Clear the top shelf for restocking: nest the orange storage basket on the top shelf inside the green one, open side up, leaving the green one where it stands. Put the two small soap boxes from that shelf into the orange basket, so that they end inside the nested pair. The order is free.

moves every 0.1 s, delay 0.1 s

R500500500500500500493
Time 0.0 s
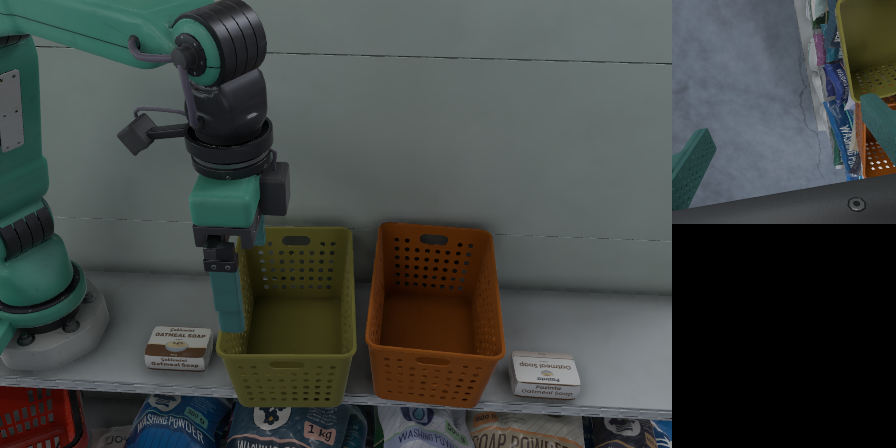C536 R484601363500600500506500600110

R503504507500496500500
R509510518500489500481
R516518532499480499500
R522525544499473499488
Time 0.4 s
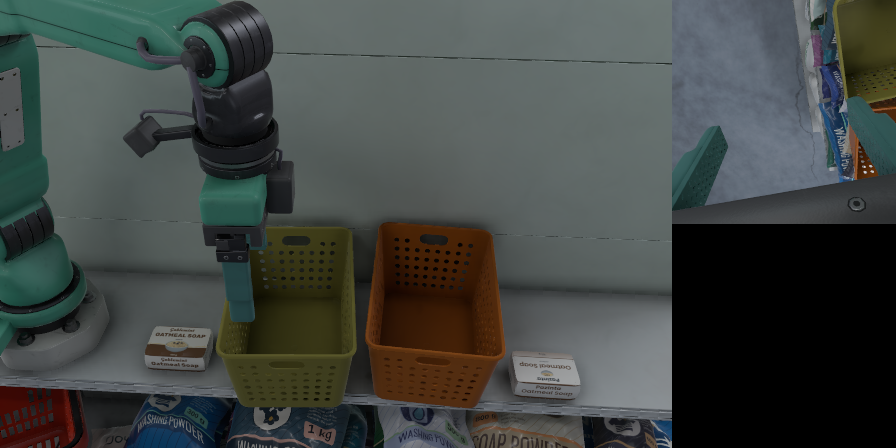C536 R487604370501600500492500600081

R526530552499468499500
R528532556499466499488
R528533557499465499500
R528533557499466498489
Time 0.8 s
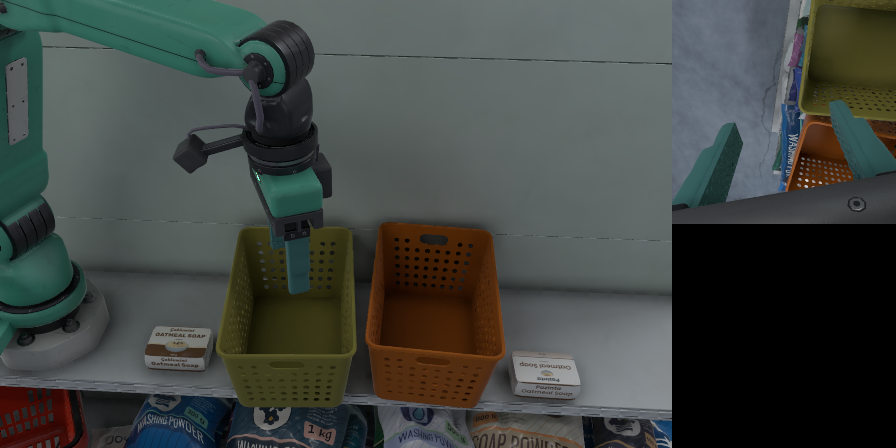C536 R497615388502600499455502589058

R528533557499466498500
R529533558499465498488
R529532558499465499500
R529532558499465499488
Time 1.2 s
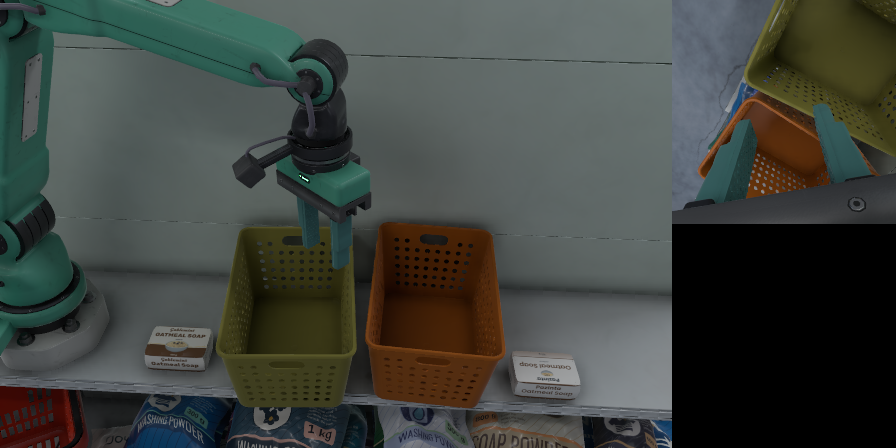C536 R505625404504600499427504568044

R528533557499466499500
R528533557499466498491
R527536555499467498500
R526542550499470498500
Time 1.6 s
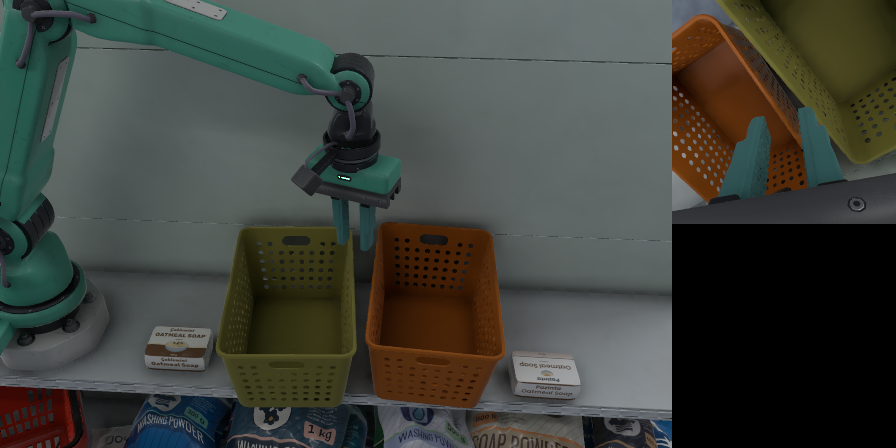C536 R515637425506600500405506530023

R520544538499477498500
R514542524499486499500
R507531512500493499500
R503518505
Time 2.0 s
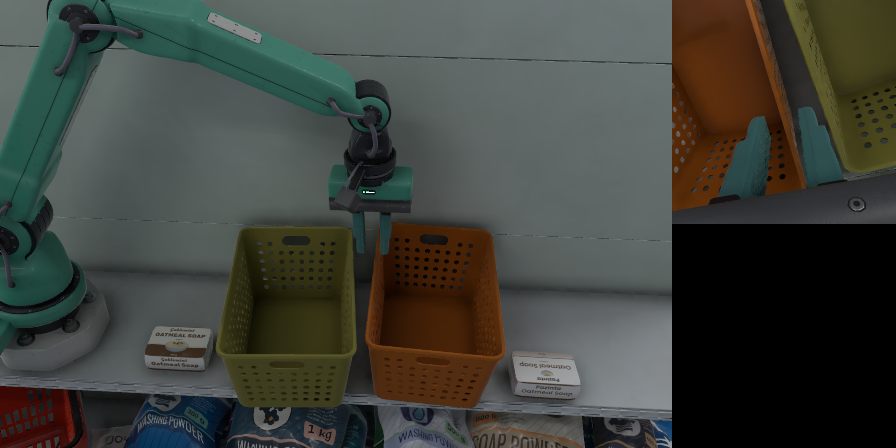C536 R520649433507600500401507514023

hold
R500502500500500500500
R500500500
hold
R501501500
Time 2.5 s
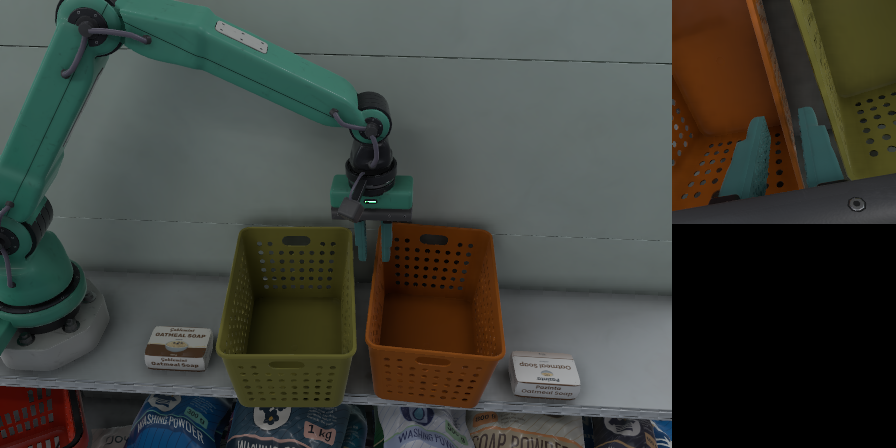C536 R520651434507600500401507513023

R501508500
R502515500
R502519500
R502519500
R501513500
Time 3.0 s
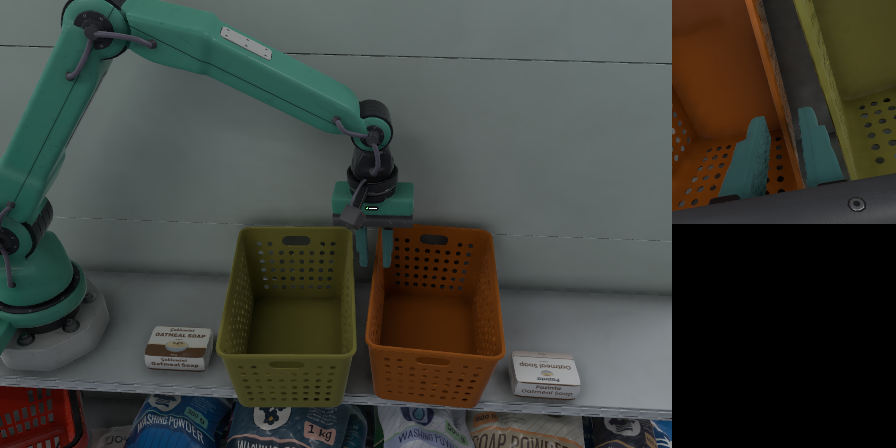C536 R521656434507600500401507513023

hold
hold
R500500500500500500477
hold
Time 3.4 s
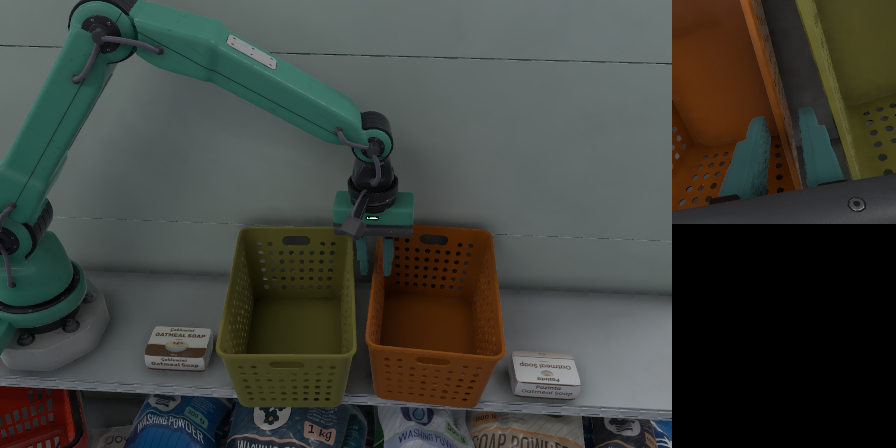C536 R521658434507600500401507513023

hold
hold
hold
hold
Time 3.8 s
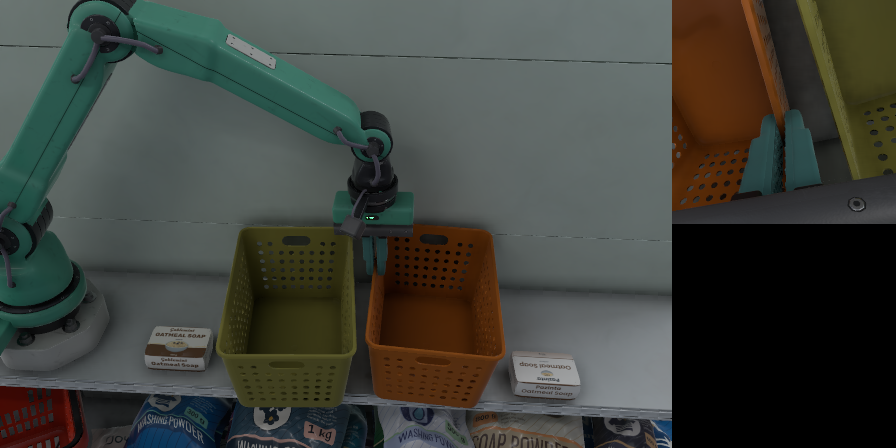C536 R521658434508600500401507513005

R501498500500501497500
R502495500500501493500
R503490499500501488500
R505484499500500484500
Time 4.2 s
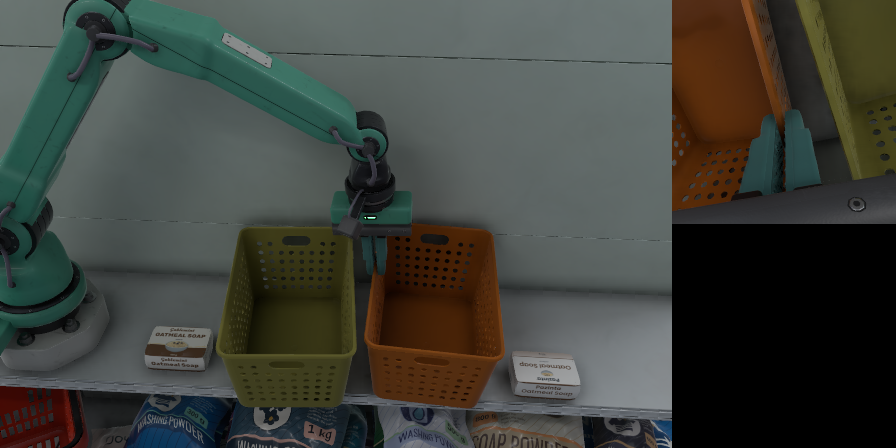C536 R521656434516599500402516514005

R505473498500500484500
R505463497500500487500
R505461496500500492500
R504466496
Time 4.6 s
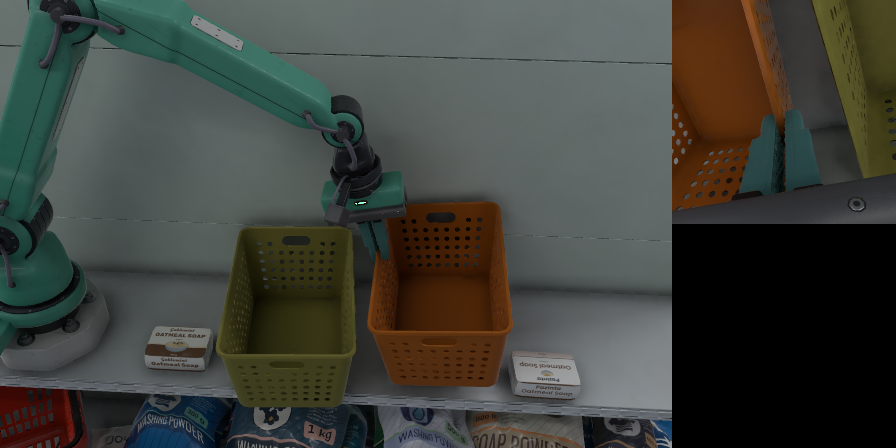C536 R523645433529596500405529514005

R502478497
hold
hold
R501499499500500499500
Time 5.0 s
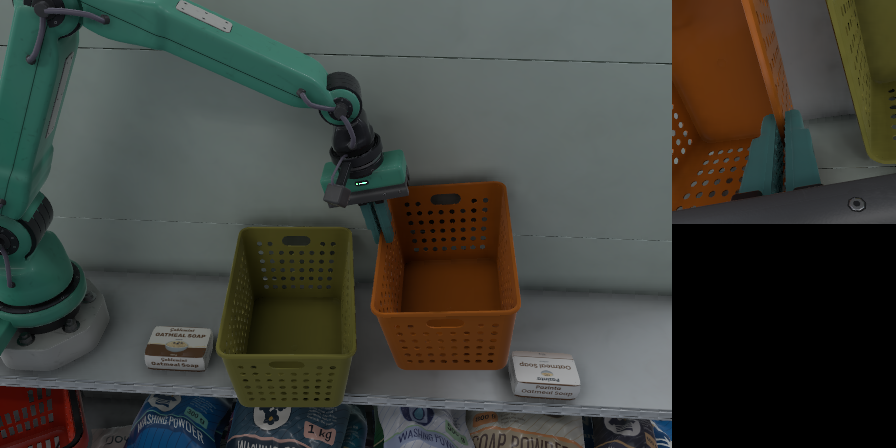C536 R523642433529596500405529514005

hold
hold
R500486499
R499471499
R493453499499499500500
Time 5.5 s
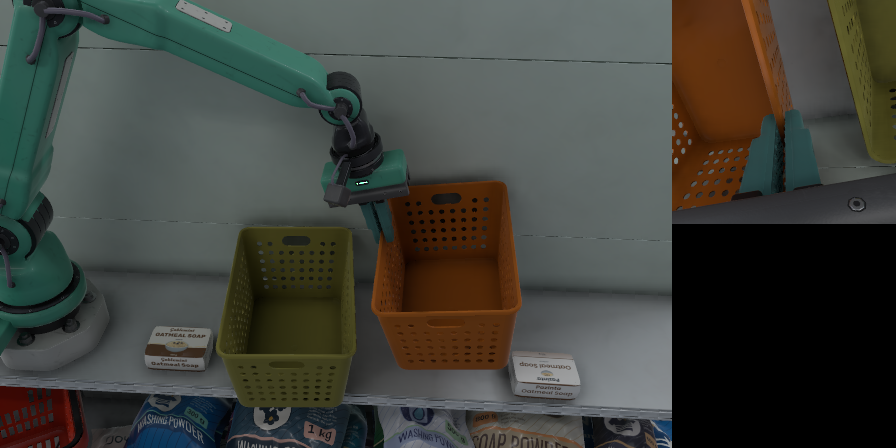C536 R523640433529596500405529514005

R483446498
R467450498499497502500
R451462497499496504500
R438476496498495505500
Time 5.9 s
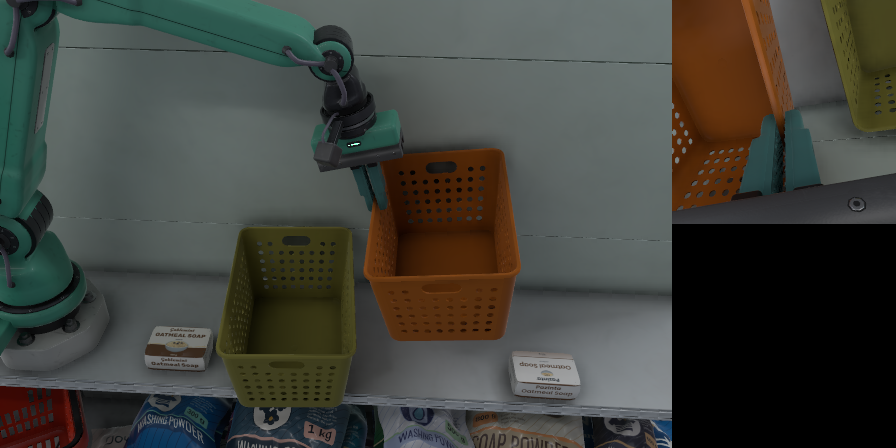C536 R517623432528596500405528512005

R432485495498495506500
R429489495498495506500
R428491496498495507500
R428494496498495507500
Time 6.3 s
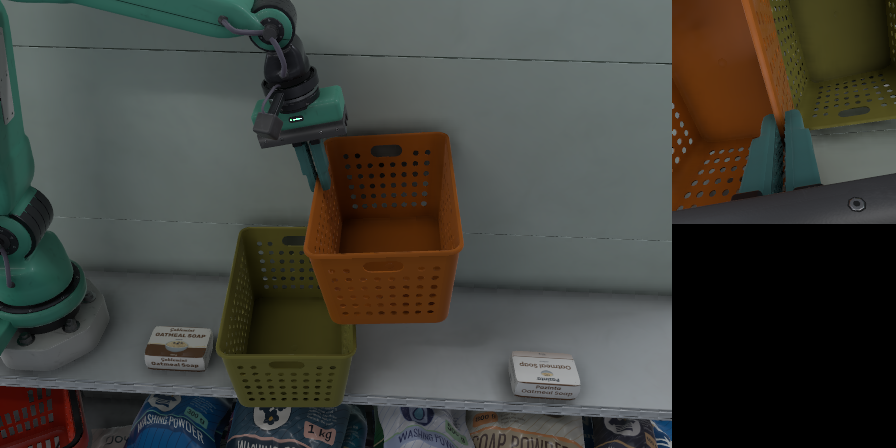C536 R495618431522598500403522506005

R430501496499495507500
R441519496499495506500
R455538497
R473555498499498503500
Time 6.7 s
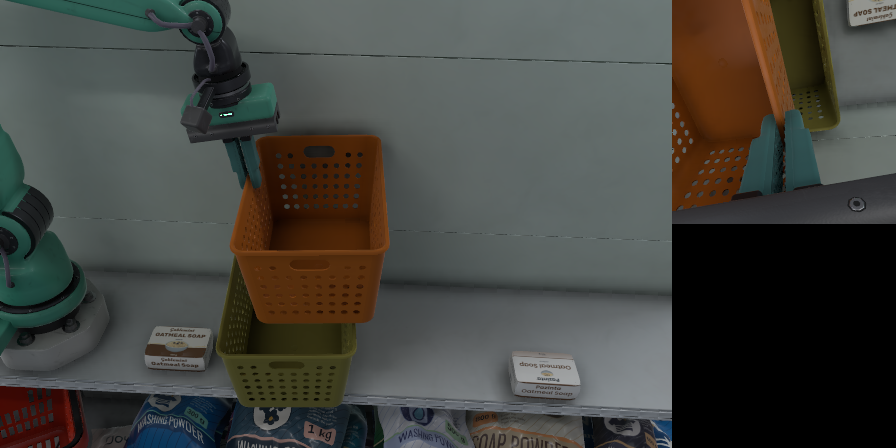C536 R473620430515599500401515500005

R486563499
R495560499
R498552499
R500540499
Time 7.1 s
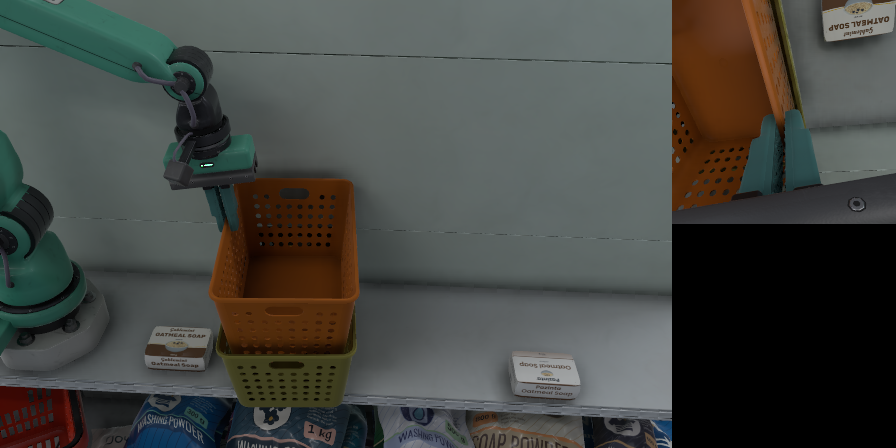C536 R468640430512599500401512499005

R500531499
R500524499
R500519500
R500512500
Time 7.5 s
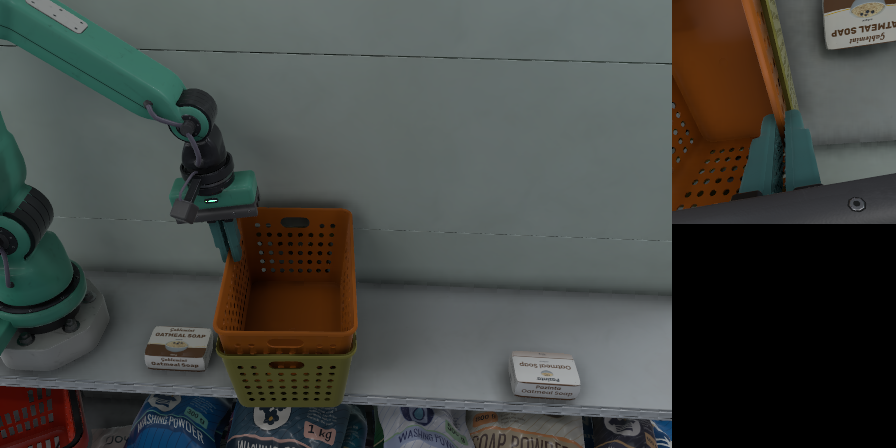C536 R468651430512599500401512499005

R500506500
hold
hold
R500501498500500500519
hold
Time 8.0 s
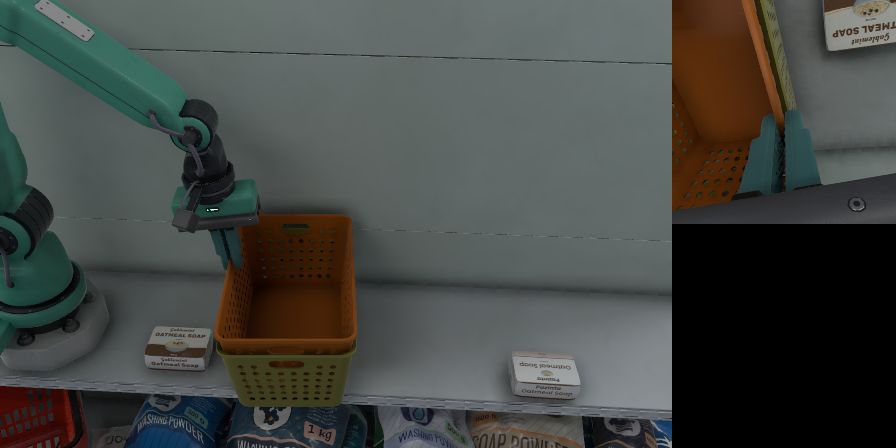C536 R468652430513599500401513499005

hold
hold
hold
hold
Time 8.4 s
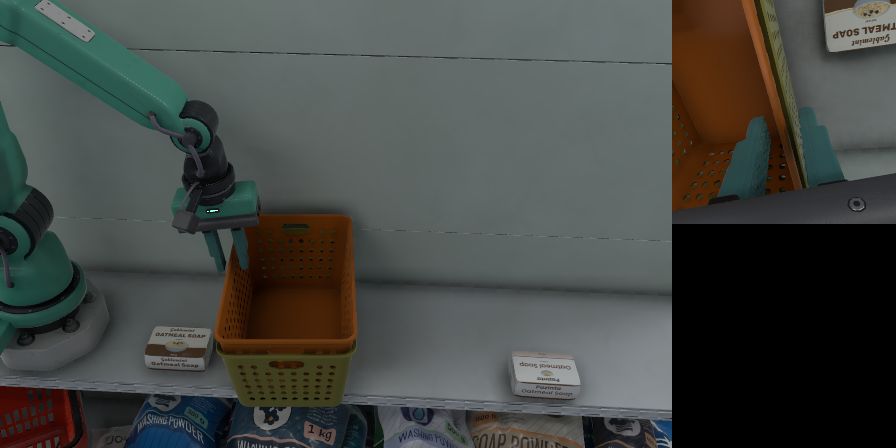C536 R468652430512599500401512499024

R500500500
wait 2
R498488500500504501500
R496474500501509502505
R491461499502520503500
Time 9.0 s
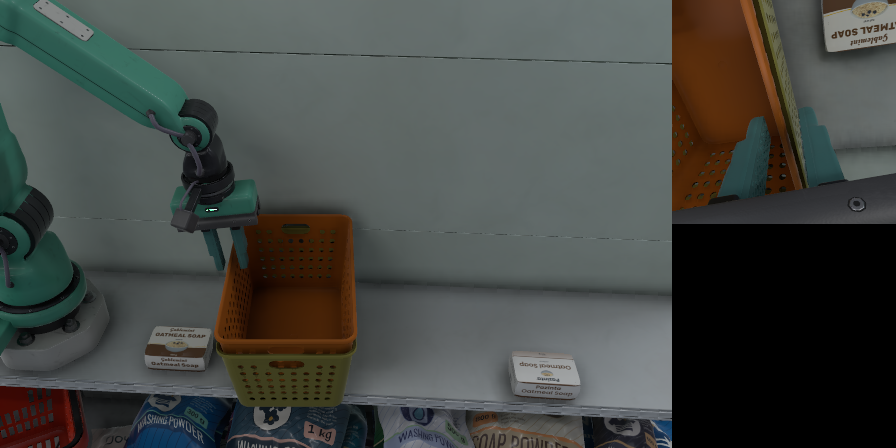C536 R467648430511599500401511505029

R487459497503529504515
R482474493503537506500
R479496491503541507512
R477518489502543508500
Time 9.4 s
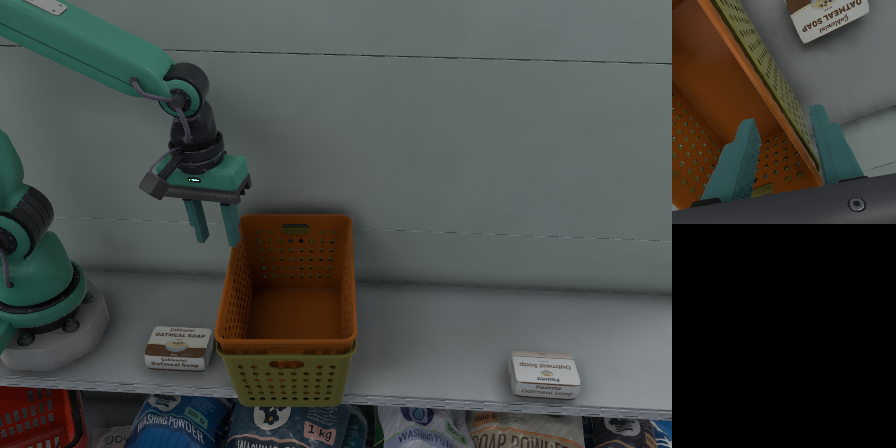C536 R462640428506600500408506539051

R477531488502544507512
R477537487501545507500
R477539487500545507512
R477540487500545508500
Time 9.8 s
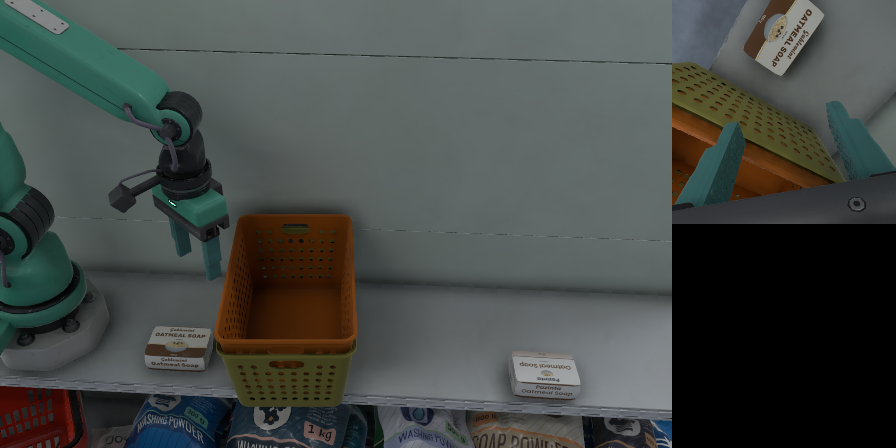C536 R455651424498600500439498579075

R477541487499544508509
R478546489498543507500
R480550491498541507500
R485548494498532506500
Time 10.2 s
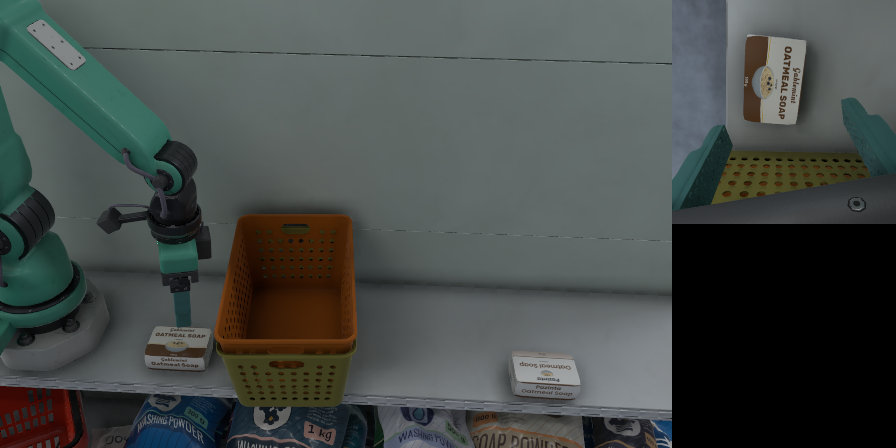C536 R447666420490599502485496599084

R491540497498522504500
R496526499499512502500
hold
hold
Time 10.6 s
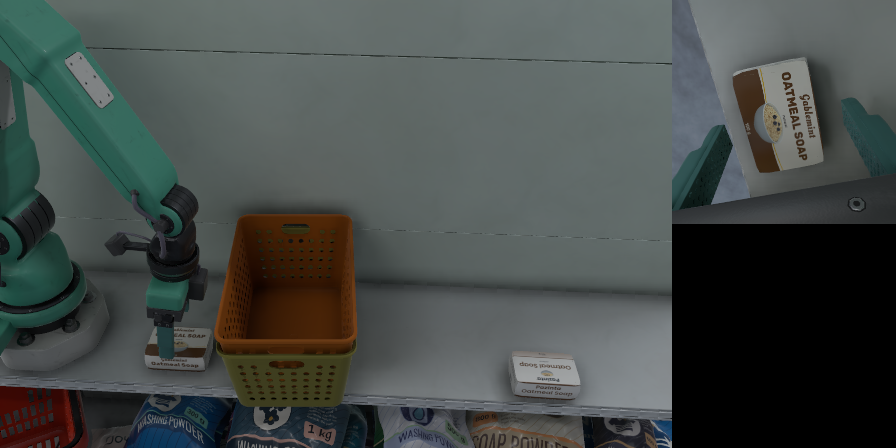C536 R445676419486599503505498600084

hold
hold
R501509498500499499500
R502518496
R502525496500500499500
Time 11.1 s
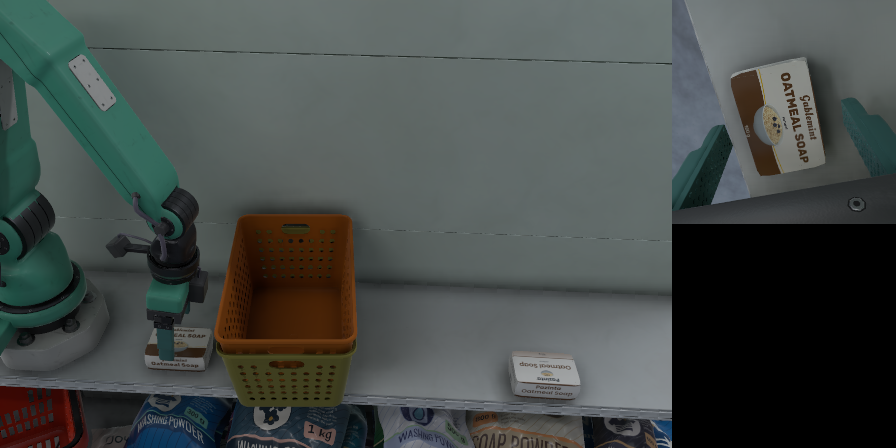C536 R445678418487599503505498600084

R501525498
R500518499
R500510500
hold
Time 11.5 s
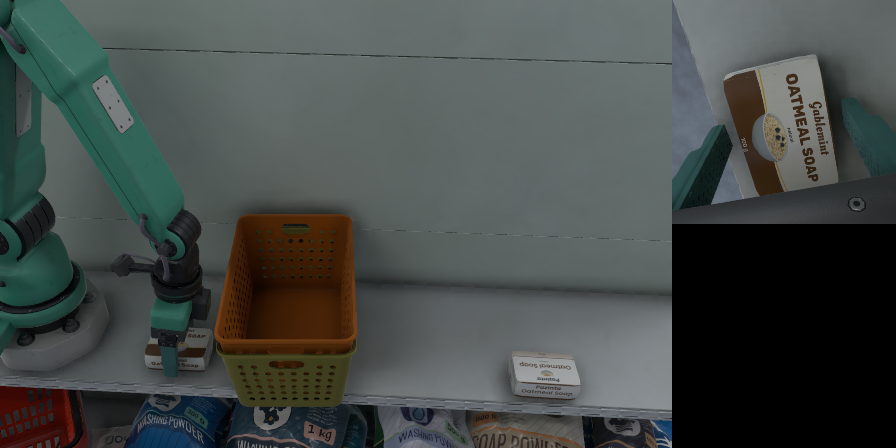C536 R446686418487599503505498600084

R500501500500500500475
hold
hold
hold
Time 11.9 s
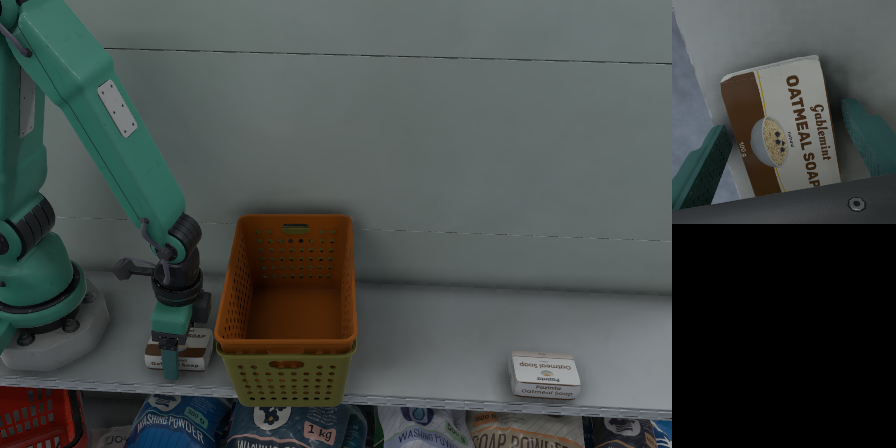C536 R446686418487599503505498600072

hold
hold
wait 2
R500485501
R500471500
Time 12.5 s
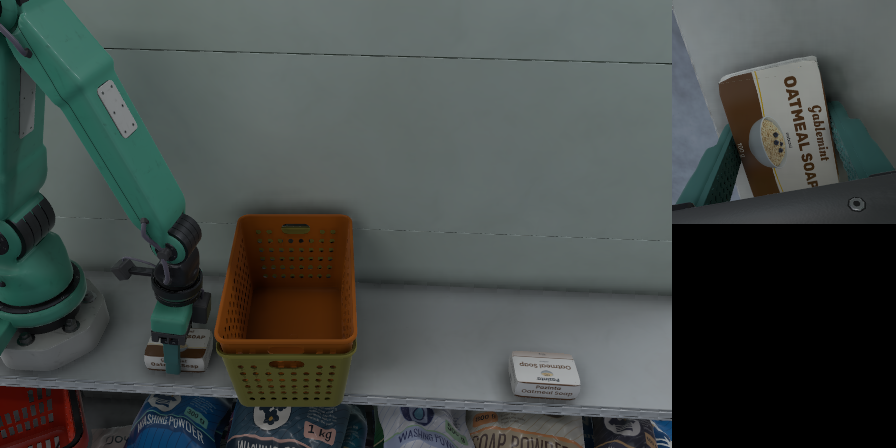C536 R445685418487599503505497600062

R501461500
R500462500
R500473500
hold
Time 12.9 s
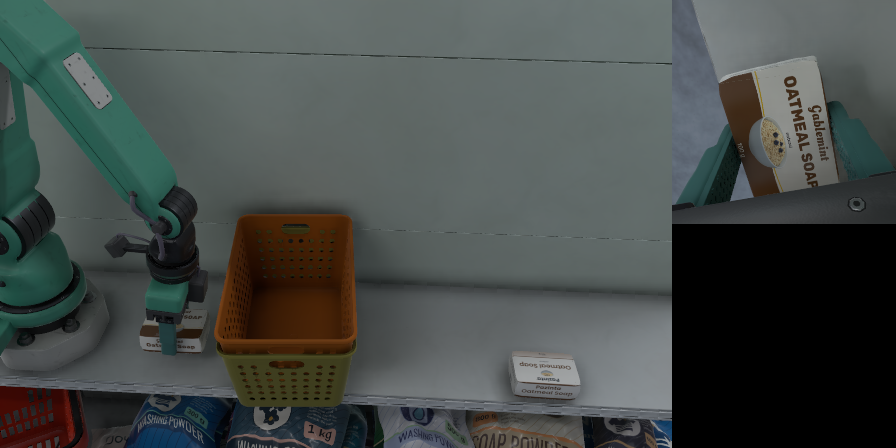C536 R446673418487599503505498600062

hold
hold
hold
R500486500
R500470500
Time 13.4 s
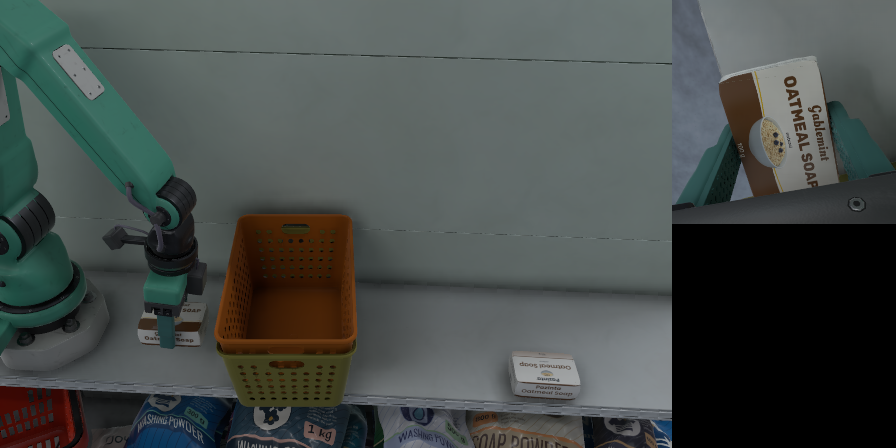C536 R446671418487599503505497600062

R502451500
R504439499
R513434498500499500500
R524436496500498501500
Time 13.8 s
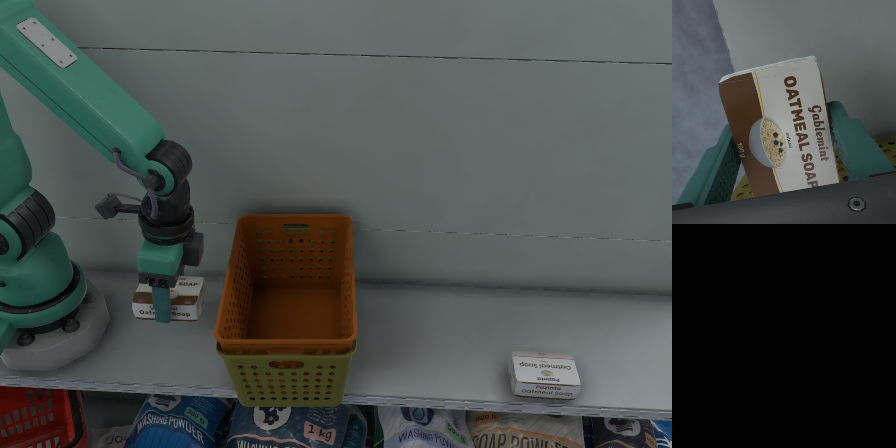C536 R447653417488599503505498600062

R539448494501496501500
R553463492501495502500
R563480490501494501500
R568495489501494501500
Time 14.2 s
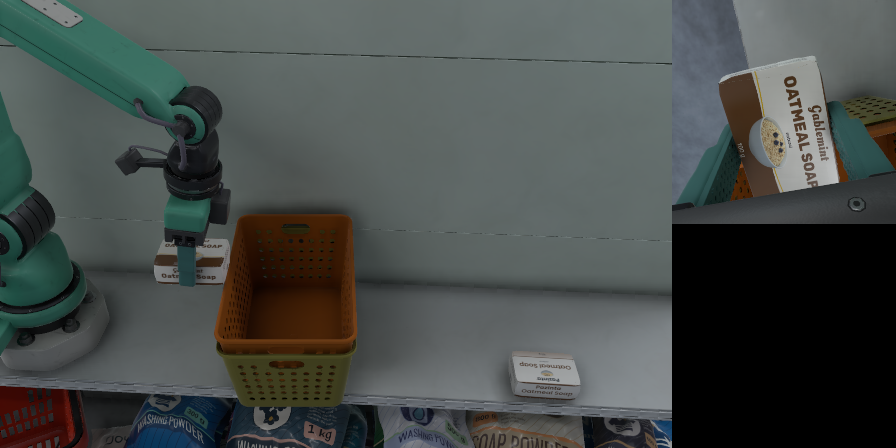C536 R465638414485599503499497600062

R567511489501494501500
R564525490501495501500
R553541492501496500500
R541554493500497500500
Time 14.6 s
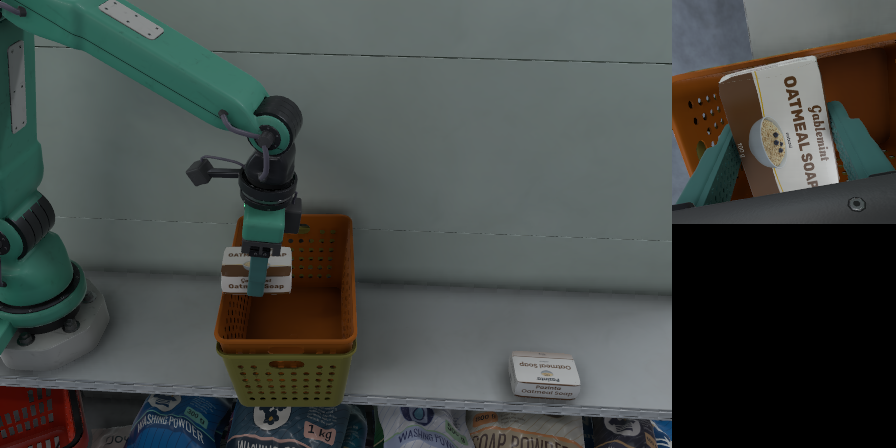C536 R483645412484599503494496600062

R526564496
R514568497
R505564499500499499500
R501556499
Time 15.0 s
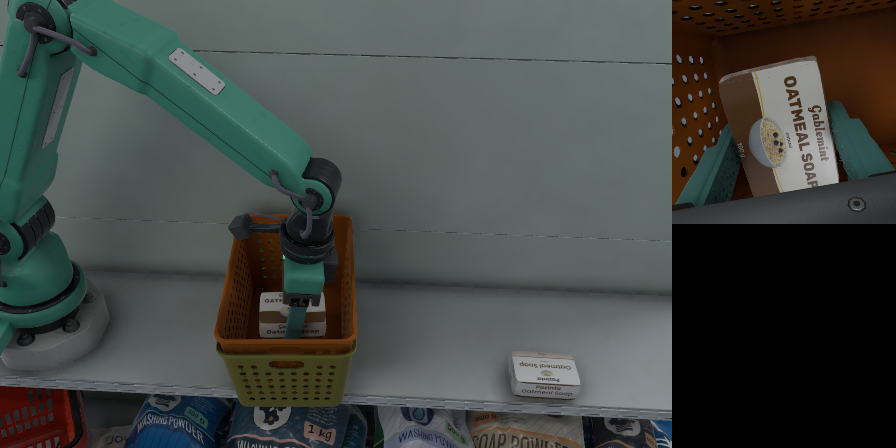C536 R490668410484599503492495600062

R500544500
R500532500
R500519500
R499509500
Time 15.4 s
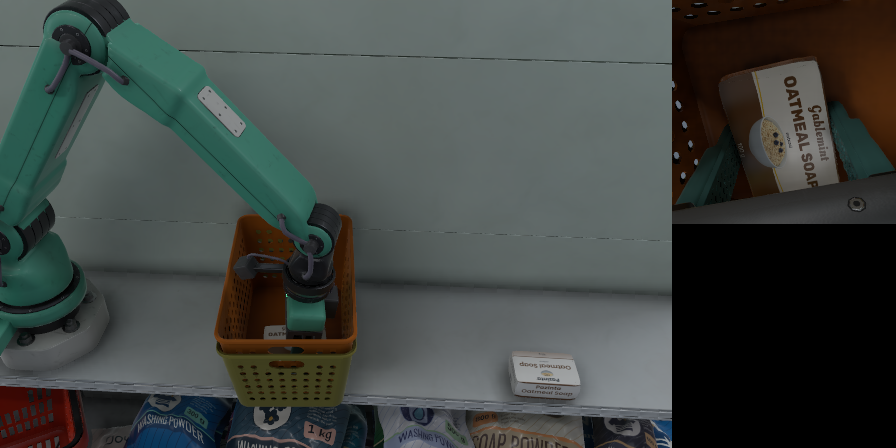C536 R490678410484599503492495600062

R500503500
hold
hold
R500501500500500500516
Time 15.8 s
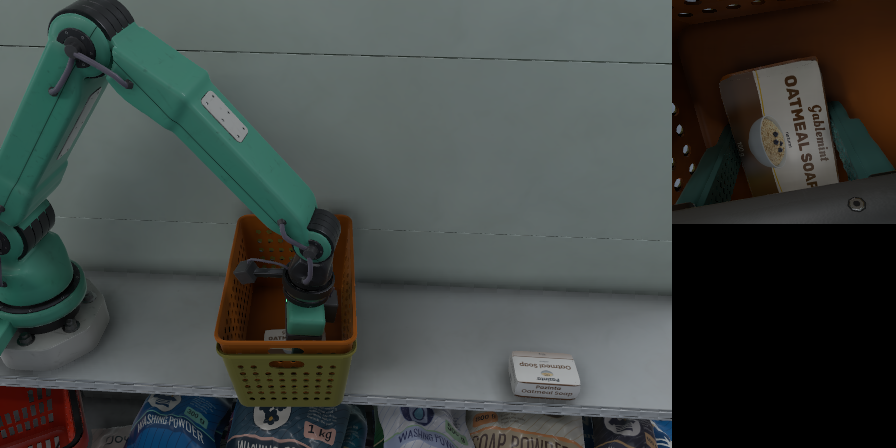C536 R490679411484599503492495600062

hold
hold
R499500499
hold
hold
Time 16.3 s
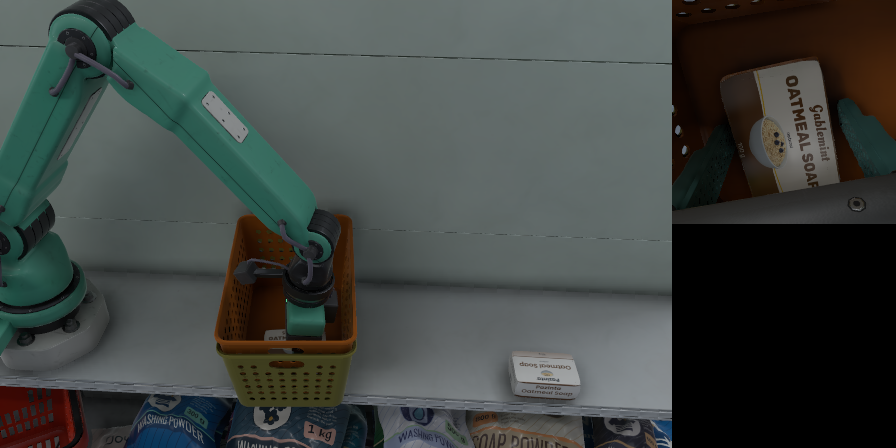C536 R490679411484599503492495600078

hold
R500485500
R500469500
R501450500
R501438500
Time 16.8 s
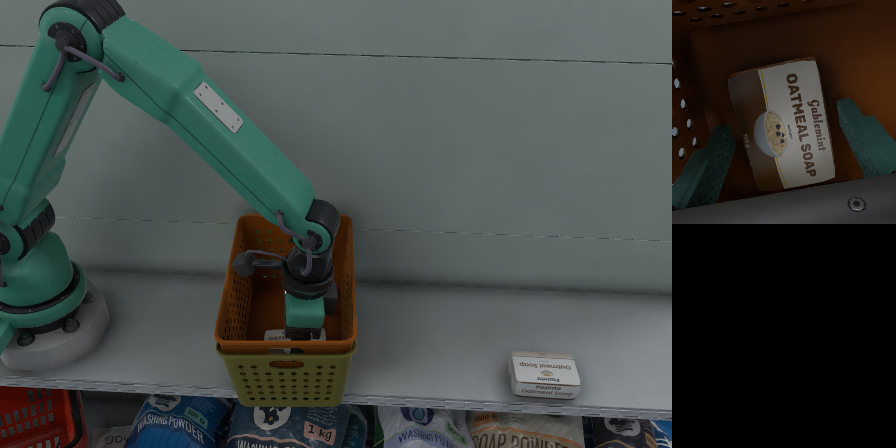C536 R490668410485599503492496600078

R500431500
R500428500
R503428500500497500500
R509430499501492498500
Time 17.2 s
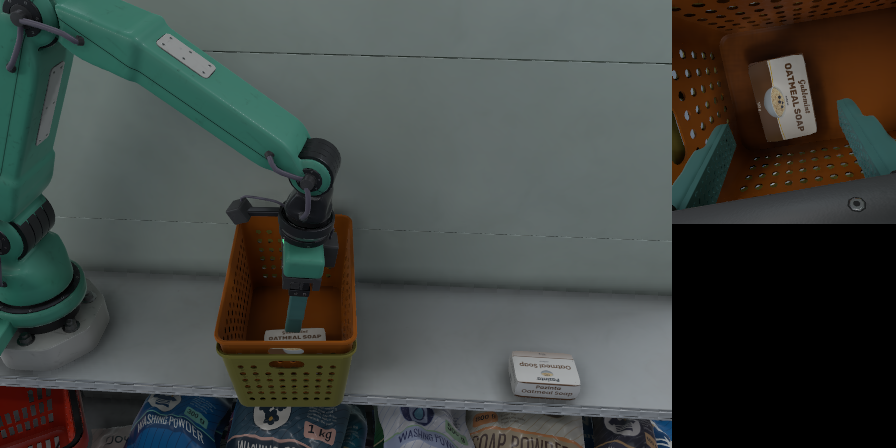C536 R491645410485599503491495599078

R522442499502480495500
R534458498502468492503
R544481498502459490500
R549500497501455489504
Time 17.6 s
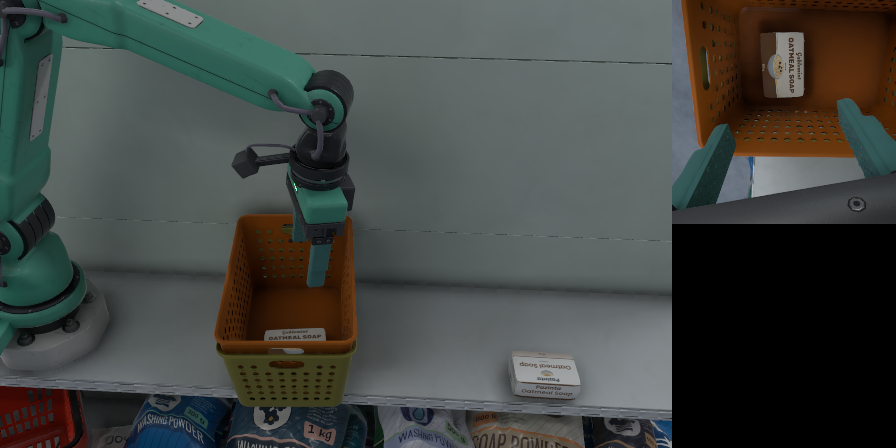C536 R500632410492600502462495592081

R551515498500453489500
R552521498498453489500
R552524498497453489500
R551525497496453489500
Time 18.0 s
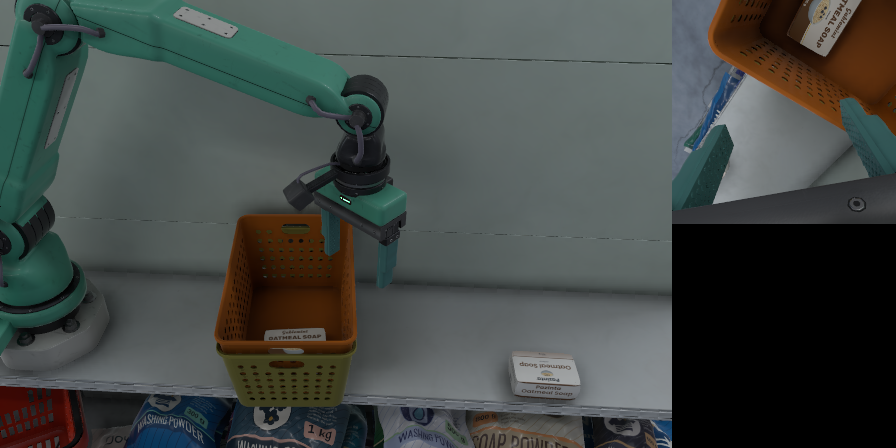C536 R519638409505600499416505554082

R551525497494453489500
R551525497493453489504
R551525497491454489500
R551525497490454490505
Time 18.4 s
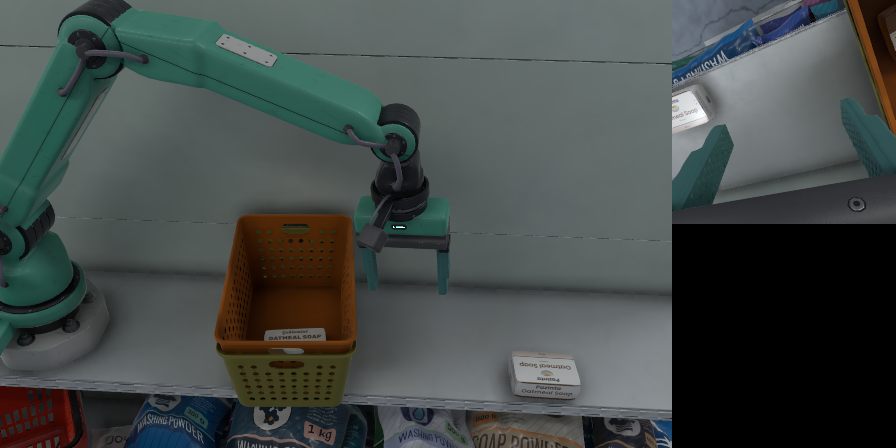C536 R534645408516599497402517510086

R551525497488454490500
R551525497487454490500
R551525497486455490500
R551525498484455491500
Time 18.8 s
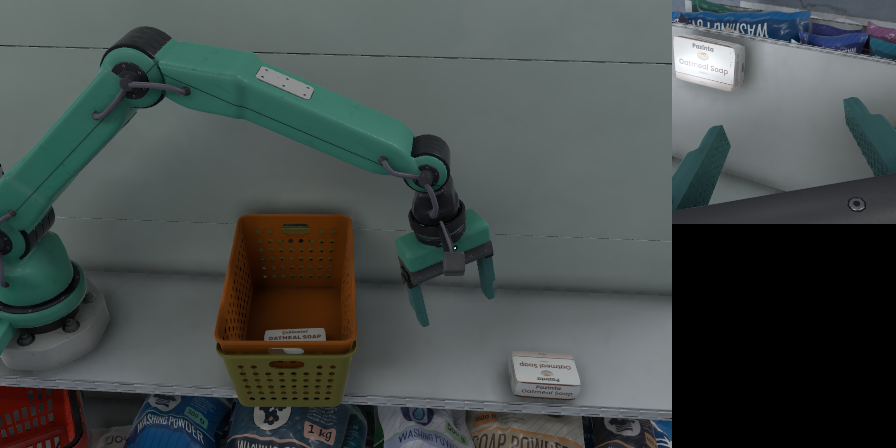C536 R551654407529596496413524457087

R552526498483456491503
R553527497481456491500
R555532496481458491500
R554537496481462492500
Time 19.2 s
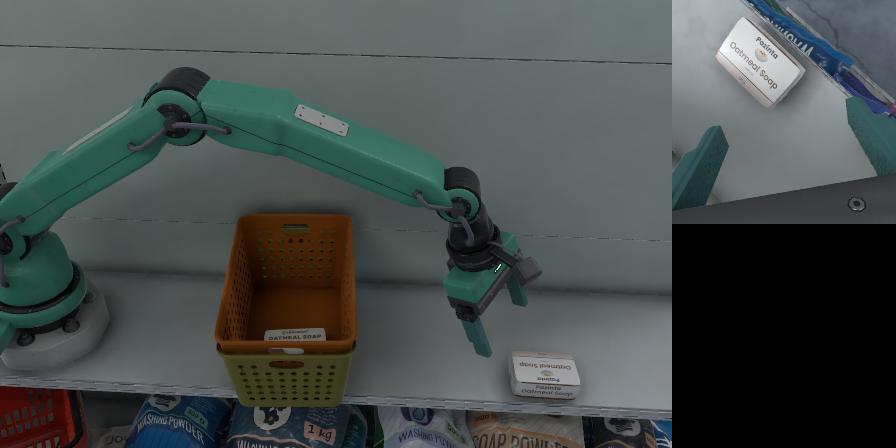C536 R568663406541591494448518416090

R545538497485472494500
R534534497490482496500
R520522498
hold
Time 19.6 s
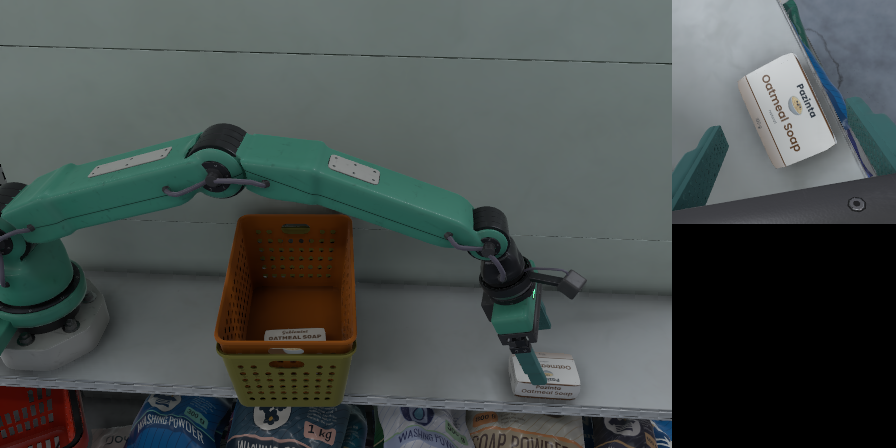C536 R581674405547588494473508404090

hold
R500501500500500499500
hold
R500500500
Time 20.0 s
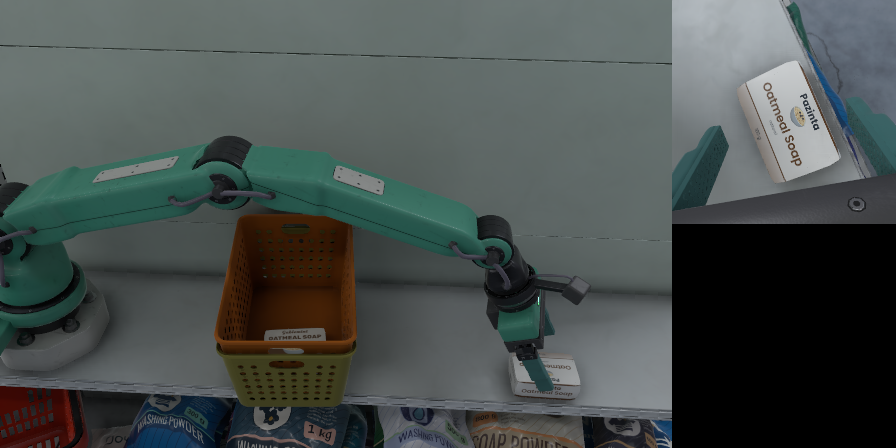C536 R582675405548588494473507404090

hold
R502504500
R505510501
R508515502
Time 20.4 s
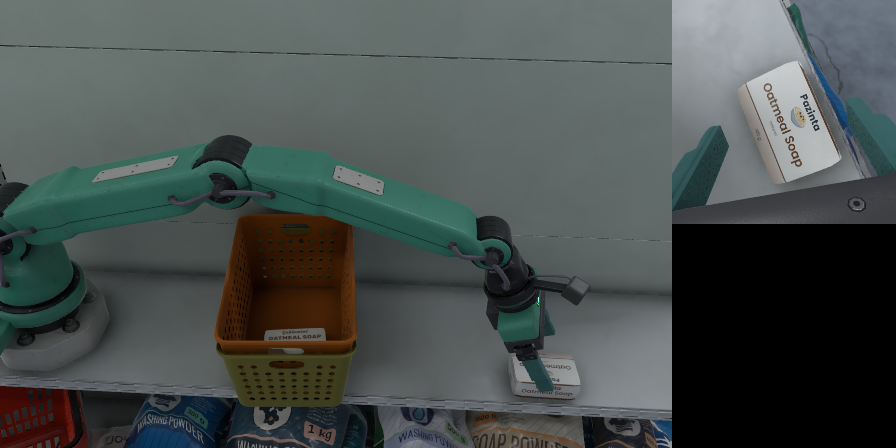C536 R582676405548588494473508404090

R510518501
R511519500
R510519499
R508515500
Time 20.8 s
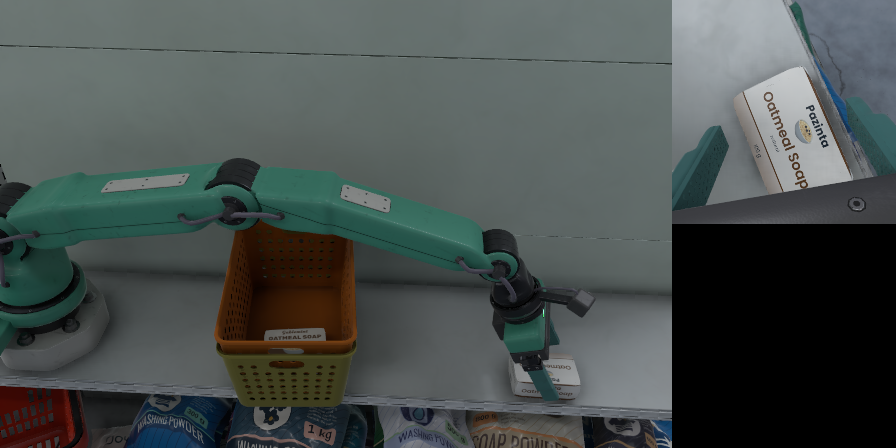C536 R586682405548588494473508404090

hold
hold
hold
R501500500500500500469
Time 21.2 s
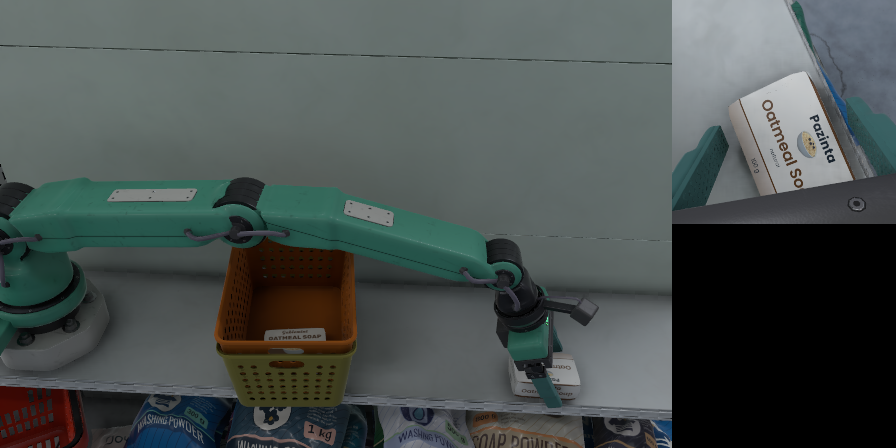C536 R587684405548588494473508404090

hold
hold
hold
hold
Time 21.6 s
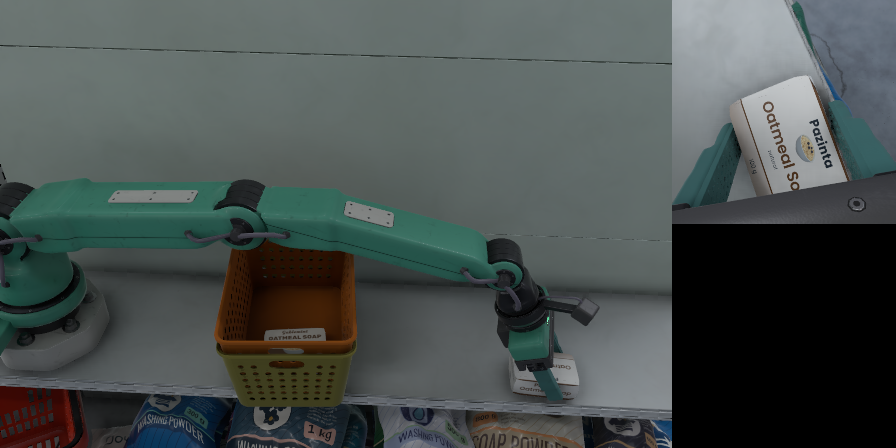C536 R587684406548588494473508404065

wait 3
R493488500500500500506
R486476501
R482466502
R481466502
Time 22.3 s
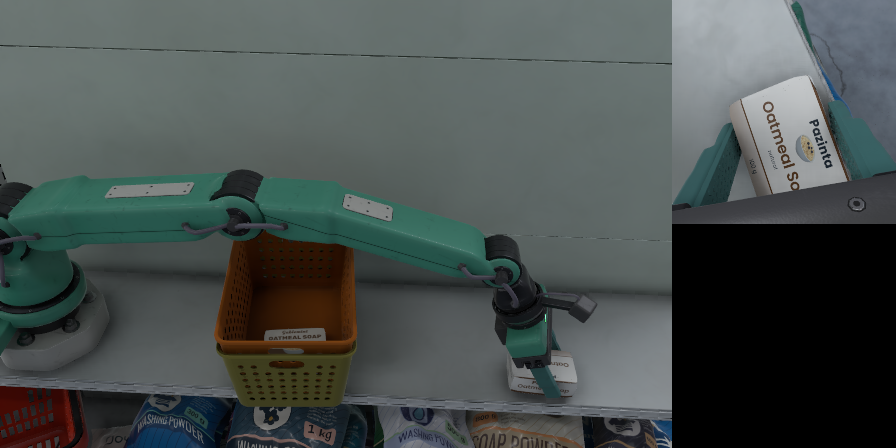C536 R584678406548587494473508404065

R486475502
hold
hold
hold
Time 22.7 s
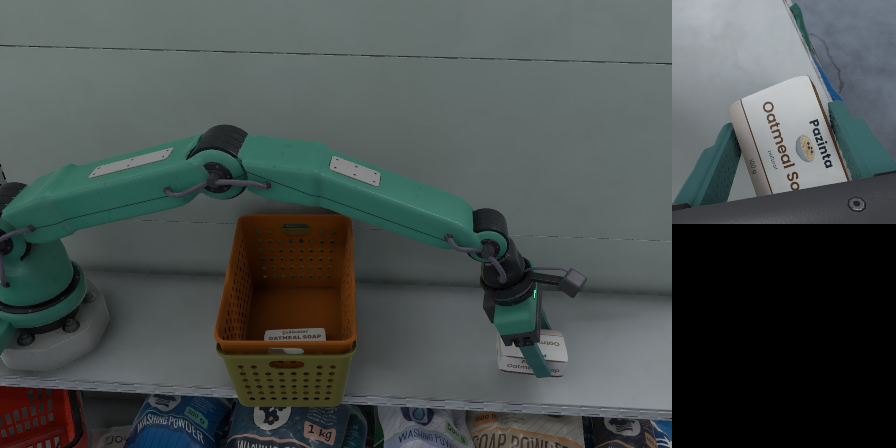C536 R580672406548588494473508404065

hold
R491488502500499500500
R481477504
R468465509499498500500
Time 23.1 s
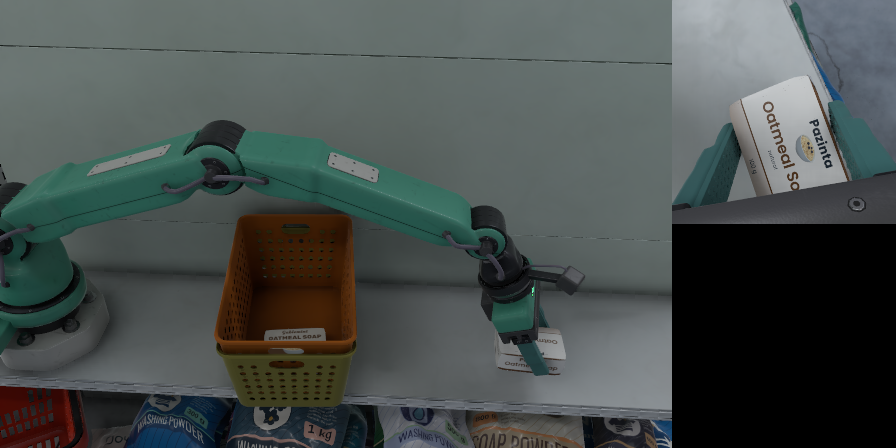C536 R578669407548587494474508404065

R458462513
R449462517500498501500
R443463519500498501500
R439465521500498501500
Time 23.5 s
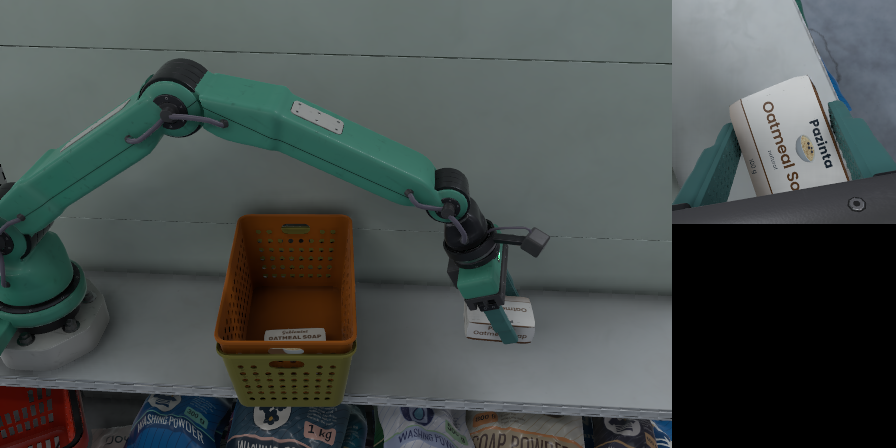C536 R563657412548587495476507403065

R438466521500497500500
R437467522
R437467523500497500500
R437467523
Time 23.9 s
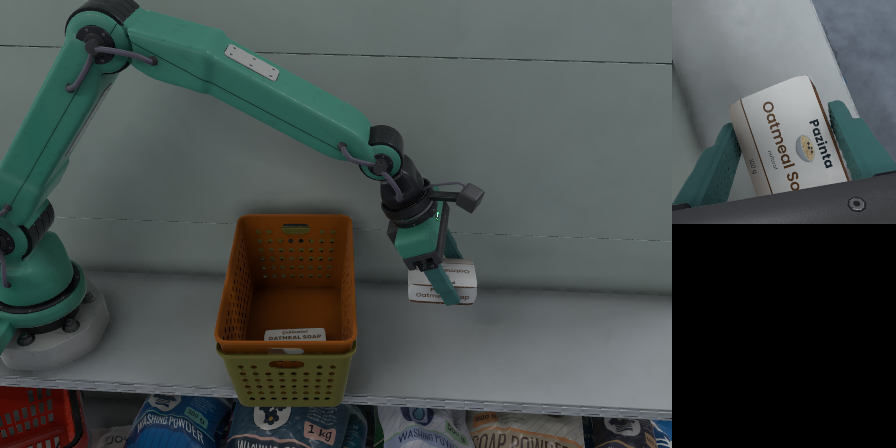C536 R542646419549587496479507402065

R438467523501498501500
R438468523501498501500
R438468523501497501500
R436475524501497500500
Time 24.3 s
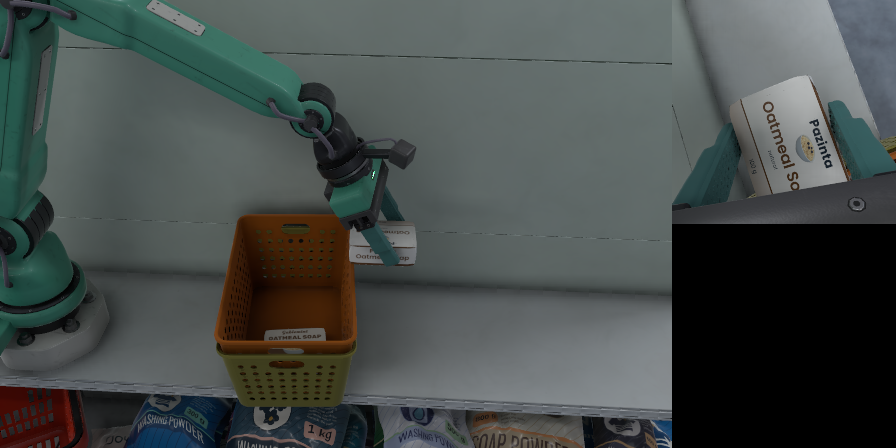C536 R521635426549587498482508402065

R435484524501497500500
R443508522501496500500
R454532517
R471555512500497501500
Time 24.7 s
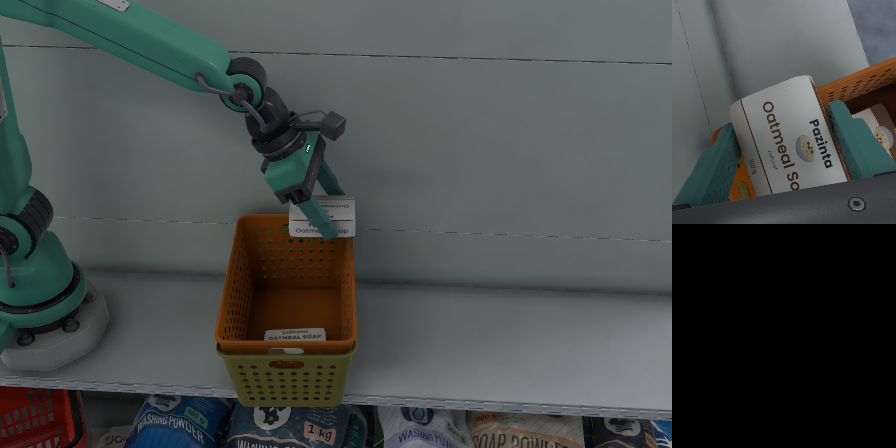C536 R501637433550587501486509401065

R484566507
R494571503499498500500
R498572501499498500500
R499566500499498500500
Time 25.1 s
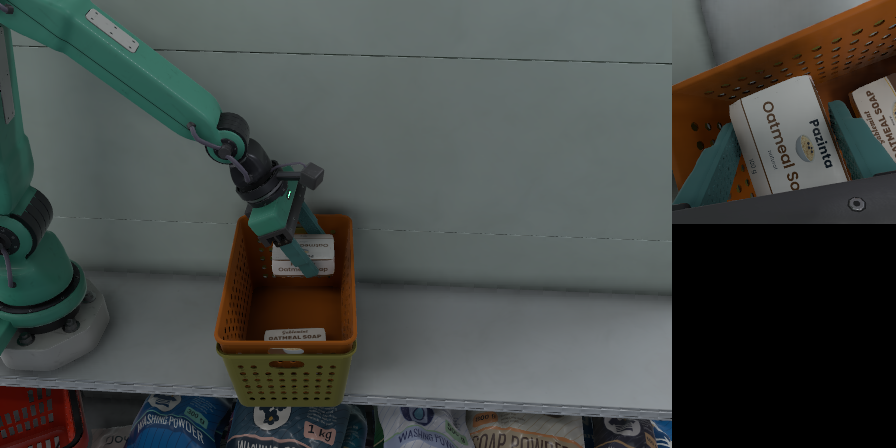C536 R498661435549587502488509401065

R499558500499498500500
R499546500
R499535500
R500522500
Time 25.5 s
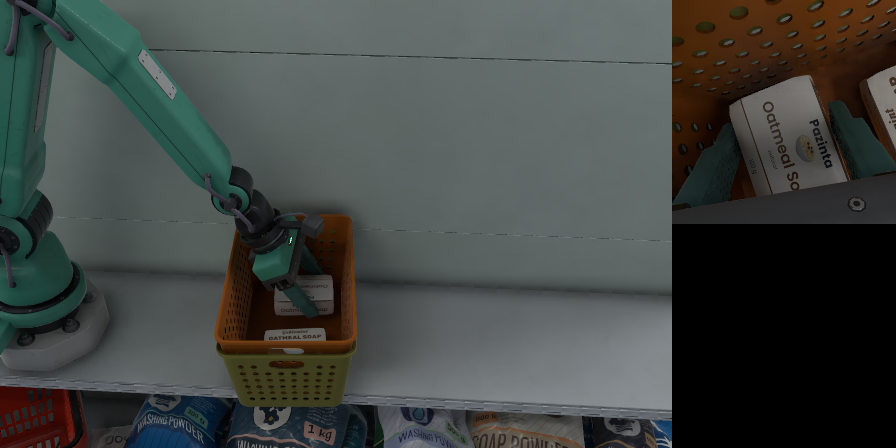C536 R498676435549587502490508401065

hold
hold
hold
hold
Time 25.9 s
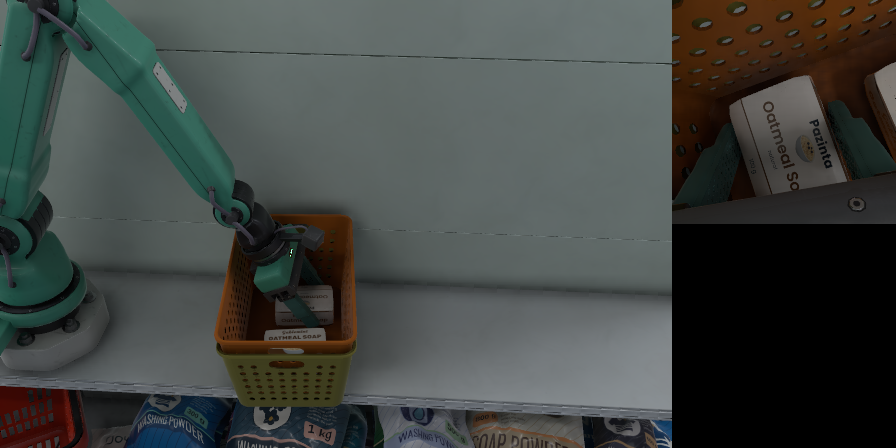C536 R498677435549587502490508401065

R500501500500500500513
hold
hold
R500500501
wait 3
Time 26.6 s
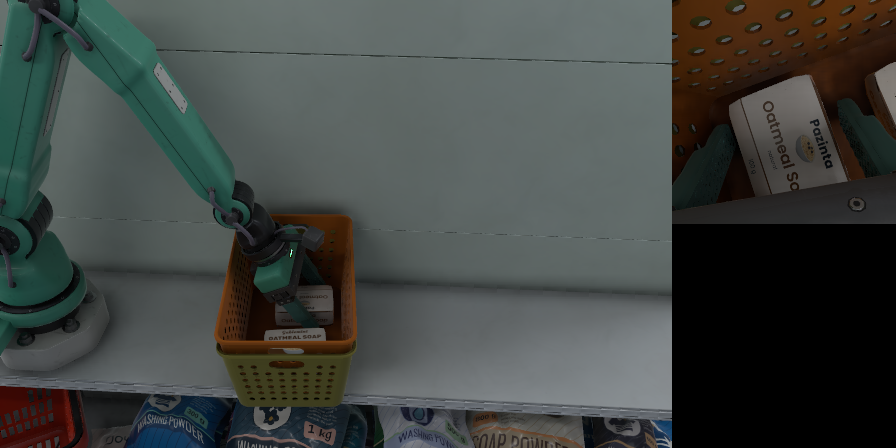C536 R498678435549587502490508401078

R500487500
R500472500
R500453500
R500442500
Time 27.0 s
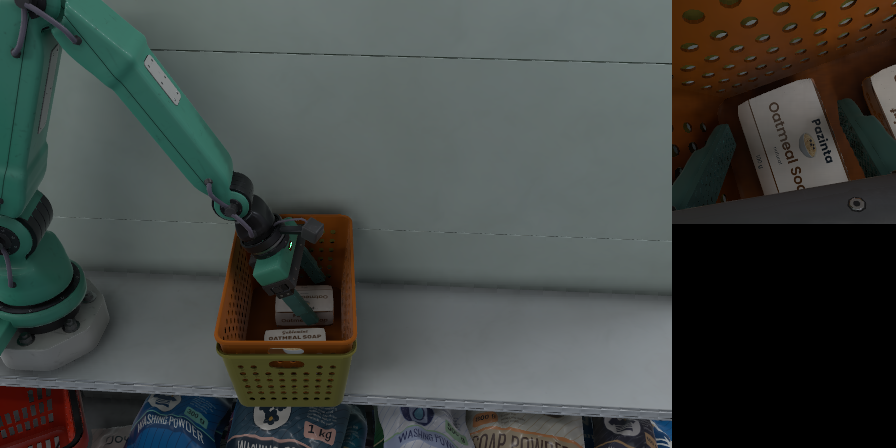C536 R498670435549587502490508401078

R500434500
R500432500500500500532
R500431500
R500434500
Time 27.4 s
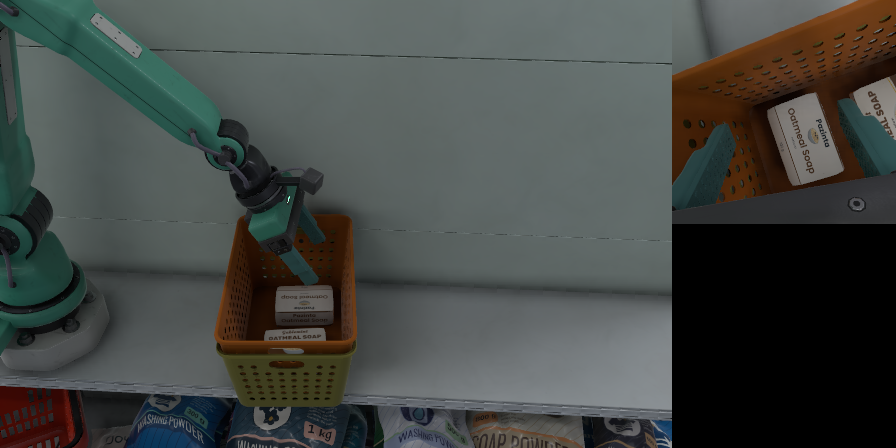C536 R498648435549587502490508401079

R500442500
R500455500
R500472500
hold
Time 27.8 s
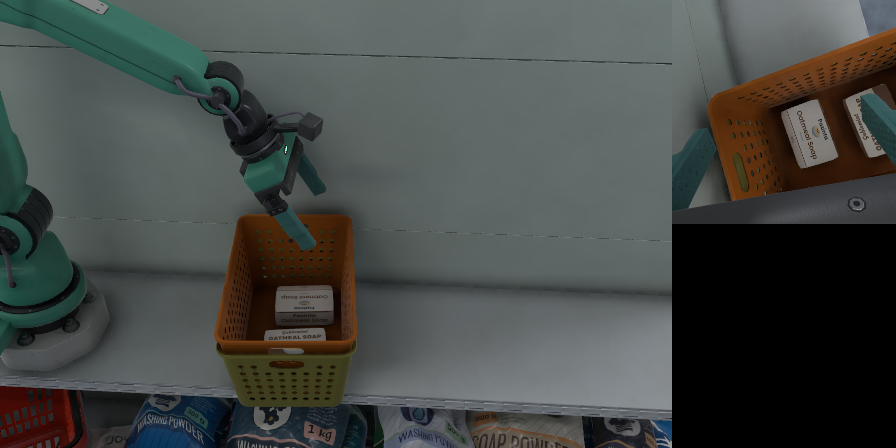C536 R498631435549587502490508401110

hold
hold
hold
hold
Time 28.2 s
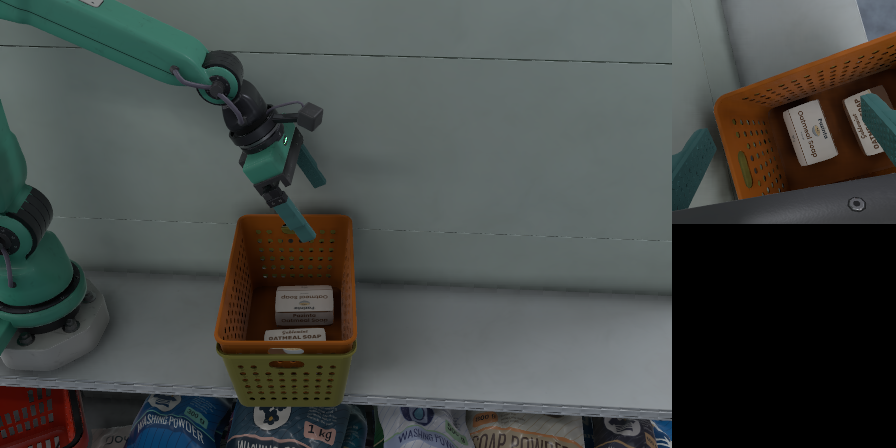C536 R498630435549587502490508401110

hold
hold
hold
hold
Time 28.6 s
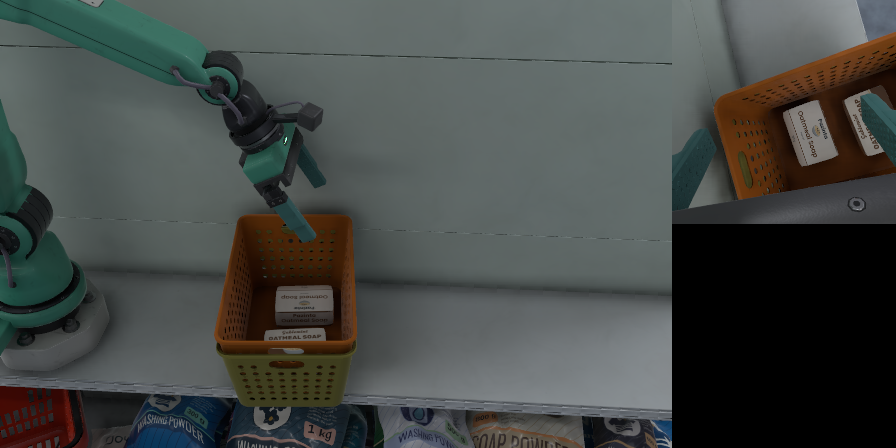C536 R498631435549587502490508401110

hold
hold
hold
hold
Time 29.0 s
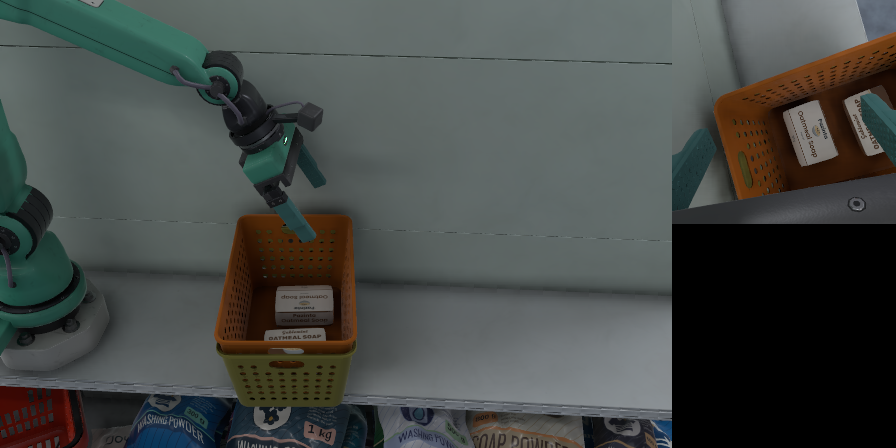C536 R498631435549587502490508401110

done
